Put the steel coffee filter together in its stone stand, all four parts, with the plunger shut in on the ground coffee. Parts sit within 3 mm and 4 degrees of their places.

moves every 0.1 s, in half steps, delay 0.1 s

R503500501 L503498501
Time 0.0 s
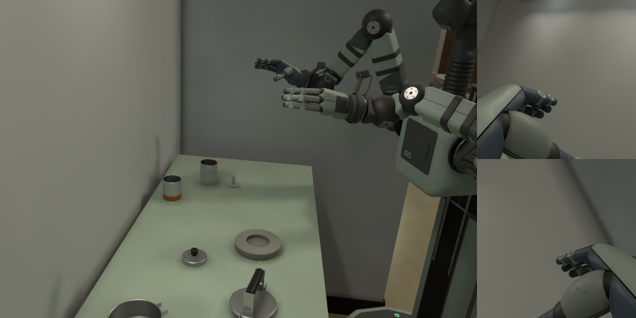C522 R529569606417500444448460576081t513490603i518589604m503590605r489590602e611530605 L535560486411512543545535582081t513510603i518411604m503411605r489410602e635565437

B502504498
B507515493
B514529487
B520541482
B524549478
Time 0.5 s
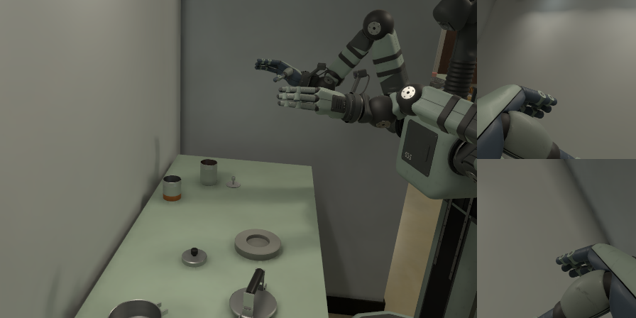C522 R528569601416500446451460577081t513490603i518589604m503590605r489590602e609530595 L530560481412512546547535581081t513510603i518411604m503411605r489410602e629565426

B525551477
B524548478
B520540482
B514527487
B506512494
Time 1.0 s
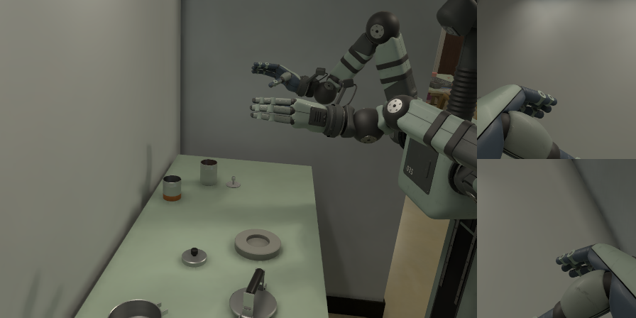C522 R524569584412500453457459580081t513490603i518589604m503590605r489590602e606530575 L518561463416512552553534577081t513510603i518411604m503411605r489410602e613565405

hold
hold
hold
hold
hold
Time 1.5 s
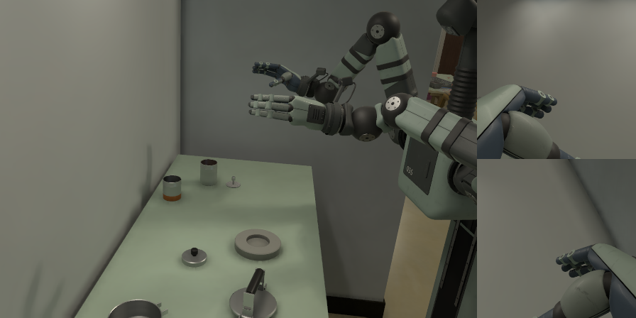C522 R525569586412500453457460581081t513490603i518589604m503590605r489590602e606530574 L518560466416512553553535577081t513510603i518411604m503411605r489410602e612565405

hold
hold
hold
R503500501 L503498503
R496506495504498499500
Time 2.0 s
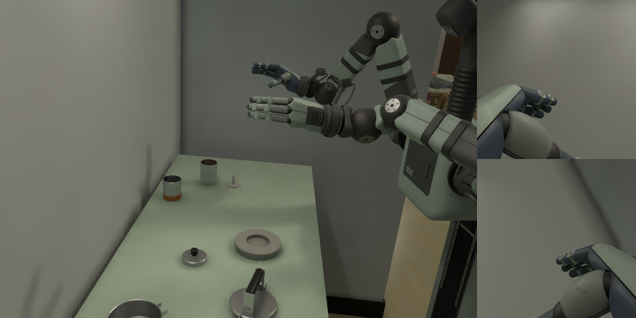C522 R525569585412500453457460581081t513490603i518589604m503590605r489590602e606530574 L518560465416512553553535577081t513510603i518411604m503411605r489410602e612565405

R484516485509494495500e488506502
R471530474514488491500e482508503
R459544464519482487500e474512503
R447558454525478482500e465516502
R439570444530476478500e458520503
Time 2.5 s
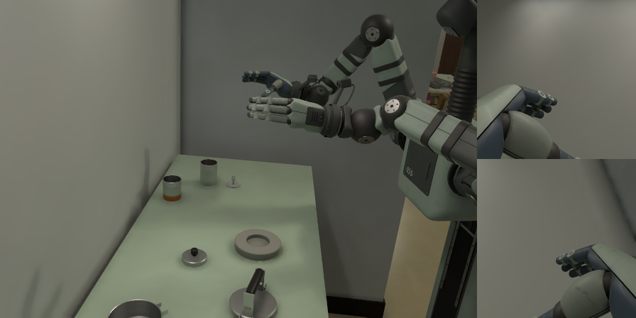C522 R515579577419516443443454568081t513490603i518589604m503590605r489590602e600533575 L518560465416512553553535577081t513510603i518411604m503411605r489410602e612565405

R433580440534476477500e455524504
R426588440536476476500e451532505
R423590441536478476500e448538504
R420588446534484477500e449540506
R419582453532490477500e449544506
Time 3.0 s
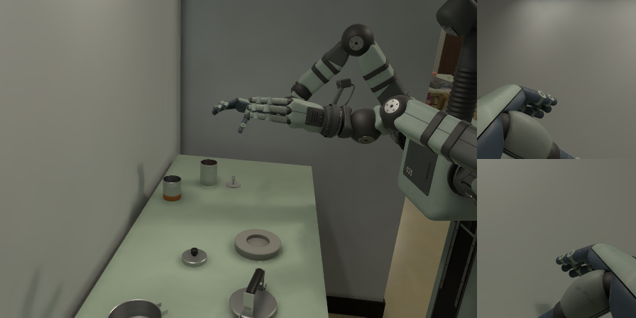C522 R495603561439551439422452539081t513490603i518589604m503590605r489590602e587541577 L518560465416512553553535577081t513510603i518411604m503411605r489410602e612565405

R415576461530498476500e449548506
R416566474526506478500e449552506
R421554489519512478500e452554507
R427544504513520478500e458554507
R436536517506528476500e460556508
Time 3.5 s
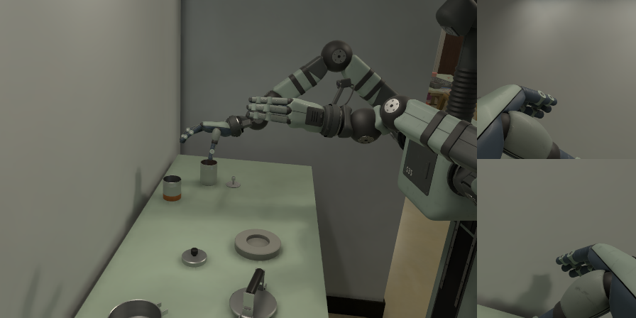C522 R473621556449573455414463535081t513490603i518589604m503590605r489590602e575555579 L518560465416512553553535577081t513510603i518411604m503411605r489410602e612565405

R450532531500532477500e464554507
R462530542495536476500e470552507
R475530548493536475500e472550506
R487528550489536476500e476546505
R497526548488534479500e482540503
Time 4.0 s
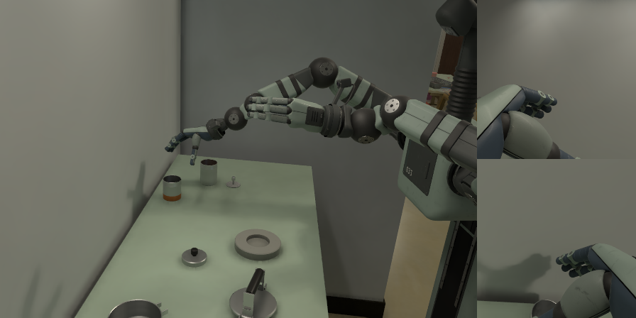C522 R464630567455582465423484562081t513490603i518589604m503590605r489590602e568567582 L518560465416512553553535577081t513510603i518411604m503411605r489410602e612565405

R505524543489528481500e486534503
R509520535489522483500e487528500
R509514524491518488500e491522499
R507508514495510493500
R505504507499504496500
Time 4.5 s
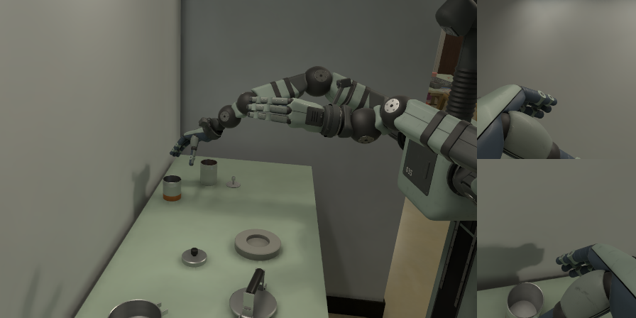C522 R465635575459585466436500577081t513490603i518589604m503590605r489590602e566572583 L518560465416512553553535577081t513510603i518411604m503411605r489410602e612565405

hold
hold
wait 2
R504496499
hold
R504496500
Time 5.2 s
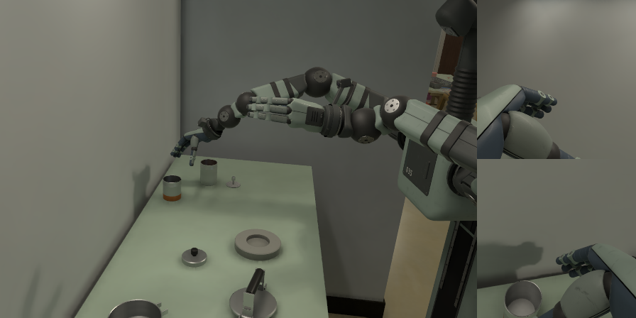C522 R465635575460585466436500577081t513490603i518589604m503590605r489590602e566572583 L518560465416512553553535577081t513510603i518411604m503411605r489410602e612565405

hold
hold
hold
R492518496t500503501i500497501m500497500r500497500
R483538494t500505501i500495501m500495500r500495500
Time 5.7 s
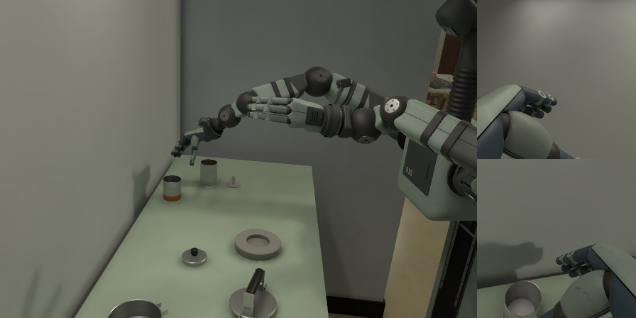C522 R464636575460585466436500577081t513490603i518589604m503589605r489589602e565573582 L518560465416512553553535577081t513510603i518411604m503411605r489410602e612565405

R475552490m500495500r500495500
R473554491501500502500t500504501i500497500m500499500r500496500
R480552492t500510502i500495501m500497500
R490546497t500501500i500499500m500499500r500499500
R498540501t500505501i500497501m500498500
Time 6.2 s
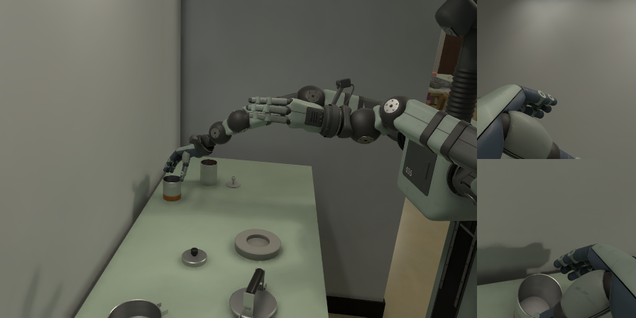C522 R458650572460585467436500577070t513500606i518581606m503584605r490583602e561587576 L517560465416512553553535577081t513510603i518411604m503411605r489410602e612565405

R503536501t500512501i500493501m500496501
R503522501t500497499i500501499m500499500
Ri500503499
hold
R505498502
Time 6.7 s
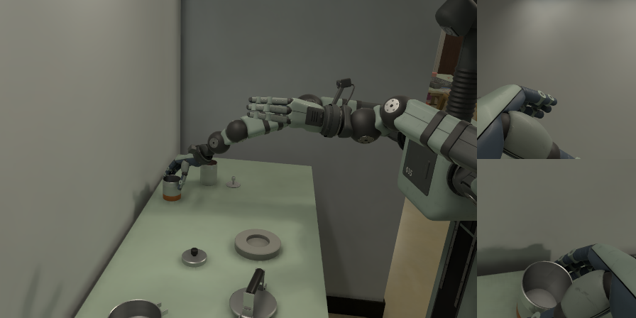C522 R458655572459585467436500577072t513497605i518582605m503582605r490583602e560591575 L518560465416512553553535577081t513510603i518411604m503411605r489410602e612565405

R505498502i500501500
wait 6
R504500500t500504500i500497500m500497500r500497500
R506502500t500507500i500493500m500493500r500493500
Rt500510500i500490500m500490500r500490500
R504500500t500511500i500490500m500489500r500489500
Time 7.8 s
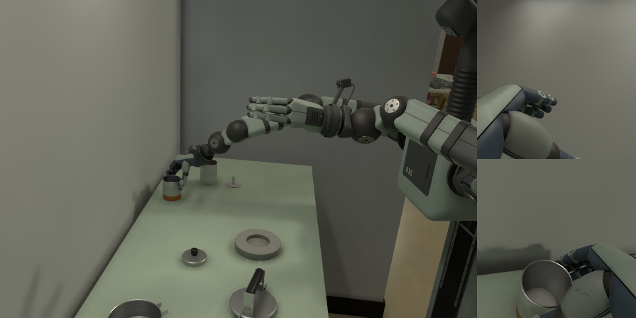C522 R458656572459585467436500577064t513501605i518578605m503578605r490579602e560591575 L518560465416512553553535577081t513510603i518411604m503411605r489410602e612565405

Rt500503500i500499500m500499500r500494500
Rt500509500i500496500m500499500r500495500
Rt501516499i500492500m500498500r500498500
R504496500t501519498i500489499m500495499
R509478497500496500500t501517498i499488499
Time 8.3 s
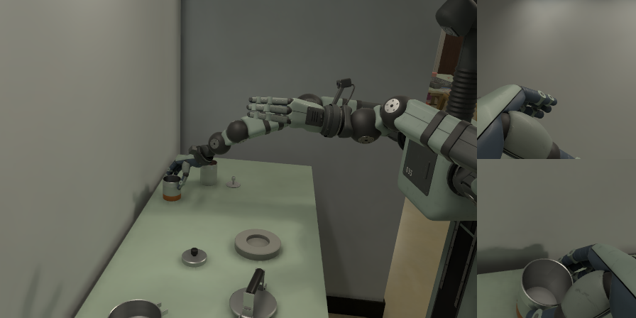C522 R458656572460585467436500577052t513509605i518574605m503573605r490569602e560591575 L518560465416512553553535577081t513510603i518411604m503411605r489410602e612565405

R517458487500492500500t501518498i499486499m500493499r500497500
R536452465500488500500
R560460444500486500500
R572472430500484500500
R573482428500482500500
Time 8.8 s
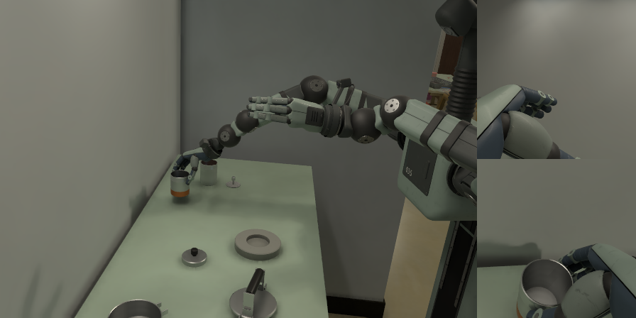C522 R469647561463585463428500570051t513508605i517573605m503572605r490567602e565575581 L518560465416512553553535577081t513510603i518411604m503411605r489410602e612565405

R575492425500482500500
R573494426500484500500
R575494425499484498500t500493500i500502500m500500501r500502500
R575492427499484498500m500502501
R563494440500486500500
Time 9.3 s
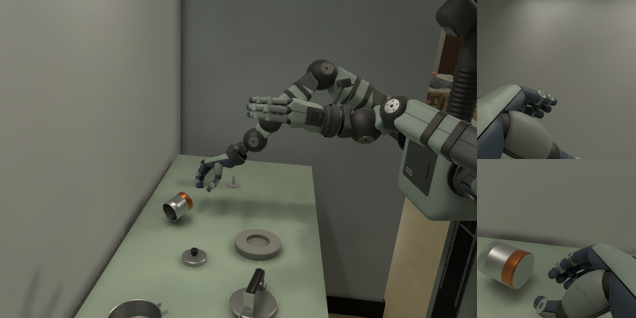C522 R488645541470585457419500558038t513516604i517565605m503568605r490568602e569565581 L518560465416512553553535577081t513510603i518411604m503411605r489410602e612565405

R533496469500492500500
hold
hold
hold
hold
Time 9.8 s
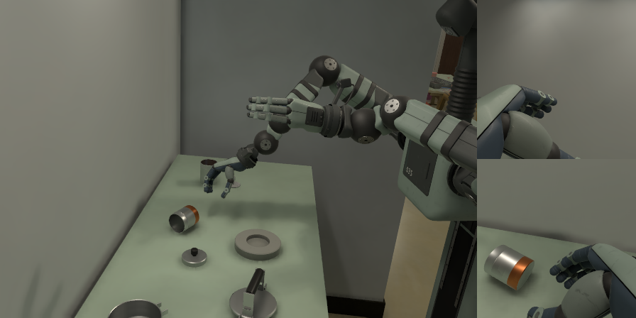C522 R492645537471585456417500555045t513511604i517567605m503568605r490568602e570563580 L517560465416512553553535577081t513510603i518411604m503411605r489410602e612565405

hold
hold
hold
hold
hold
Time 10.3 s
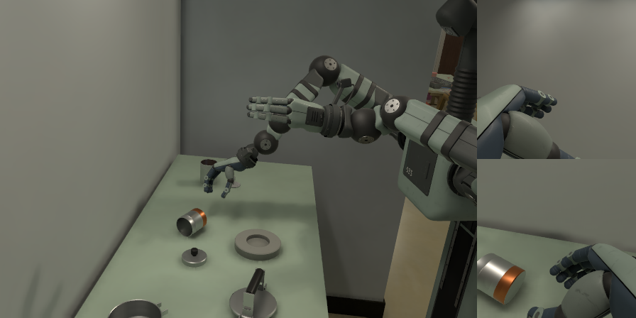C522 R492645537471585456417500555045t513511604i517567605m503568605r490568602e570563580 L518560465416512553553535577081t513510603i518411604m503411605r489410602e612565405

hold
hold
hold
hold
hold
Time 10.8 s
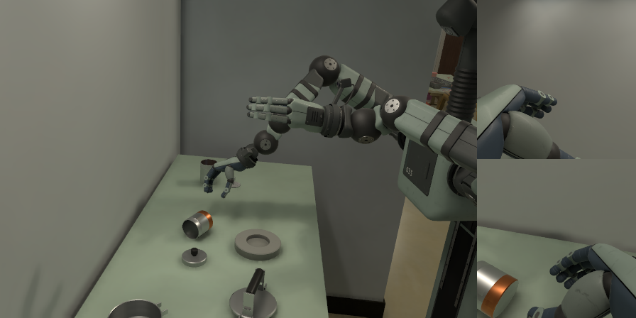C522 R492645537471585456417500555045t513511604i517567605m503568605r490568602e570563580 L518560465416512553553535577081t513510603i518411604m503411605r489410602e612565405

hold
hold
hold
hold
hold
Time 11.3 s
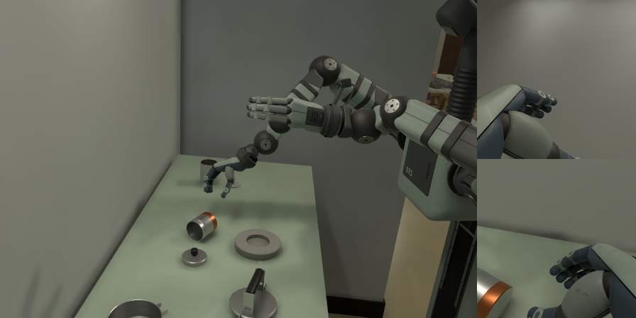C522 R492645537471585456417500555045t513511604i517567605m503568605r490568602e570563580 L518560465416512553553535577081t513510603i518411604m503411605r489410602e612565405

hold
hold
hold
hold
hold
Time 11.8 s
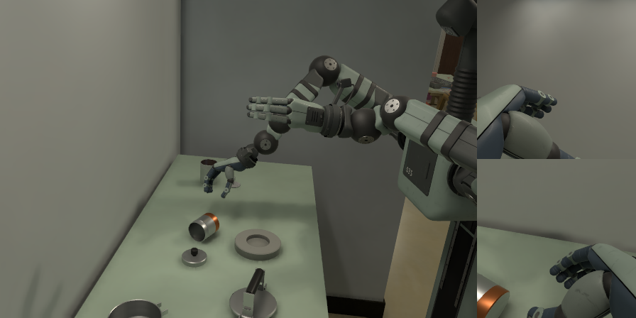C522 R492645537471585456417500555045t513511604i517567605m503568605r490568602e570563580 L518560465416512553553535577081t513510603i518411604m503411605r489410602e612565405

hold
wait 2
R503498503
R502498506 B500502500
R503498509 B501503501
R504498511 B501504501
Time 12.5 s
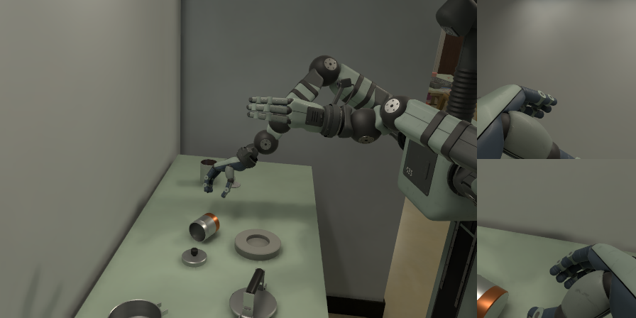C522 R492644537471585456417500555045t513511604i517567605m503568605r490568602e570563580 L518560464416512553553535577081t513510603i518411604m503411605r489410602e612565404

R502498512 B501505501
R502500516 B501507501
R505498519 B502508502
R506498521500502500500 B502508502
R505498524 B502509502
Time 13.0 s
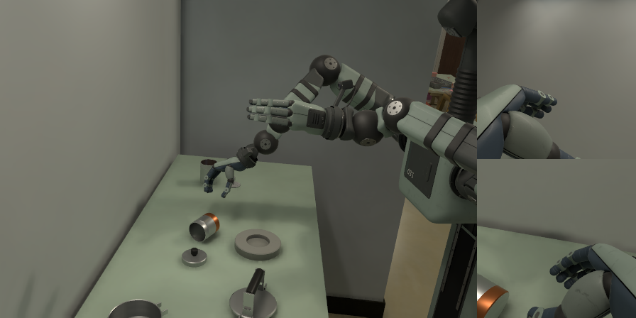C522 R492644537471585456416500555045t513511604i517567605m503568605r490568602e570563579 L518560460416512552553535577081t513510603i518411604m503411605r489410602e613565400

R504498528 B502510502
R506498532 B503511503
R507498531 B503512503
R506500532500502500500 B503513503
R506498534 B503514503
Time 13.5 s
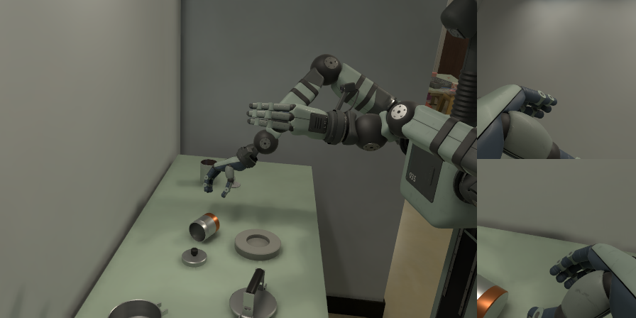C522 R492645537471585456416500555045t513511604i517567605m503568605r490568602e571562579 L517560452415512551552535578081t513510603i518411604m503411605r489410602e613565394

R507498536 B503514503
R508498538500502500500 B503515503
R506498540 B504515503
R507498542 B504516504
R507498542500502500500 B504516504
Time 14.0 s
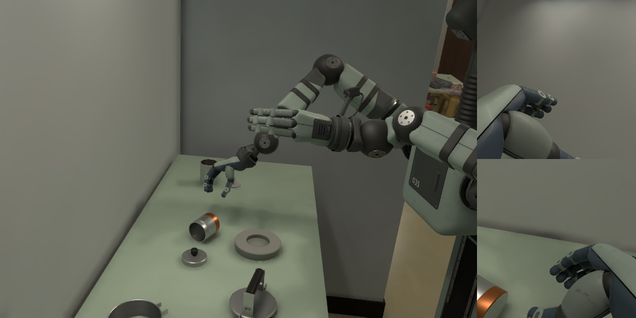C522 R492644537471585456416500555045t513511604i517567605m503568605r490568602e572562577 L517560442414512550551535579081t513510603i518411604m503411605r489410602e613565385

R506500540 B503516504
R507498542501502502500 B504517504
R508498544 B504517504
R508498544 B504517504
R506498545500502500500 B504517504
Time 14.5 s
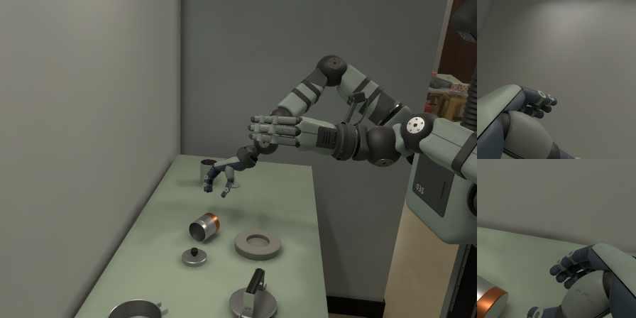C522 R492645537471585457416500555045t513511604i517567605m503568605r490568602e574562575 L517560431414512549550535579081t513510603i518411604m503411605r489410602e614565375

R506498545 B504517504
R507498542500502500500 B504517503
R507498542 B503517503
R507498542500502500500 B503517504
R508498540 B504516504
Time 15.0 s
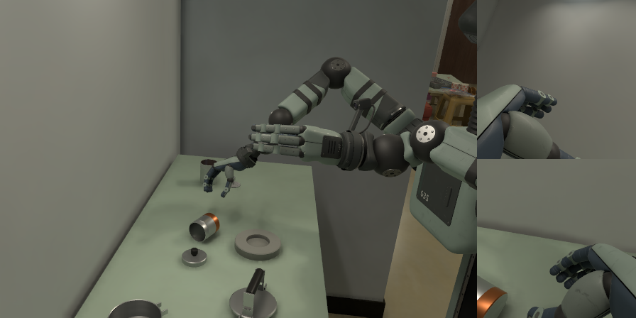C522 R492645537471585457417500555045t513511604i517567605m503568605r490568602e577563572 L517560420413512548549535580081t513510603i518411604m503411605r489410602e615565366

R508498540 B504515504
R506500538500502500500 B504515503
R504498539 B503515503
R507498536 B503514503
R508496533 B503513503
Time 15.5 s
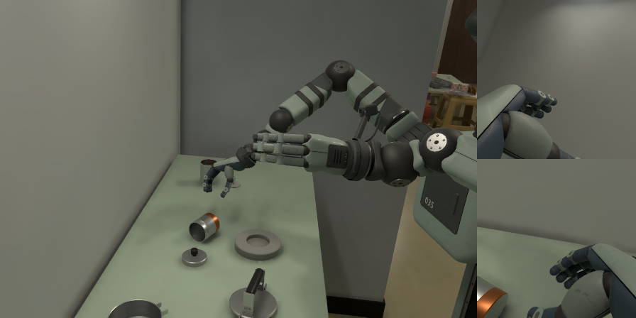C522 R492645537471585456417500555045t513511604i517567605m503568605r490568602e580565569 L517560410412512547548535581081t513510603i518411604m503411605r489410602e616565357

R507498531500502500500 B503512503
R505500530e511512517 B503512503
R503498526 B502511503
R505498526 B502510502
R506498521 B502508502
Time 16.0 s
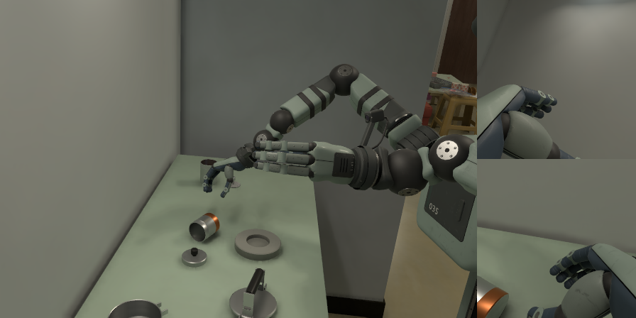C522 R492645537471585456416500555045t513511604i517567605m503568605r490568602e583567567 L517560403412512546547535581081t513510603i518411604m503411605r489410602e617565350

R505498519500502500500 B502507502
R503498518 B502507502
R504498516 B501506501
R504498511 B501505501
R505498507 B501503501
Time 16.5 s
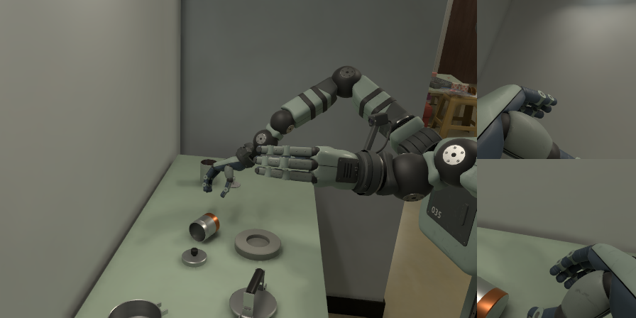C522 R492645537471585456417500555045t513511604i517567605m503568605r490568602e584568566 L518560399412512545547535581081t513510603i518411604m503411605r489410602e617565347

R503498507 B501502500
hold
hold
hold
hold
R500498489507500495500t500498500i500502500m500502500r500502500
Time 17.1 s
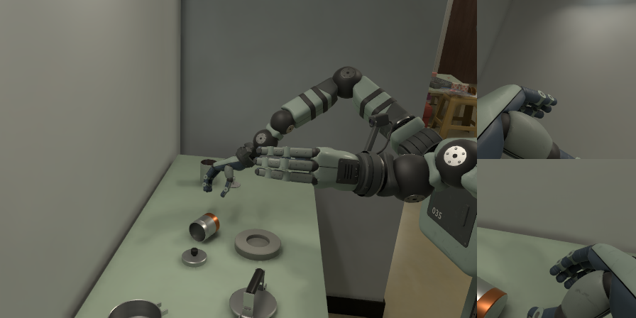C522 R492645537471585456417500555045t513511604i517567605m503568605r490568602e584568565 L518560398412512545547535581081t513510603i518411604m503411605r489410602e617565346

R496496478515500490500t500495500i500506500m500505500r500505500
R493496469522500485500t500492500i500509500m500508500r500509500
R490496461528500483500t500489500i500511500m500510500r500510500
R489496459530500483500t500488500i500511500m500511500r500511500
R488496457531500480500t500489500m500511500r500510500
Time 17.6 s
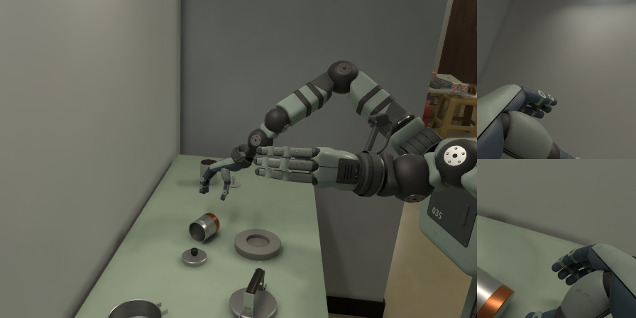C522 R490644531482594472417500555064t513501604i517578605m503578606r490578602e574560548 L517560398412512545547535581081t513510603i518411604m503411605r489410602e617565346

R488496457531500480500i500506500r500507500
R488496457531500480500
R490498457529500481500
R489500459529500481500
R489504459531500480500
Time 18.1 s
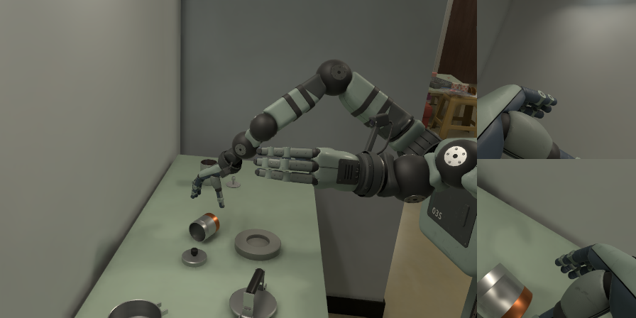C522 R487644521500600499417500555081t513492604i517586605m503587606r490587602e563559522 L518560398412512545547535581081t513510603i518411604m503411605r489410602e617565346

R490510461531500480500
R491522465528500483500
R493534470524498485500
R497548482522498485500
R500556494519500489500
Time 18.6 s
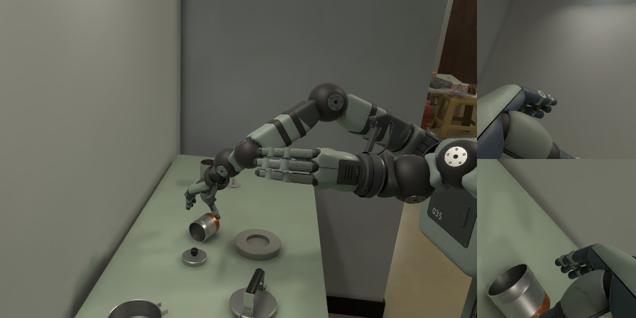C522 R484649512516596524416500555081t513492604i517586605m503587606r490587602e556573498 L518560398412512545547535581081t513510603i518411604m503411605r489410602e617565346

R500554500512500493500
R503544501
R503524503
hold
hold
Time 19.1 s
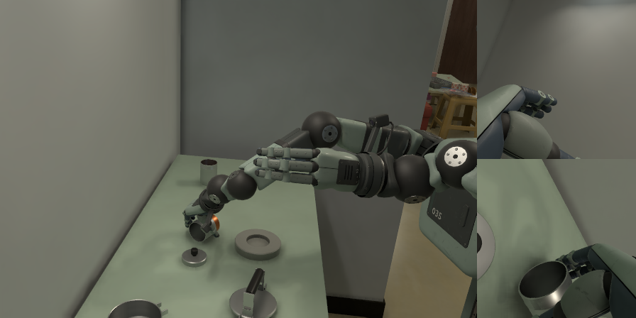C522 R484660512521593531416500555081t513492604i517586605m503587606r490587602e554582494 L518560398412512545547535581081t513510603i518411604m503411605r489410602e617565346

hold
R501498504t500503500m500499500r500499500
R500498504500498500500t500506500i500496500m500495500r500496500
Rt500509500i500493500m500492500r500492500
Rt500510500i500490500m500490500r500490500
Rt500511500i500490500m500489500r500489500
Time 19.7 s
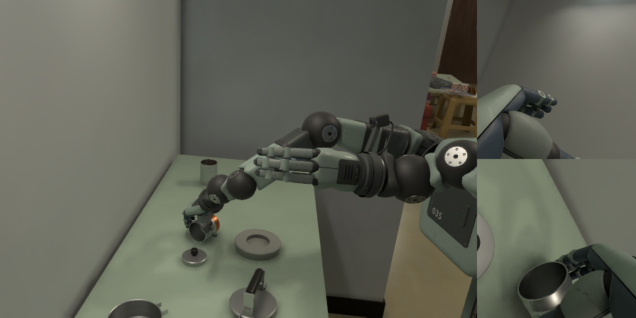C522 R484660512520593532416500554068t513500604i517580606m503581605r490581602e554582494 L518560398412512545547535581081t513510603i518411604m503411605r489410602e617565346

Rt500506500i500490500m500489500r500489500
Rt500506500i500496500m500495500r500496500
Rt500507500i501500500m500500499r500497500
Rt500517499i500497500m500500499r500499500
Rt500524497i500491500m500496499r500498500
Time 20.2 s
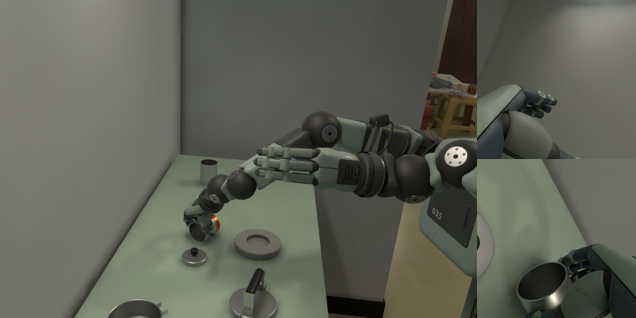C522 R484660512520593532416500554055t513506604i518573606m503573605r490571603e554582494 L518560398412512545547535581081t513510603i518411604m503411605r489410602e617565346

Rt500524497i500488500m500493500
Ri500487499m500492499
hold
Rt500522496
R503498503498500501500
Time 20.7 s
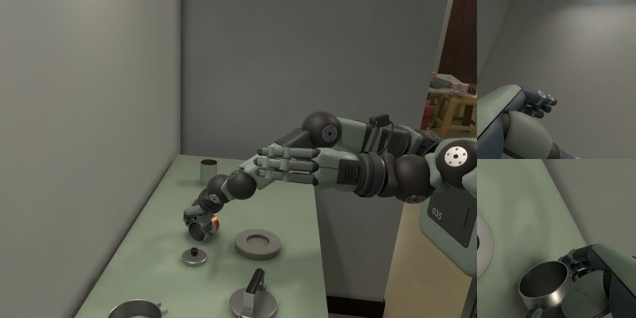C522 R484660512520593532416500554052t513508605i518573605m503573605r489572603e554582494 L518560398412512545547535581081t513510603i518411604m503411605r489410602e617565346

R503484503491498503500
R504464505482496504500
R507446506473492508500
R513436506466490513500
R522438502464490513500
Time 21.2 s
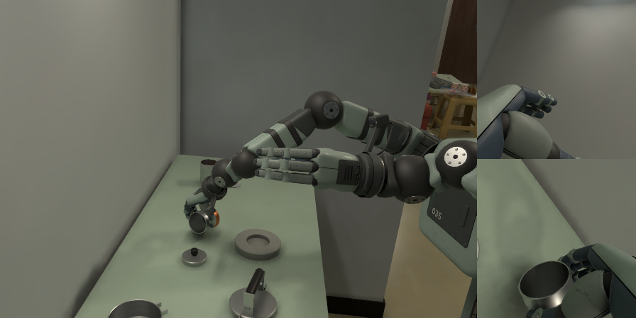C522 R485651512513598515413504549052t513509604i518573605m503573605r489572603e558566508 L518560398412512545547535581081t513510603i518411604m503411605r489410602e617565346

R532446499464490511500
R537462497462490512500
R538474499462490512500
R540484498464490511500
R542490497464490511500
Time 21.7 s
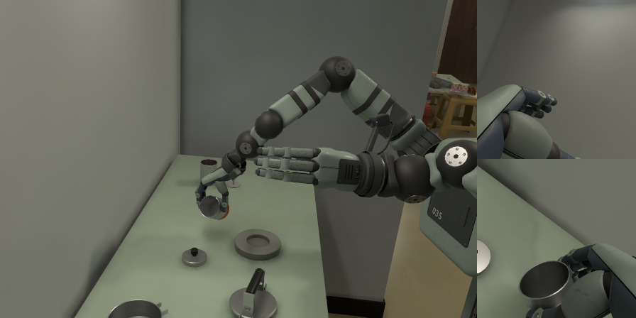C522 R494642510502598482408509539052t513509604i518573605m503573605r489572603e570555534 L518560398412512545547535581081t513510603i518411604m503411605r489410602e617565346

R542494497464490511500
R542496499464488511500e541532600
R544498497464488511500
R544500497464490511500
R542500497464490511500
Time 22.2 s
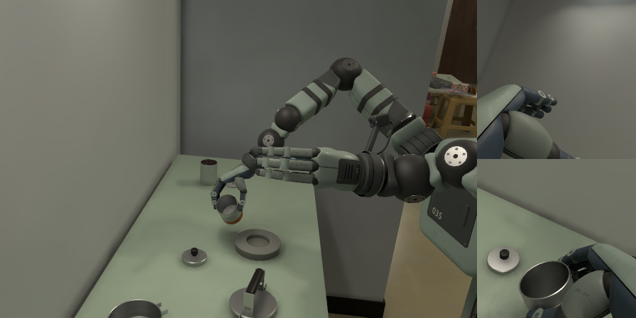C522 R504641508495587451404509526052t513509604i518573605m503573605r489572603e582563560 L518560398412512545547535581081t513510603i518411604m503411605r489410602e617565346

R542500497464490511500
R542502497464490511500
R544502497464490511500
R543504495462490512500
R540506494463490514500e558620547
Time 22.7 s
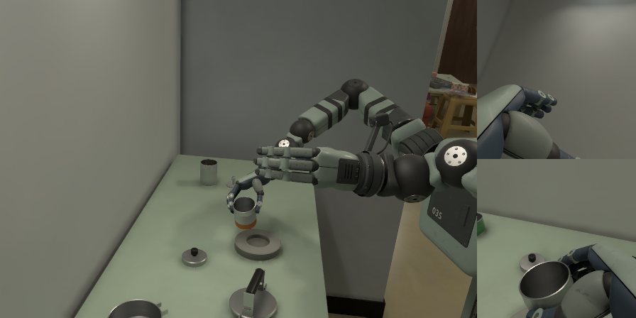C522 R515642506492565424401505515052t513509604i518573605m503573605r489572603e597584578 L518560398412512545547535581081t513510603i518411604m503411605r489410602e617565346

R538512494464490513500e559632533
R537516497466490511500e552610519
R529526498471492509500
R521532499479494506500
R512520498489496504500
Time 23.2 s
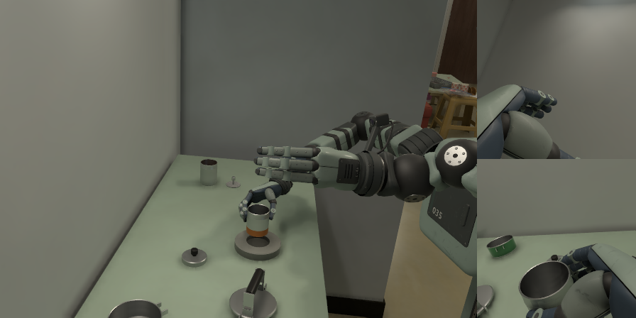C522 R523647504494541409400499506052t513508604i518573605m503573605r489572603e606604583 L518560398412512545547535581081t513510603i518411604m503411605r489410602e617565346

hold
hold
hold
hold
hold
R502496499
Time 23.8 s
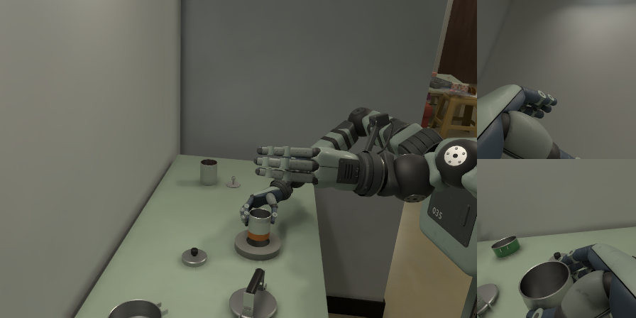C522 R523648504494540408400498505052t513508604i518573605m503573605r489572603e605602583 L518560398412512545547535581081t513510603i518411604m503411605r489410602e617565346

hold
hold
hold
R504500499
R504504499502500499500
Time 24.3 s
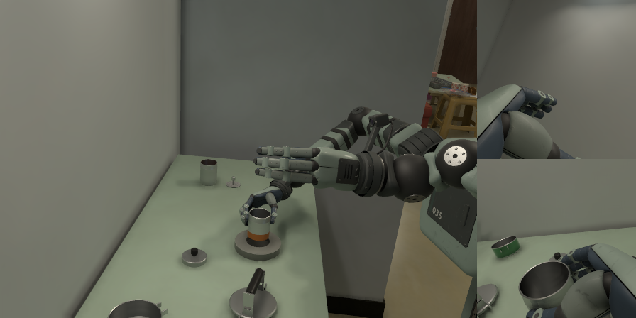C522 R523648504494540408400498505052t513508604i518573605m503573605r489572603e604601582 L518560398412512545547535581081t513510603i518411604m503411605r489410602e617565346

R504508500504500499500i499488500m501493500r501496499e493492498
R504508500504500500500e497494497
R504506500504500500500e492492496
R504506499504500499500e491488499
R502508499504500499500
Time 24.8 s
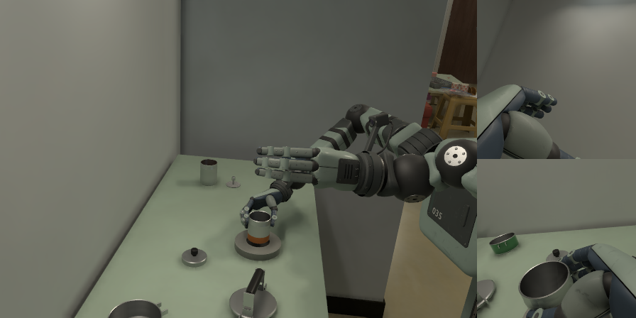C522 R523650504494543410400498505052t513509604i517573606m503574606r490572602e602599582 L518560398412512545547535581081t513510603i518411604m503411605r489410602e617565346

R502508499
R504508500
R504510500
R502510499
R502508499
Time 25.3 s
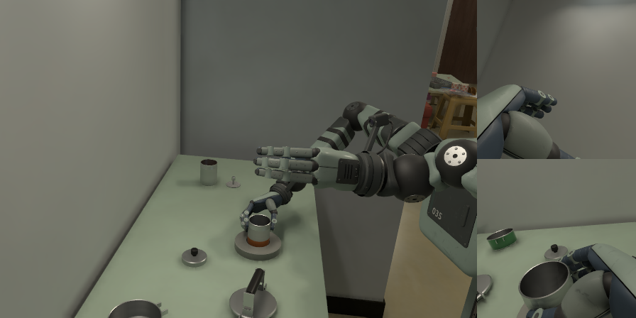C522 R523653504495544410400499505052t513509604i517573606m503574606r490572602e598596581 L518560398412512545547535581081t513510603i518411604m503411605r489410602e617565346

R502506499
hold
hold
R502498499
hold
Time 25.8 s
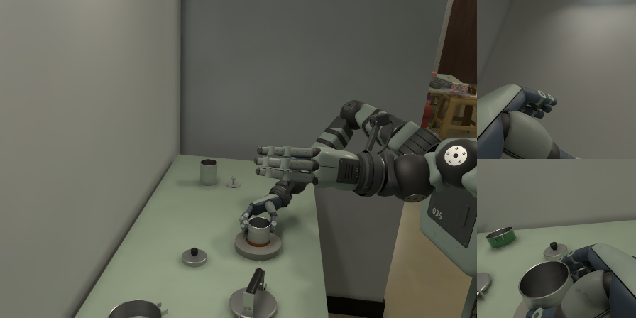C522 R523654504495544410400499505052t513509604i517573606m504574606r490572602e597596580 L518560398412512545547535581081t513510603i518411604m503411605r489410602e617565346

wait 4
Rt500515499i499492500m500495500r500497500
R504498499t500503500i500498500m500499500r500499500
Rt500499500i500501500m500501500r500501500
hold
Ri500501500m500501500r500501500
Rt500499500i500501500m500501500r500502500
Rt500497500i500504500m500504500r500504500
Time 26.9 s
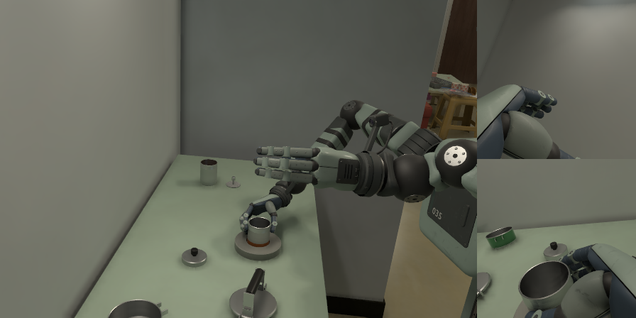C522 R523654504495544410400499505056t513506604i517575606m503575606r490573602e597596580 L518560398412512545547535581081t513510603i518411604m503411605r489410602e617565346

Rt500490500i500508500m500507500r500507500
Rt500489500i500508500m500509500r500509500
R503498501t500493500i500506500m500505500r500506500
Ri500502500
Ri500499500m500499500
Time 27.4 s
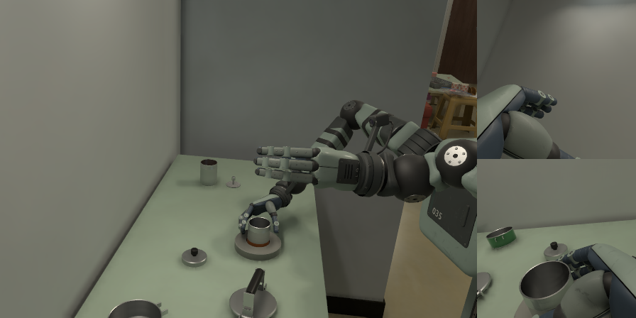C522 R523654504495544410400499505076t513496604i517585606m503584606r490583602e598596580 L518560398412512545547535581081t513510603i518411604m503411605r489410602e617565346

R503490501i500498500
R501464502e540530515
R502436499
R504410499
R506400500
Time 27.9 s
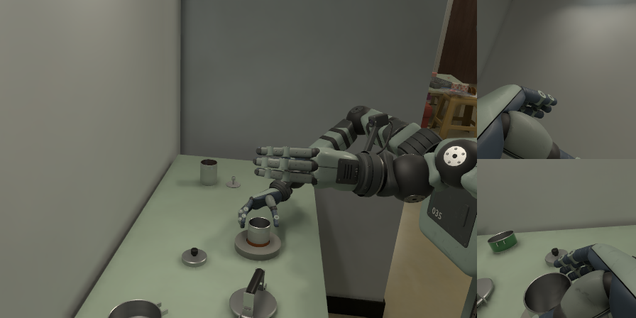C522 R523645504494543410400499506074t513496605i517583606m503583606r490583602e609608583 L518560398412512545547535581081t513510603i518411604m503411605r489410602e617565346

R505416502
R503440501
R502470499
R502488499
hold
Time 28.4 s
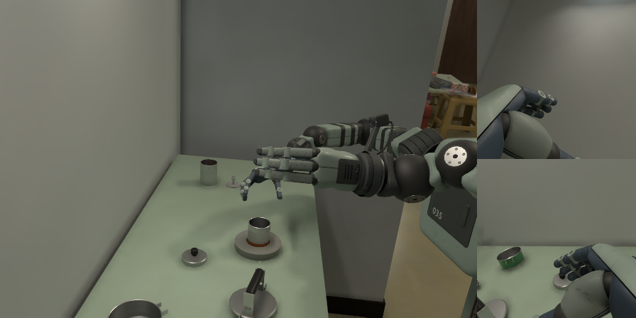C522 R523629504495544410400499505074t513496605i517583606m503583606r490583602e611610583 L518560398412512545547535581081t513510603i518411604m503411605r489410602e617565346

hold
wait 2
R502502499
hold
hold
R504498499
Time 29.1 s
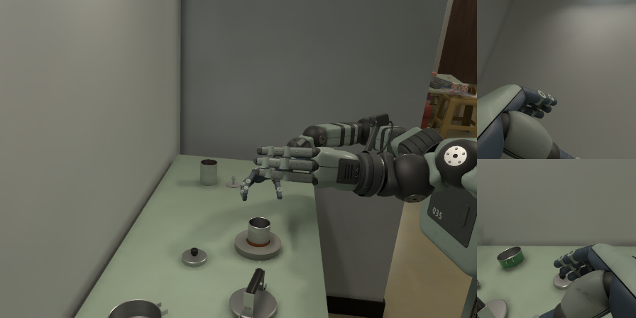C522 R523630504495544410400499505074t513496605i517583606m503583606r490583602e611610583 L518560398412512545547535581081t513510603i518411604m503411605r489410602e617565346

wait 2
B498496494
B495488479
B490478461
B486470446
B483465438
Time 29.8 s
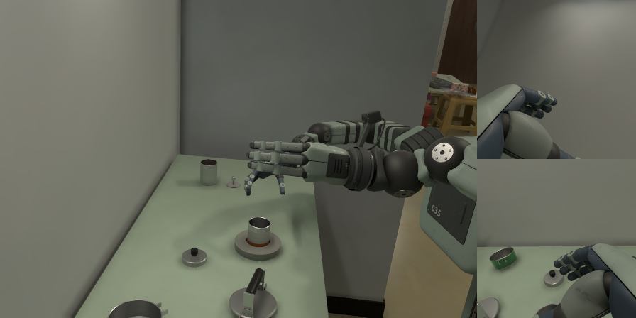C522 R528629519488544411401499513074t513496605i517583606m503583606r490583602e626610595 L514561414416512552553534578081t513510603i518411604m503411605r489410602e608565359

B483464436
B484467442
B488474453
B492483469
hold
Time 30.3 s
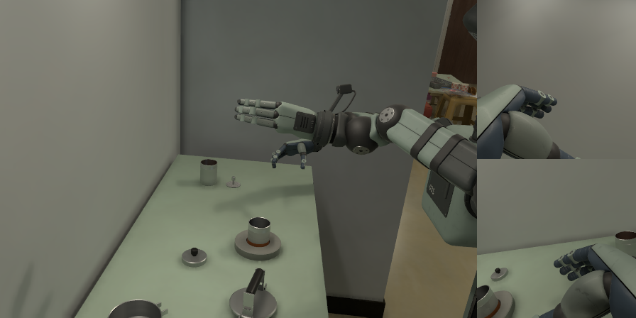C522 R549630562470543415406499533074t513496605i517583606m503583606r490583602e656610614 L514560463428512568567535565081t513510603i518411604m503411605r489410602e594565385

hold
hold
hold
hold
hold
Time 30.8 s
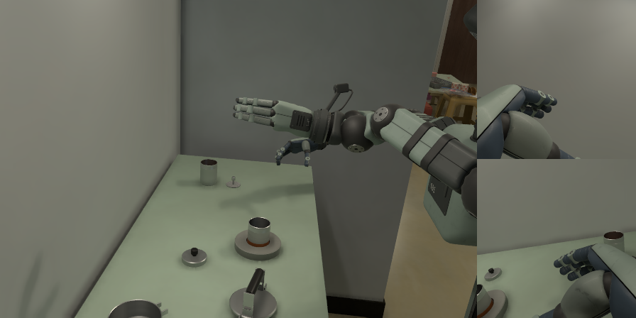C522 R549630563469544415406499534074t513496605i517583606m503583606r490583602e656610614 L514561463428512569568535565081t513510603i518411604m503411605r489410602e594565385

hold
hold
R497498499
R485500510503508497500
R466504523508516493500
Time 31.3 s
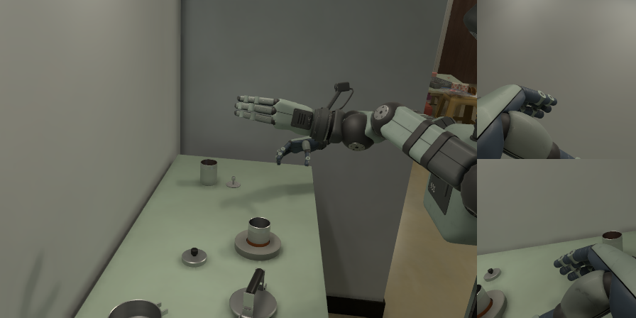C522 R549630564469544416406499534074t513496605i517583606m503583606r490583602e655608614 L514560464428512569568535564081t513510603i518411604m503411605r489410602e594565385

R447508535513524489500
R432510542514530486500
R425512545515532484500
R425512545515534484500
R425510545517534483500
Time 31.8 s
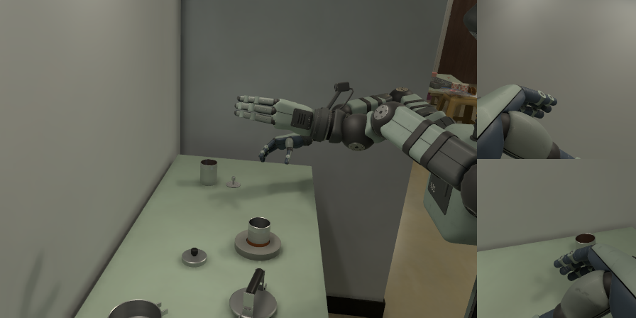C522 R532633575456558431417505556074t513496605i517583606m503583606r490583602e638584613 L514560464428512569568535565081t513510603i518411604m503411605r489410602e594565385

R425510545517534483500
R425512545516532486500
R425512545516532486500
R425512545515534484500
R425512545517534483500
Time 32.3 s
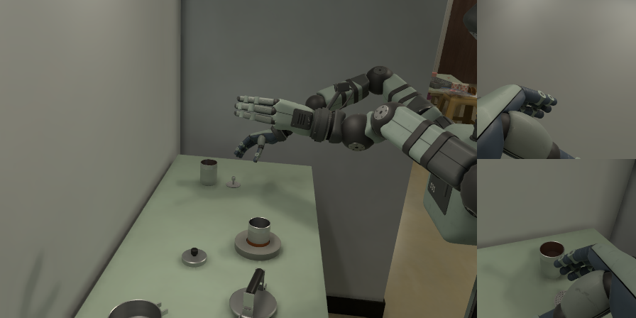C522 R512637589449573455439506579074t513496605i517583606m503583606r490583602e612571599 L514560464428512569568535565081t513510603i518411604m503411605r489410602e594565385

R425512545518532485500
R429512544516532486500
R441510537513526489500
R457506527510520492500
R478502515505512496500
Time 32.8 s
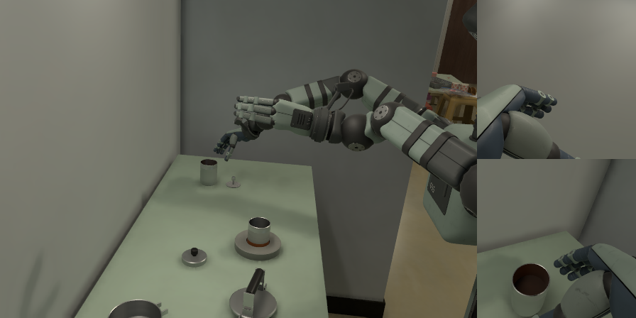C522 R493641601450584479462501593074t513496605i517583606m503583606r490583602e590576580 L514560463428512569568535565081t513510603i518411604m503411605r489410602e594565385

hold
hold
hold
hold
hold
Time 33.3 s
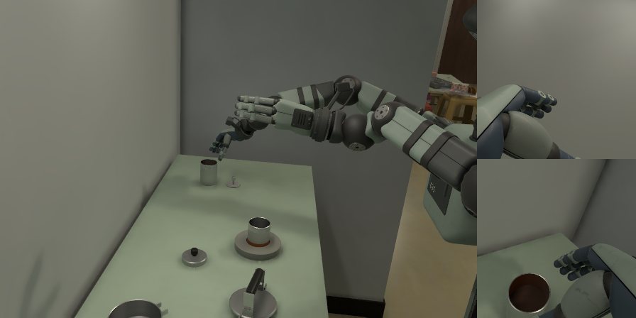C522 R491641602450585482466500594074t513496605i517583606m503583606r490583602e589577578 L514560464428512569568535564081t513510603i518411604m503411605r489410602e594565385

R489512498
R476524498
R477534496
R486536497
R496536500502500499500
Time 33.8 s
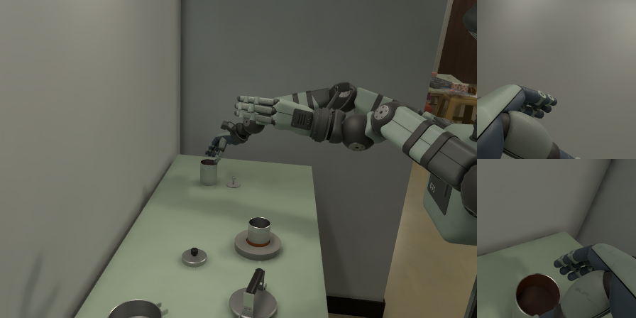C522 R486646602451585482466500594074t513496605i517583606m503583606r490583602e584584574 L514560464428512569568535565081t513510603i518411604m503411605r489410602e594565385

R502534499
R504520499500500500500
hold
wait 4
R505498502
hold
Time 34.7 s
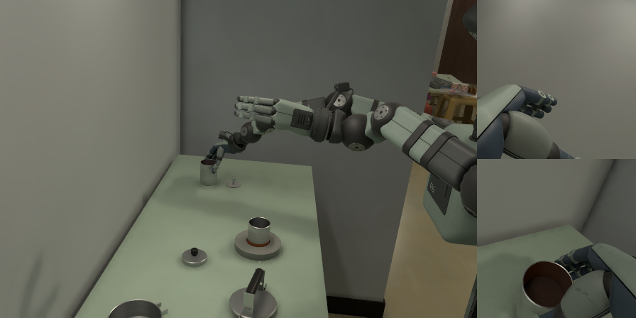C522 R486652602451585482466500594074t513496605i517583606m503583606r490583602e583587574 L514560464428512569568535564081t513510603i518411604m503411605r489410602e594565385

hold
hold
R503500497t500504500i500497500m500498500r500496500
R503502497t500507500i500494500m500494500r500493500
Rt500510500i500491500m500491500r500490500
R504500499t499510500i500490500m500489500r500489500
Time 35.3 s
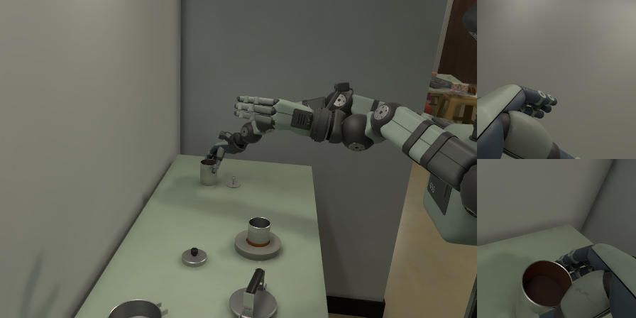C522 R486652602451585482466500594065t513501605i517578606m503579606r490578602e583587574 L514560464428512569568535564081t513510603i518411604m503411605r489410602e594565385

Rt499501500i500501500m500500499r500497500
Rt500505500i500499500m500500499r500498500
Rt501512500i500495500m500500499
R504494499t501520498i500489500m500495500
R506476493500496500500t501517498r500499500
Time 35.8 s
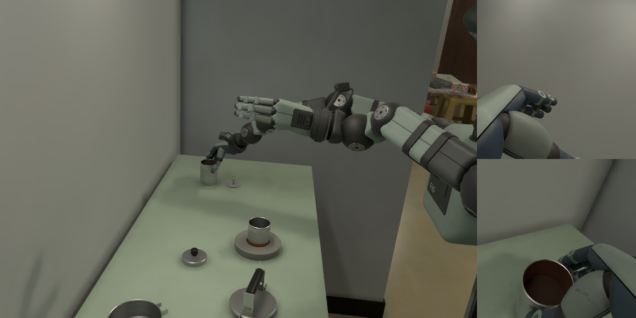C522 R486653602451585482466500594053t513509605i518575606m503574605r490571602e583587574 L514560464428512569568535564081t513510603i518411604m503411605r489410602e594565385

R511456483500490500500t501517497i500487499m500493499r500497500
R522448456501486502500i500486499m500493499
R536452429501482502500
R544462411500480500500t501518498e531448520
R544472407500480500500
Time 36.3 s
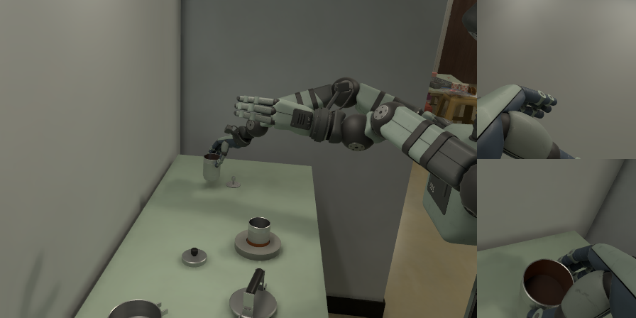C522 R491643591453585477455499589052t512509604i518573605m503573605r490568602e590573579 L514560464429512569568535564081t513510603i518411604m503411605r489410602e594565385

R544478405498480501500
R544480405497482499500
R545480404499480498500
R544480405500480500500
R545480404500480500500t503518498m500495500
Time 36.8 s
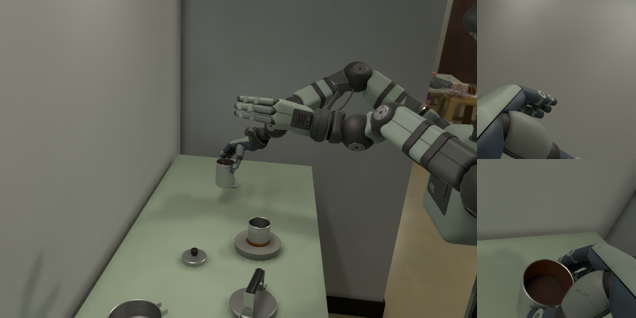C522 R502638565458585469440500580052t512509605i518573605m503573605r490568602e596564579 L514560464428512569568535564081t513510603i518411604m503411605r489410602e594565385

R546480406500480500500
R544480407500480500500
R544482407500482500500
R544482405500482500500
R544480405500480500500
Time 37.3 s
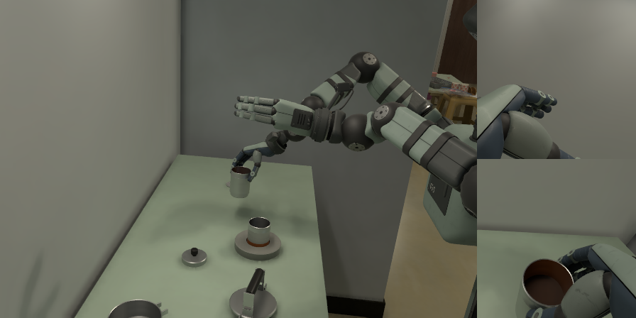C522 R514633539464585462427500569052t513509605i518573605m503572605r490568602e597556573 L514560464428512569568535564081t513510603i518411604m503411605r489410602e594565385

R543480409499480498500
R542482412499482498500e495486470
R536486429500486500500
R526488450500488500500
R516492473
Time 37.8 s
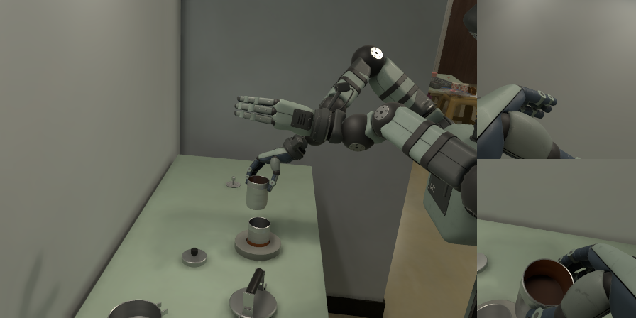C522 R523629517470585457417500556052t513509605i518573605m503572605r490568602e597552565 L514560463428512569568535565081t513510603i518411604m503411605r489410602e594565385

hold
R503498501
hold
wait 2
R501498502
hold
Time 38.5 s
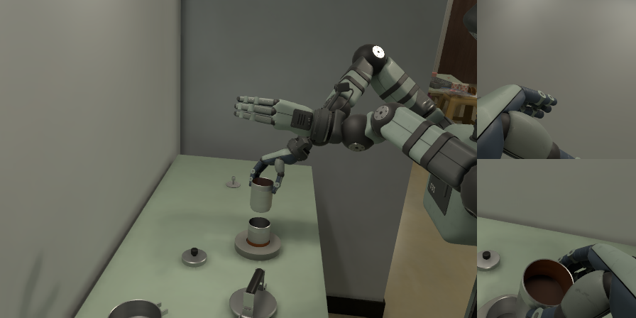C522 R524628515472585456416500555052t513509605i518573605m503572605r490568602e597551565 L514560463428512569568535565081t513510603i518411604m503411605r489410602e594565385

R501500502
hold
hold
hold
R501500478502500499500
R499504458504500499500t500519497i499488499m501495499
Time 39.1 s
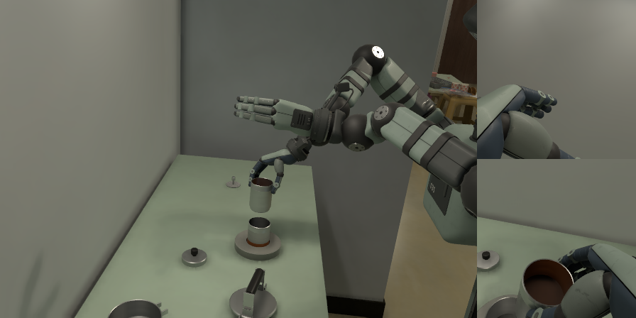C522 R524629515472585456416500555052t513509605i518573605m503572605r490568602e596552563 L514560463428512569568535565081t513510603i518411604m503411605r489410602e594565385

R500510449503500497500
R500512455503500497500
R502508476
hold
Rt502518498
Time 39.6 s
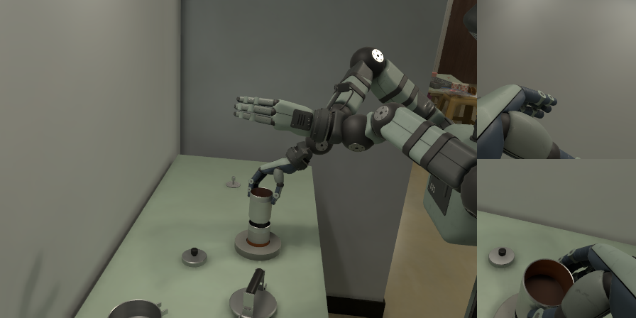C522 R523631504474587459416500555051t512509604i518574605m504573605r490568602e593552554 L514560463428512569568535565081t513510603i518411604m503411605r489410602e594565385

hold
hold
R502500499
R502502499499500498500
R503504501501500497500
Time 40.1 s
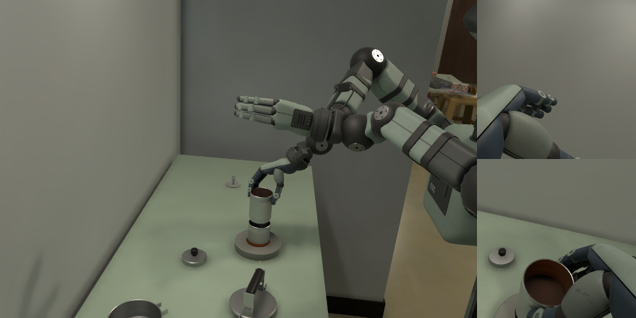C522 R523631504474587459416501555052t512509605i518573605m504573605r490568602e593552554 L514560463429512569568535565081t513510603i518411604m503411605r489410602e594565385

R503506503501500497500
R503508503
R503508501
R503510501
R503510501
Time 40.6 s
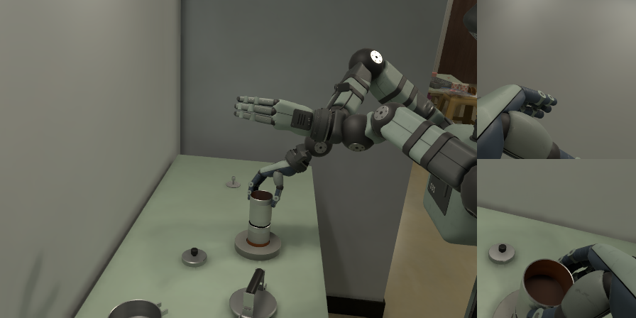C522 R523633504475588459416502555052t512509605i518573605m504573605r490568602e592553553 L514560463428512569568535565081t513510603i518411604m503411605r489410602e594565385

R503510501
R503508501
hold
R503500503t503518498
hold
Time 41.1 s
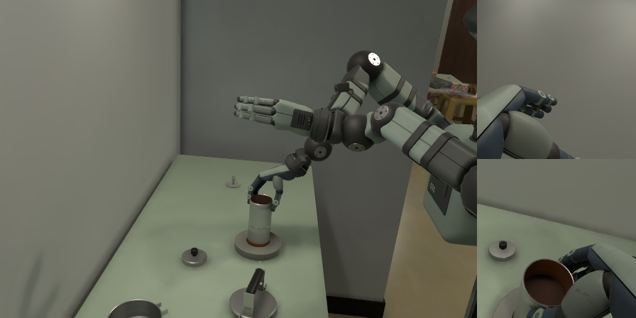C522 R523636504475588459416502555052t512509605i518574605m504573605r490568602e591554553 L514560463428512569568535565081t513510603i518411604m503411605r489410602e594565385

hold
Rt502514499i499491500m500496500
Rt500505500i500497500m500499500
Rt499500500i500501500m500501500
Rt500499500r500501500
Ri500501500m500501500r500502500
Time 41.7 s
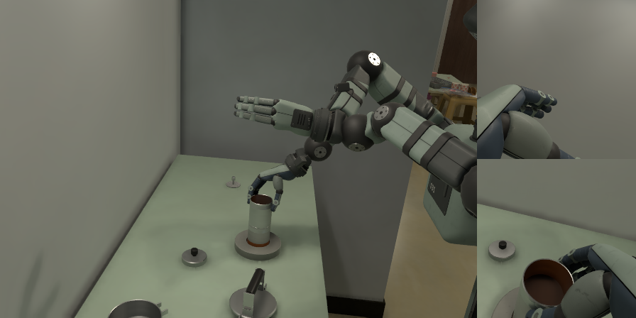C522 R524636505475588459416502555054t513507605i518575605m504574605r490568602e591554553 L514560463428512569568535565081t513510603i518411604m503411605r489410602e594565385

Rt500499500i500501500m500501500
Rt500497500i500503500m500503500r500504500
Rt500491500i500506500m500506500r500509500
Rt500489500i500508500m500509500r500512500
R503500501t500492500r500510500
Ri500502500m500503500
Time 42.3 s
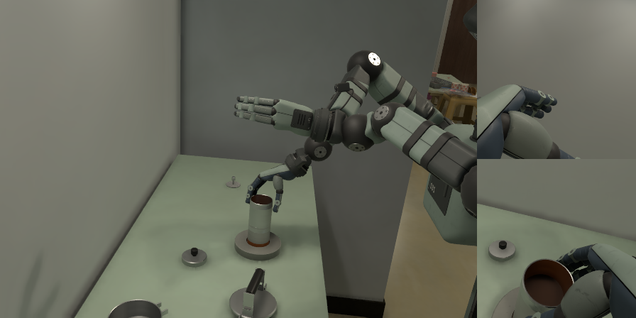C522 R524636505475588459416502555072t513497605i518583605m504582605r490580602e591554553 L514560463428512569568535565081t513510603i518411604m503411605r489410602e594565385

Ri500499500
R501494502
R503472501500506500500
R503448507500512500500
R498444535500518500500
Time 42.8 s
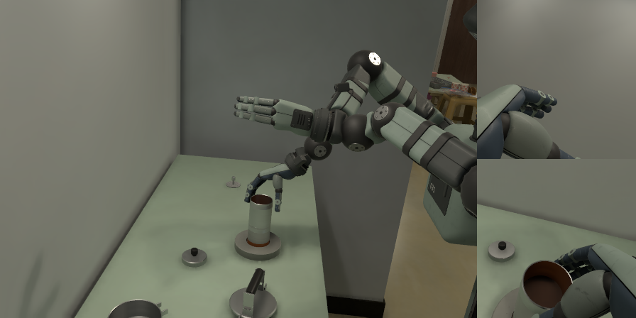C522 R523632505474588460418502557075t513496605i518583605m504583605r490583602e593551552 L514560463429512569568535565081t513510603i518411604m503411605r489410602e594565385

R493458569501522502500
R489488596501526502500
R489516609500526500500
R487530609500526500500e495522551
R487532609500526500500
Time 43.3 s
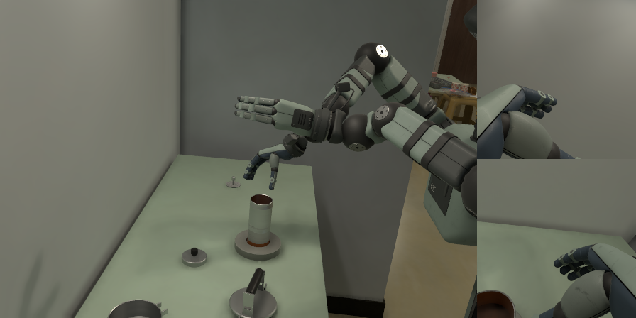C522 R521628526466588466432501573075t513496605i518583605m504583605r490583602e596551562 L514560463429512569568535564081t513510603i518411604m503411605r489410602e594565385

R489532609500526500500
R489532609501526502500
R489532609501526502500
R488532607501526502500
R488532607500524500500
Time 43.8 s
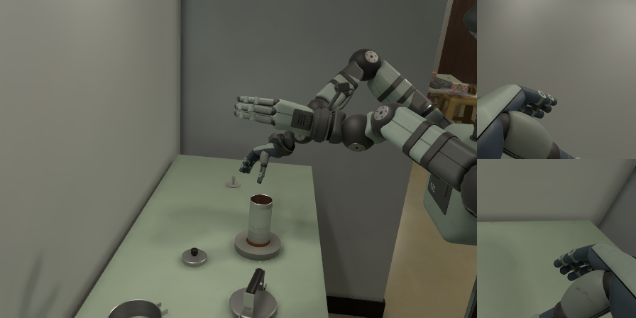C522 R517637555458588476451501587075t513496605i518583605m504583605r490583602e596558573 L514560463429512569568535564081t513510603i518411604m503411605r489410602e594565385

R487532607500524500500
R487532607503526501500
R488532605503526501500
R490532604500526500500
R489530602500524500500e491542522
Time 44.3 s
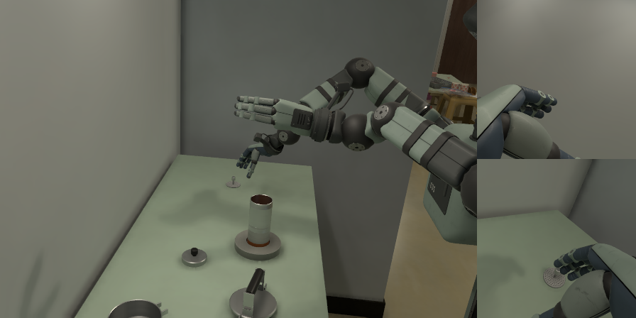C522 R513646584454588486472500596075t513496605i518583605m504583605r490583602e595566580 L514560464428512569568535564081t513510603i518411604m503411605r489410602e594565385

R491524584501520502500
R493518562501516502500
R497508533
hold
hold
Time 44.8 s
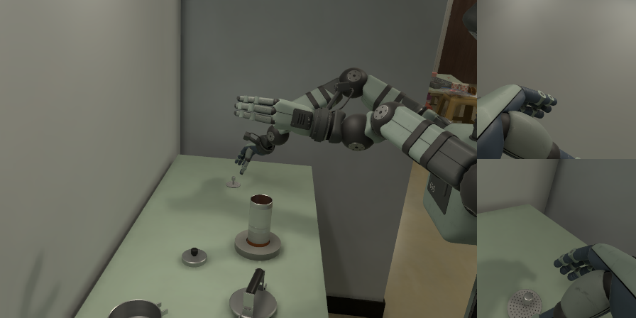C522 R511651601452587493486500599075t513496605i518583605m504583605r490583602e594572582 L514560464428512569568535564081t513510603i518411604m503411605r489410602e594565385

hold
hold
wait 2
R501498497
hold
hold
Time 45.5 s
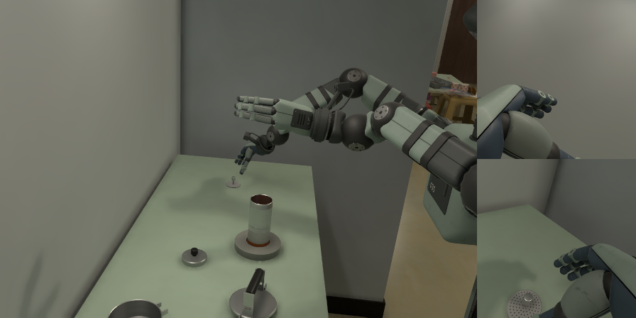C522 R511651600452587493486500599075t513496605i518583605m504583605r490583602e593572582 L514560464428512569568535564081t513510603i518411604m503411605r489410602e594565385

hold
Rm499499500
Rt500499500i499502500m499488499r500493500
Rt500497499i497504499m500469488r500471494
Rt500495499i496505499m501458469r501455475
Rt500495499i496504499m502469463r502460461
Rm501485474r502480461
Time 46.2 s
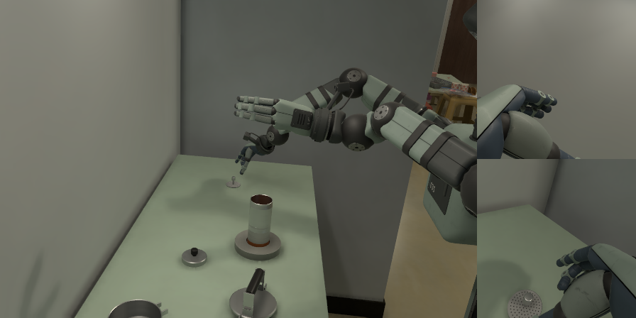C522 R511651600452587493486500599061t513491604i514589604m504541577r491539580e593572582 L514560464428512569568535564081t513510603i518411604m503411605r489410602e594565385

hold
Rm500498494
Rm500499495r500500497
R502500499t500508501i500497501
R497504499t500511501i500494501
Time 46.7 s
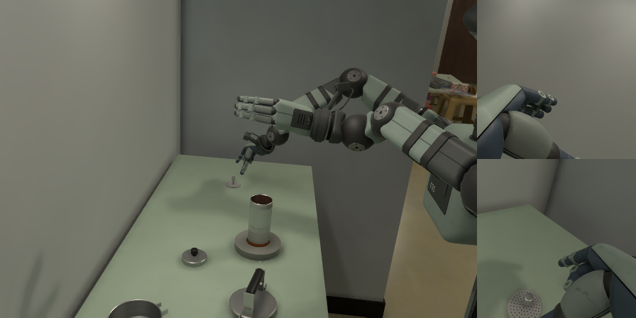C522 R511651600452587493486500599059t513491604i513588604m505537563r492534556e593572582 L514560464428512569568535564081t513510603i518411604m503411605r489410602e594565385

R493510498t500513501i500491501
R490512497t500512500i500490500
R490514497t500511500i500490500
R491514499t500511500i500489500
R493516498t500512500i500489500
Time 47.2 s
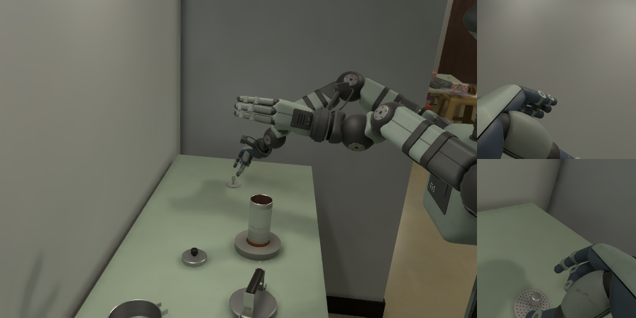C522 R509655600452587493486500599032t513510605i513573605m505536562r492534556e591575580 L514560464428512569568535565081t513510603i518411604m503411605r489410602e594565385

R495514498t500504500i500489500
R497514499500502500500t500501500i500495500
R498514501t500501500i500495500
R500512500t500503500i500496500
R500510500t500504500
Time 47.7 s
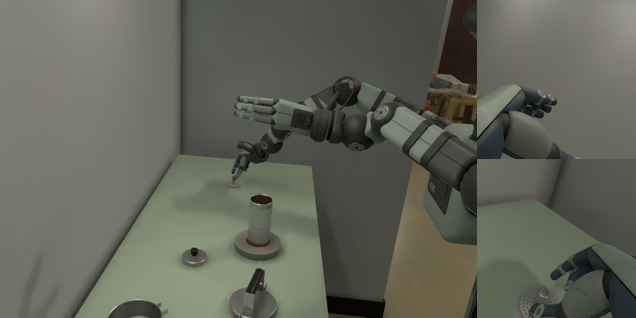C522 R507659600452588493486500599020t513516605i513562605m505536562r492534556e589578579 L514560464428512569568535564081t513510603i518411604m503411605r489410602e594565385

R502508499t500504499i500496499
Rt500501500i499500500
Rt500503500i500497500
Rt500509498i501491498m500500498r500500498
Rt500501500i500499500m501500500r500500499
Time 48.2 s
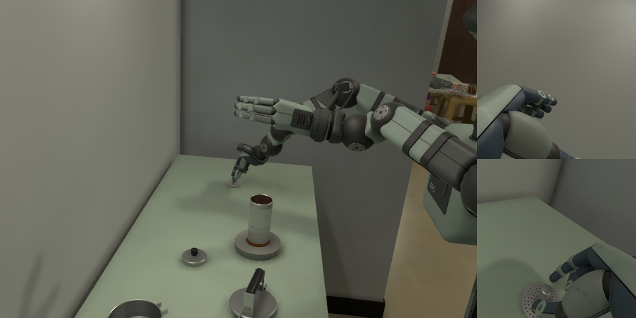C522 R507660600452588493486500599012t513522604i513557605m505536562r492534555e588579579 L514560464428512569568535564081t513510603i518411604m503411605r489410602e594565385

Rt499500500i499500500m500500501r500500501
R502500499t499501501i499500501r500500501
R502502499
Rt500504500i500497500
Rt500505500i500496500
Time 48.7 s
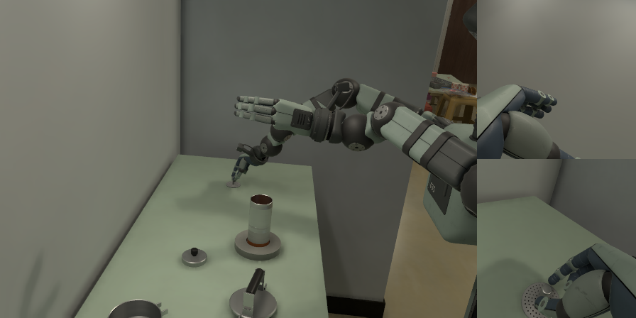C522 R507661600452588493486500599008t512525604i513555605m505536562r492534556e588579579 L514560464428512569568535564081t513510603i518411604m503411605r489410602e594565385

Ri500496500
Rt500504500i500496500
Rt500504500i500496500
Rt500501500
Rt501503499i501496499m500500499
R503486497500496500500t501508497i501493497m500500498r500500498
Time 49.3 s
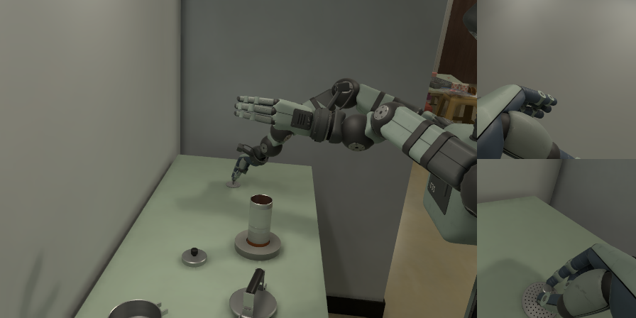C522 R507660600452587493486500599002t512529605i513551606m505536563r492534556e588579579 L514560464428512569568535564081t513510603i518411604m503411605r489410602e594565385

R505464492500490500500t501510497i501491497m500500497
R507446474500486500500t501510497i501491497r500500497
R513438444500482500500m500500497
R515440420500478500500r500500498
R517446408500476500500m500500497r500500498
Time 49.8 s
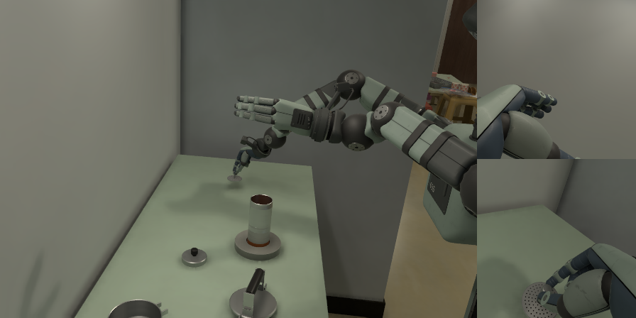C522 R509650591453588488475500597001t513530604i513550605m505537559r492534552e593568580 L514560464428512569568535564081t513510603i518411604m503411605r489410602e594565385

R518454404500476500500
R518458406500478500500m500500497r500500498
R518458406500478500500
R519456403500476500500m500500498r500500498
R519456403498476501500m500500498r500501498
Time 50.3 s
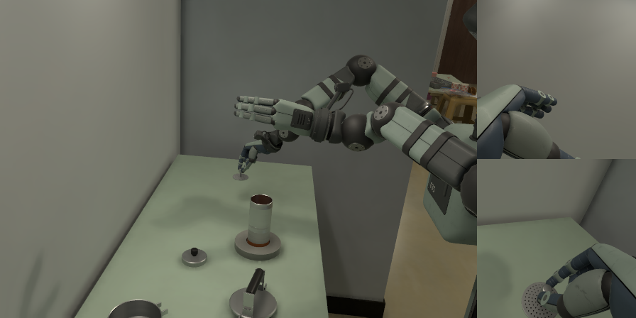C522 R513638566457588479455500589001t513530604i513550605m505537555r492534550e596558574 L514560464428512569568535565081t513510603i518411604m503411605r489410602e594565385

R519458403498478501500e506476476
R518458406500478500500
R518458406500476500500m500501499r500501499
R518458404500476500500
R518458406500476500500
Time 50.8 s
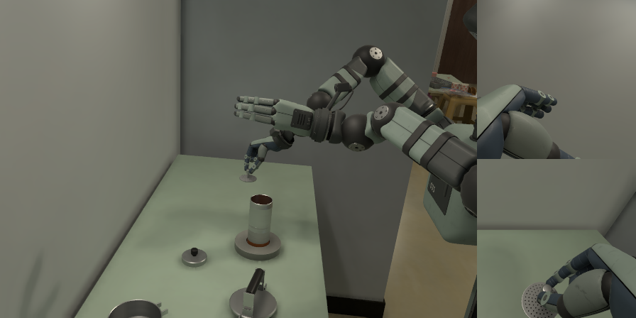C522 R517627540462587470437500578001t513530604i513550605m505537553r492535548e598551566 L514560463429512569568535565081t513510603i518411604m503411605r489410602e594565385

R519456403499476498500
R520458405499478498500
R518466404498478501500
R518482406498478501500
R514502422500480500500
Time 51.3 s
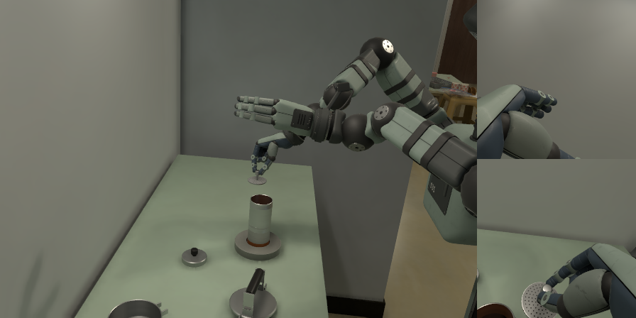C522 R521617514470587462422500563002t513530604i513550605m505538553r492536547e599545555 L514560463428512569568535565081t513510603i518411604m503411605r489410602e594565385

R509526456500484500500
R506532481498488501500
hold
R503502501
hold
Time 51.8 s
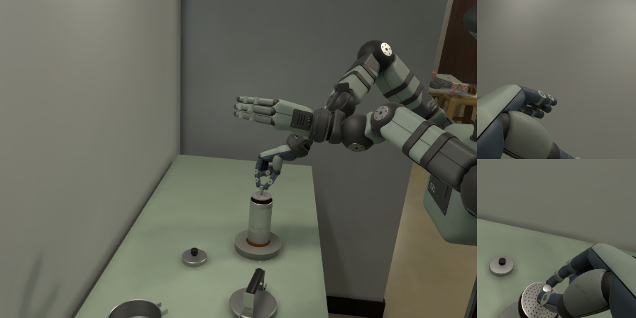C522 R523622504474587459416500554002t513530604i513550605m505538553r492536547e597547553 L514560463429512569568535565081t513510603i518411604m503411605r489410602e594565385

hold
R503502501
R501504504502500499500
R503506501
R503504501
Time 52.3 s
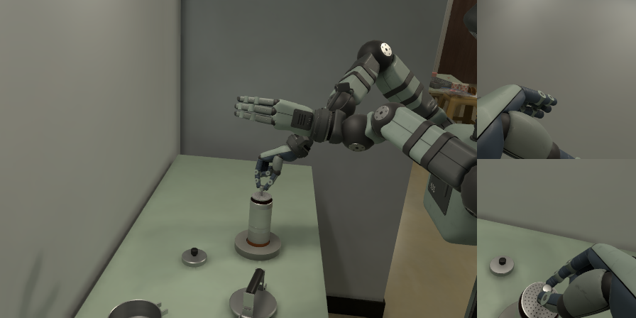C522 R523623504474588460416500554002t513530604i513550605m505538553r492536547e597547553 L514560463428512569568535565081t513510603i518411604m503411605r489410602e594565385

R503506501
R503508501
R503510501e489512500
R503510501e489512500
R503508501e493508498
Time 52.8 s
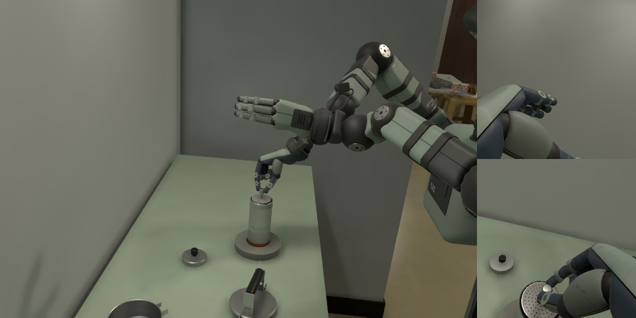C522 R523625504474588460416500554002t513530604i513550605m505538553r492536547e595549553 L514560463428512569568535565081t513510603i518411604m503411605r489410602e594565385

R503508501e494506496
R503510501e492508496
R503510503e493508498
R503510503e493508498
R503508501e493508498
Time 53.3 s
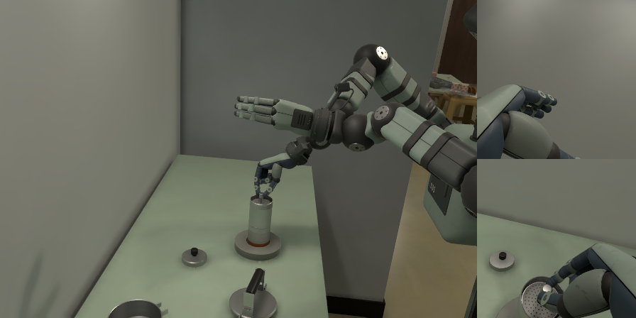C522 R523628504474588460416500554002t513530604i513550605m505538553r492536547e594550552 L514560463428512569568535565081t513510603i518411604m503411605r489410602e594565385

R503508501e492508496
R503508501e492508496
R503510503e493508498
R503510503e493508498
R501510502e492508496
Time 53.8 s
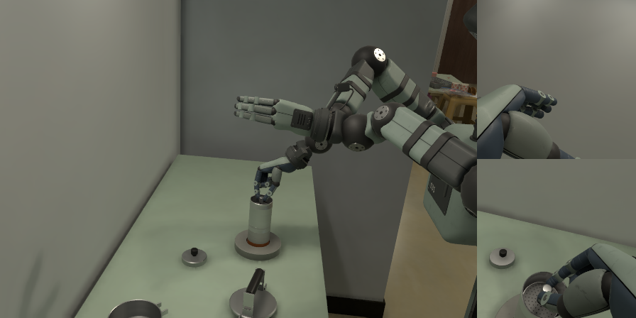C522 R523631504474588460416500554002t513530604i513550605m505538553r492536547e593551552 L514560463428512569568535565081t513510603i518411604m503411605r489410602e594565385

R501508502e492508496
R503506501e495508498
Re496506500
R503498501
hold
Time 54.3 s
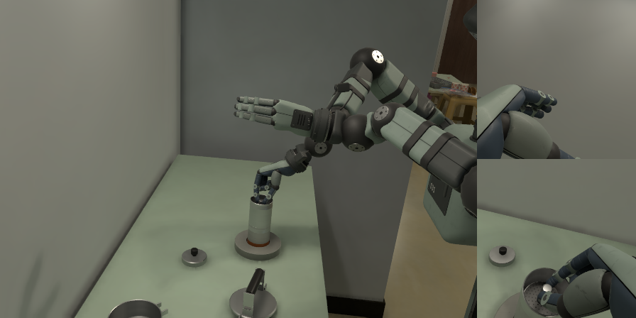C522 R523632504474588460416500554001t513530604i513550605m505538553r492536547e592552552 L514560463428512569568535565081t513510603i518411604m503411605r489410602e594565385

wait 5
Rt500504499i501496499
Rt500499500i500501500
hold
Rt500499500
Ri500501500
Rt500499500i500502500
Rt500498500
hold
Rt500498500m500499503r500499503
Rt500498500m500498504r500498505
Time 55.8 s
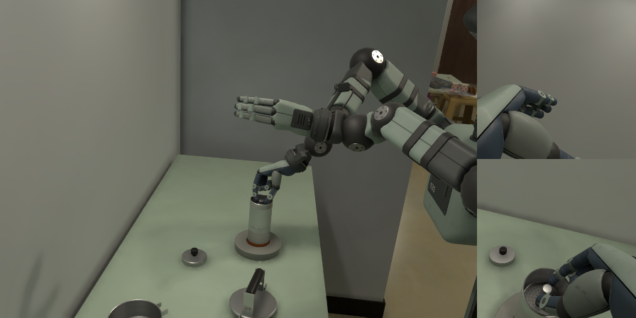C522 R523632504474588460416500554007t512526604i513553605m505537554r492535548e592552552 L514560463428512569568535565081t513510603i518411604m503411605r489410602e594565385

R503484503500504500500m500499506r500498505 L498514505497500497500
R506460504500508500500r500499505 L489538510494500489500
R518446525501512502500 L481564518489500483500
R536448557500516500500m500500502 L474586522485502478500
R550460582500518500500i499500500m500500502r500500501 L471598526484502474500
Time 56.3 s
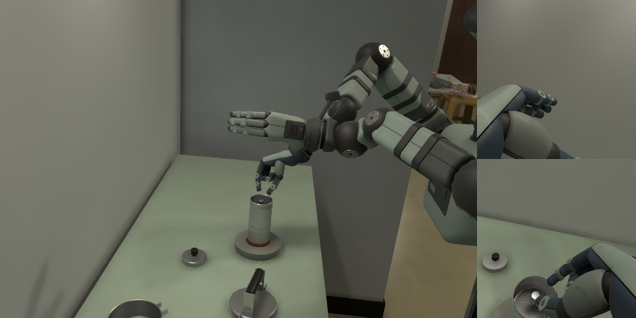C522 R526623509470588462421500561008t512525604i513554605m505536559r492534555e598546555 L510573466431525568572531562081t513510603i518411604m503411605r489410602e590565388

R556474592500518500500 L467602527483500472500
R558484594502518499500m500500502 L467602527483500472500
R558488594502518499500 L469600524483502472500e459518539
R558490592500520500500 L468602523483502472500e458522541
R555490591500520500500m500501501 L466602523481502473500e458522548
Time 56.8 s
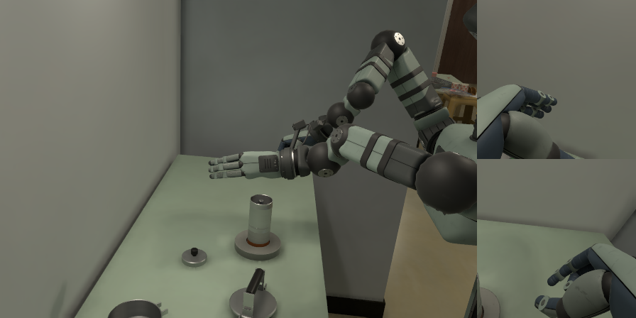C522 R541619534464588468433500574008t512525604i513554605m505536562r492533555e612541570 L501602472441551563579521557081t513510603i518411604m503411605r489410602e580569398

R549490580500516500500 L466602523482500475500
R540494562502512499500 L466600523484500474500
R525496538502508499500 L466602523483500472500
R510498515 L466602523483502472500
R503498501 L465602521484502474500
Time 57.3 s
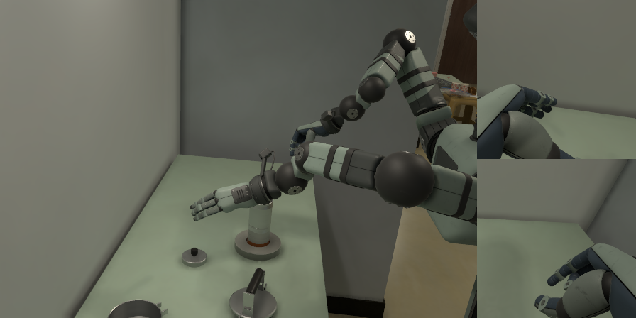C522 R549617548462588472440500580008t512525604i513554605m505537563r492533555e622541579 L492630479458574553584510554081t513510603i518411604m503411605r489410602e570575414

L465600521484500474500
L471586519485500478500
L480566516489500483500
L488540509494500489500
L496516501
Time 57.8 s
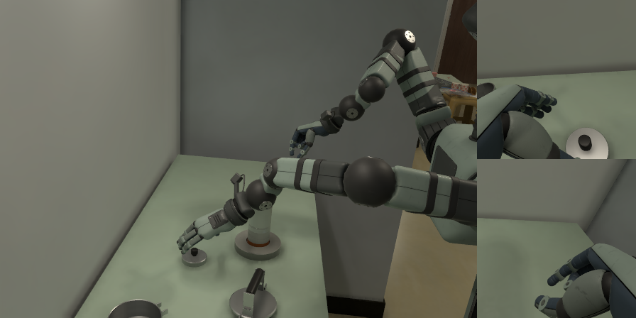C522 R549617548462588472440500580008t512525604i513554605m505537563r492533555e622541579 L485651483473585544585500552081t513510603i518411604m503411605r489410602e565584430

hold
hold
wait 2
L502496499
hold
L504496499
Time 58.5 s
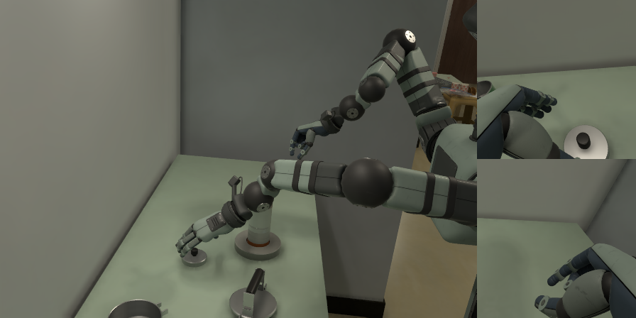C522 R549617548462588472440500580008t512525604i513554605m505537563r492533555e622541579 L485651483473586544585500553081t513510603i518411604m503411605r489410602e565585431

hold
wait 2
Lm500501500
Li498500500m500516499r500509501
Li496500500m500537488r500536496
Li496500500m501547468r502554473
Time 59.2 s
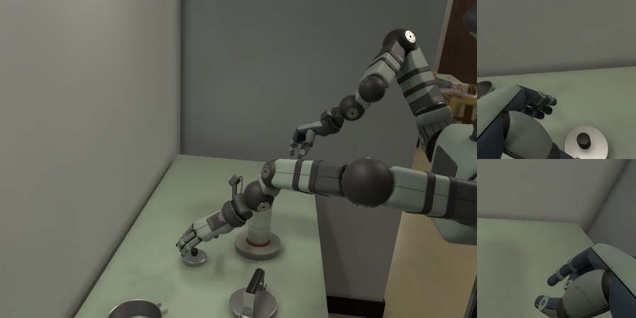C522 R549617548462588472440500580008t512525604i513554605m505537563r492533555e622541579 L485651483473586544585500553078t513510603i516411604m503428603r489423603e565584430

Li497500500m502536463r502544457
Lm501516473r502521462
Lm501504488r501504480
Lm500501494
Lm500500496r500499495
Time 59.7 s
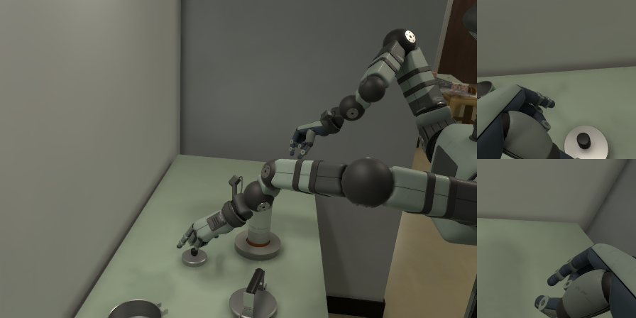C522 R549617548462588472440500580008t512525604i513554605m505537563r492533555e622541579 L485651483473586544585500553061t513511603i513411604m505463565r492467559e565584430

L501502502t500497501i500503501m500500497
L498506505t500493501i500507501
L496512508t500490501i500510501
L496514508t500489500i500510500
L496516508t500489500i500510500
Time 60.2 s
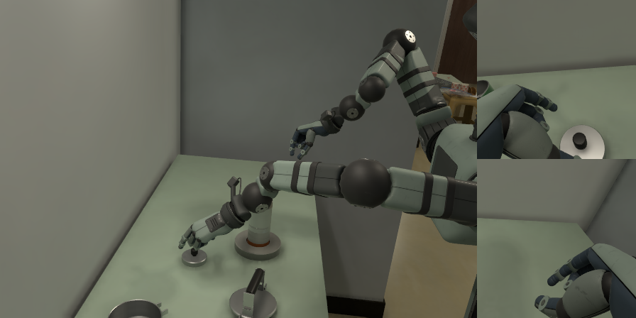C522 R549617548462588472440500580008t512525604i513554605m505537563r492533555e622541579 L484654485473586544585500553046t513501605i513422605m505463563r491466555e564586433

L498514505t500489500i500510500
L500516504t500489500i500511500
L500516504t500498500i500502500
L500518504t500488499i500512499m500500499r500500499
L501516502t500501500i500501500m500501500r500501500
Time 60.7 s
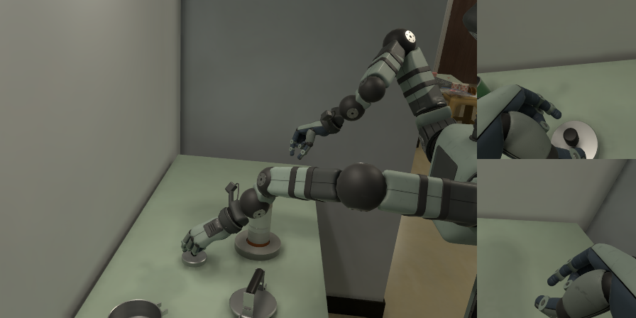C522 R549617548462588472440500580008t512525604i513554605m505537563r492533555e622541579 L483658487473586544585500553027t513488604i513434605m505463562r491466555e564590435

L502512499t500498500i500504500m500501500
Lt500499500i500502500m500500501r500500501
Lt501481496i502518496m500500498r500499499
Lt500499500i499500500m500499500r500499500
Lt499502501i499497501
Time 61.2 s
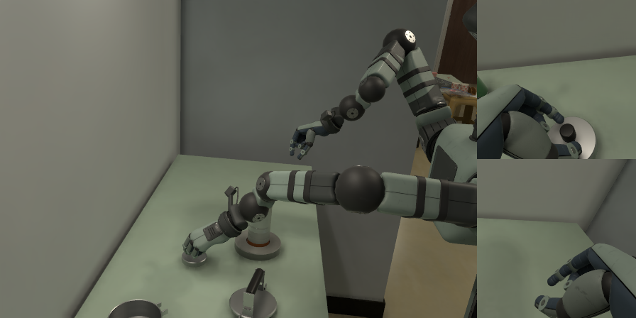C522 R549617548462588472440500580008t512525604i513554605m505537563r492533555e622541579 L483660487473586544585500553009t513477603i514447604m505464561r491466555e563591436

L501500497t499504502i498496502
L499504498t500496500i500505500
Lt500491500i500509500r500501500
Lt500493500i500506500
Lt500495500i500505500
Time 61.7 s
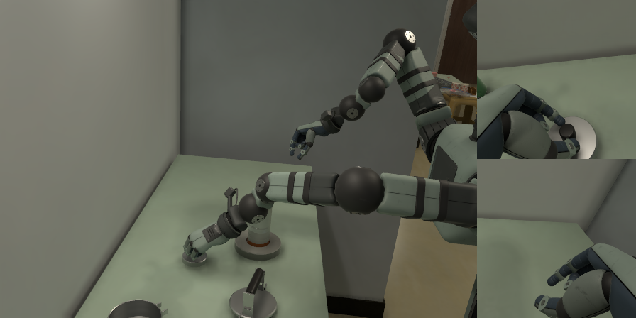C522 R549617548462588472440500580008t512525604i513554605m505537563r492533555e622541579 L482661487473586544585500553008t513476605i513447606m505463562r491466555e563591436

Li501505500
Lt500495498i501506498
Lt501489496i502511496m500500497r500500498
L504484499500502500500t501485495i502513495e499500496
L504460499500504500500r500500497e501484491
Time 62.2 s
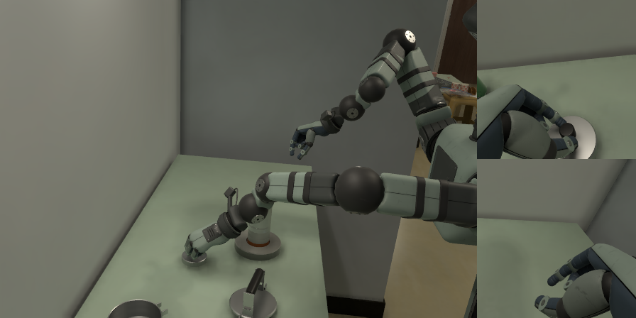C522 R549617548462588472440500580008t512525604i513554605m505537563r492533555e622541579 L482660487473586544585500552006t512474604i513449605m505463560r491467554e563591435

L508432499500506500500t502486496i502513495m500500497e505464485
L513412500500508500500r500500498e508452482
L525402504500510500500m500500497r500500498
L538400505500510500500
L554408508500510500500m500500498r500500498
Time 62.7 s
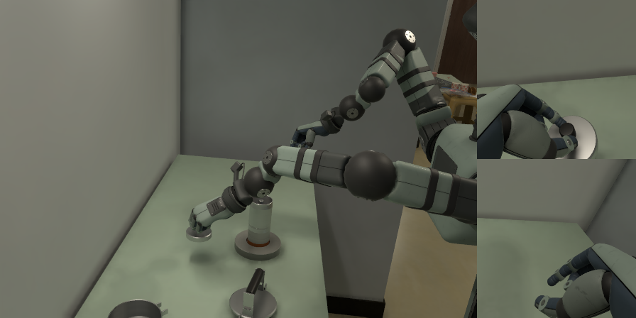C522 R549617548462588472440500580008t512525604i513554605m505537563r492533555e622541579 L487638487476586546589500546006t513474604i513450605m505463557r491467551e566577429

L567420509500510500500
L581432512499510498500m500500498r500499498
L590444513499510498500
L593454515500510500500m500500498
L593458515500510500500e519472478
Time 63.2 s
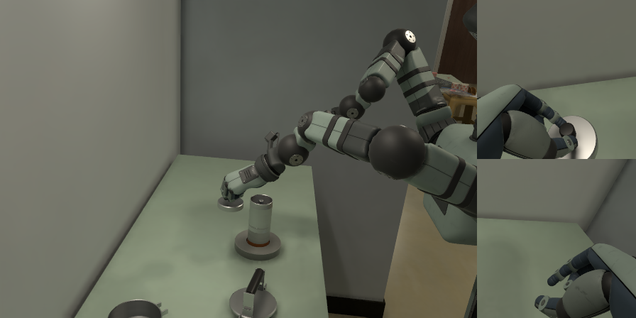C522 R549617548462588472440500580008t512525604i513554605m505537563r492533555e622541579 L508621490480586548593500538006t513474604i513450605m505463554r491466548e573564421

L580476513500508500500m500499498r500499499
L558498508500506500500
L534508505
L516504503
hold
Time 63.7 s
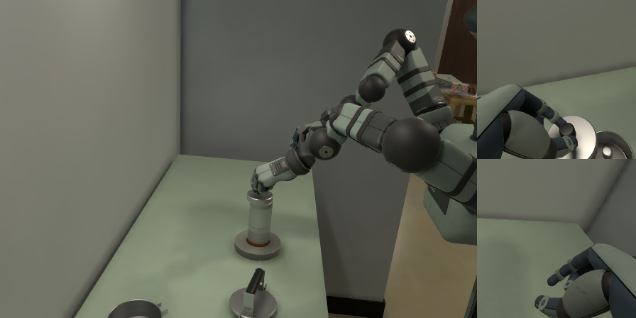C522 R549617548462588472440500580008t512525604i513554605m505537563r492533555e621541579 L522619492482586548594501533006t513474604i513450605m505462552r491465547e575561419

L502500499
hold
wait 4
L505504519
L509508541
L510512550
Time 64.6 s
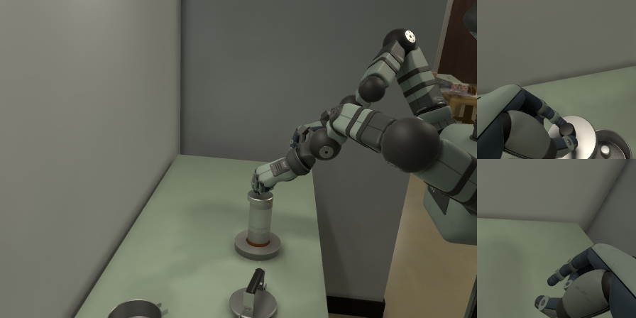C522 R549617547462588472440500580008t512525604i513554605m505537563r492533555e621541579 L522620495483586548594500533006t513474604i513450605m505462552r491465547e574561423

L510512543503500501500
L506508523
hold
hold
hold
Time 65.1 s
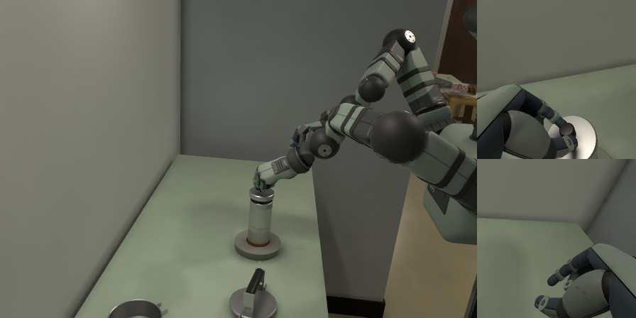C522 R549617548462588472440500580008t512525604i513554605m505537563r492533555e621541579 L523623502482585549594500533006t513474604i513450605m505462552r491465547e573562428

hold
L503502501
L503504501
L502504499497500499500
L502504499
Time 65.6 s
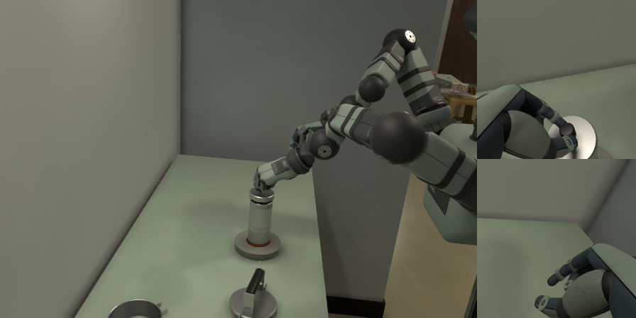C522 R549617548462588472440500580008t512525604i513554605m505537563r492533555e621541579 L523623503482585549594500533006t513474604i513450605m505462552r491465547e573562429

L502506499
L504510499
L503510497
L501510497
L501510497
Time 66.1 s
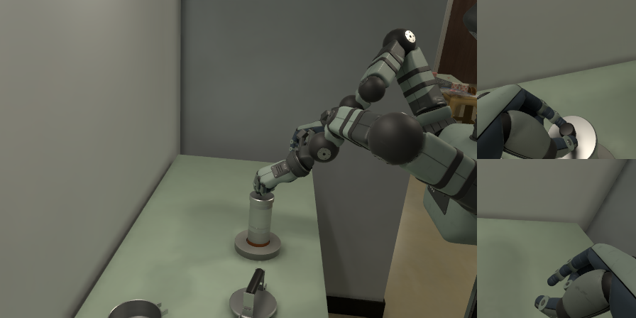C522 R549617548462588472440500580008t512525604i513554605m505537563r492533555e621541579 L523626503483586548594500533006t513474604i513450605m505462552r491465547e573563429

L502510499
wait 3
Lt501493498i501506498
Lt500501500i500501500
Li500499500
hold
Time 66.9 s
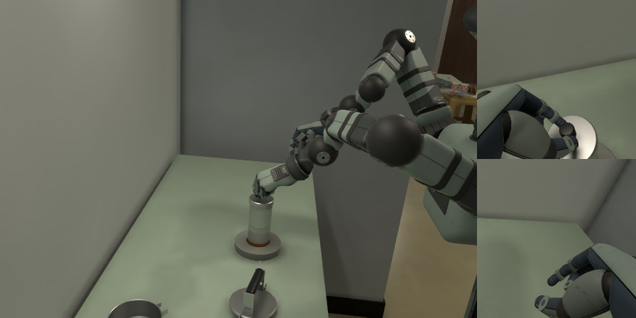C522 R549617548462588472440500580008t512525604i513554605m505537563r492533555e621541579 L523627503483586548594500533009t513476604i513448605m505462552r491465547e572563429

Lt500501500i500499500
Li500499500
Lt500505500i500495500m500500501
Lt500507500i500491500m500500502r500501504
Lm500501504
Lt500503500m500502507r500501505
Lm500501506r500501505
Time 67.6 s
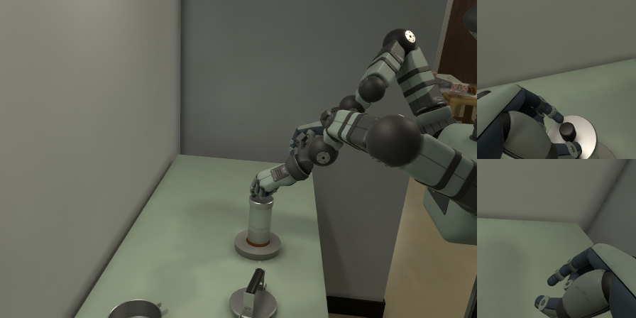C522 R549617548462588472440500580008t512525604i513554605m505537563r492533555e621541579 L523627503483586548594500533019t513483604i513439605m505463557r491466551e572564429

Lm500501505
L504488499m500500503
L504470499
L505448492
L509432479e518476474
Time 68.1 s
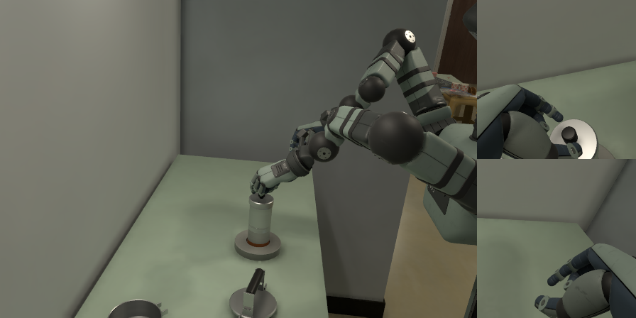C522 R549617548462588472440500580008t512525604i513554605m505537563r492533555e621541579 L524622502483586548594500533020t513483604i513438605m505464562r492467555e574561428

L513424467
L514426463
L515434465
L513450472e531470474
L508468482e526474484
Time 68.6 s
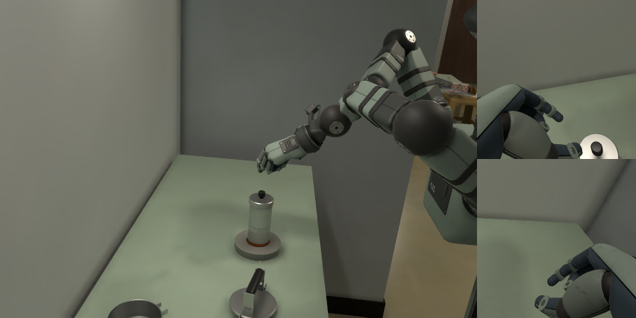C522 R549617548462588472440500580008t512525604i513554605m505537563r492533555e621541579 L527605494483586548594500533020t513483604i513438605m505464562r492467555e581553419

L504486492
hold
hold
hold
L504498499
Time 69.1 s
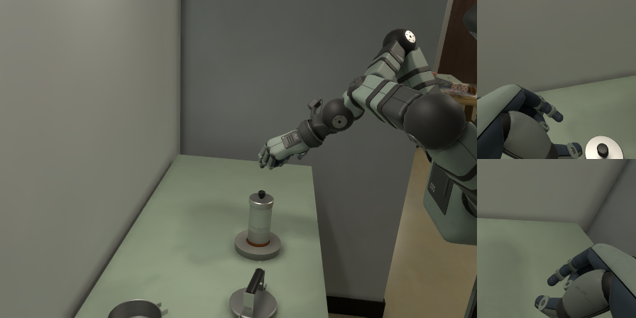C522 R549617548462588472440500580008t512525604i513554605m505537563r492533555e621541579 L527603493483586548594500533020t513483604i513438605m505464562r492467555e583551419

hold
hold
hold
hold
hold
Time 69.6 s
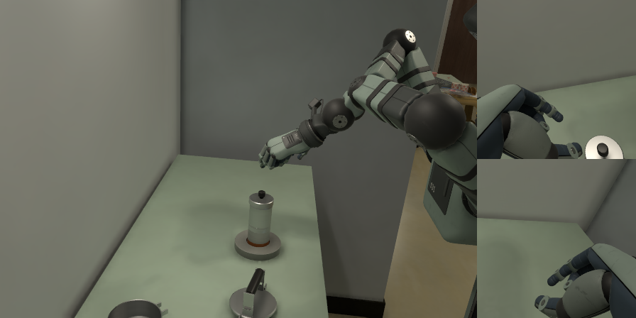C522 R549617548462588472440500580008t512525604i513554605m505537563r492533555e621541579 L527603493483586548594500533020t513483604i513438605m505464562r492467555e583551419

hold
hold
hold
hold
hold
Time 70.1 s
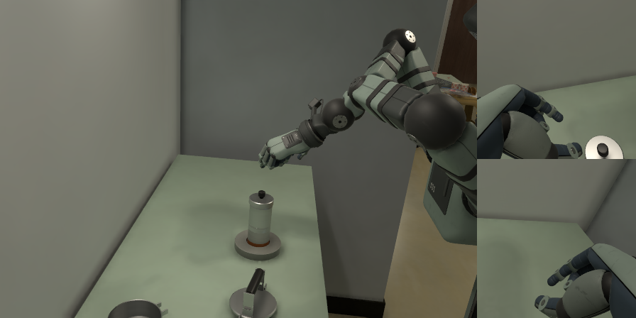C522 R549617548462588472440500580008t512525604i513554605m505537563r492533555e621541579 L527603493483586548594500533020t513483604i513438605m505464562r492467555e583551419

done
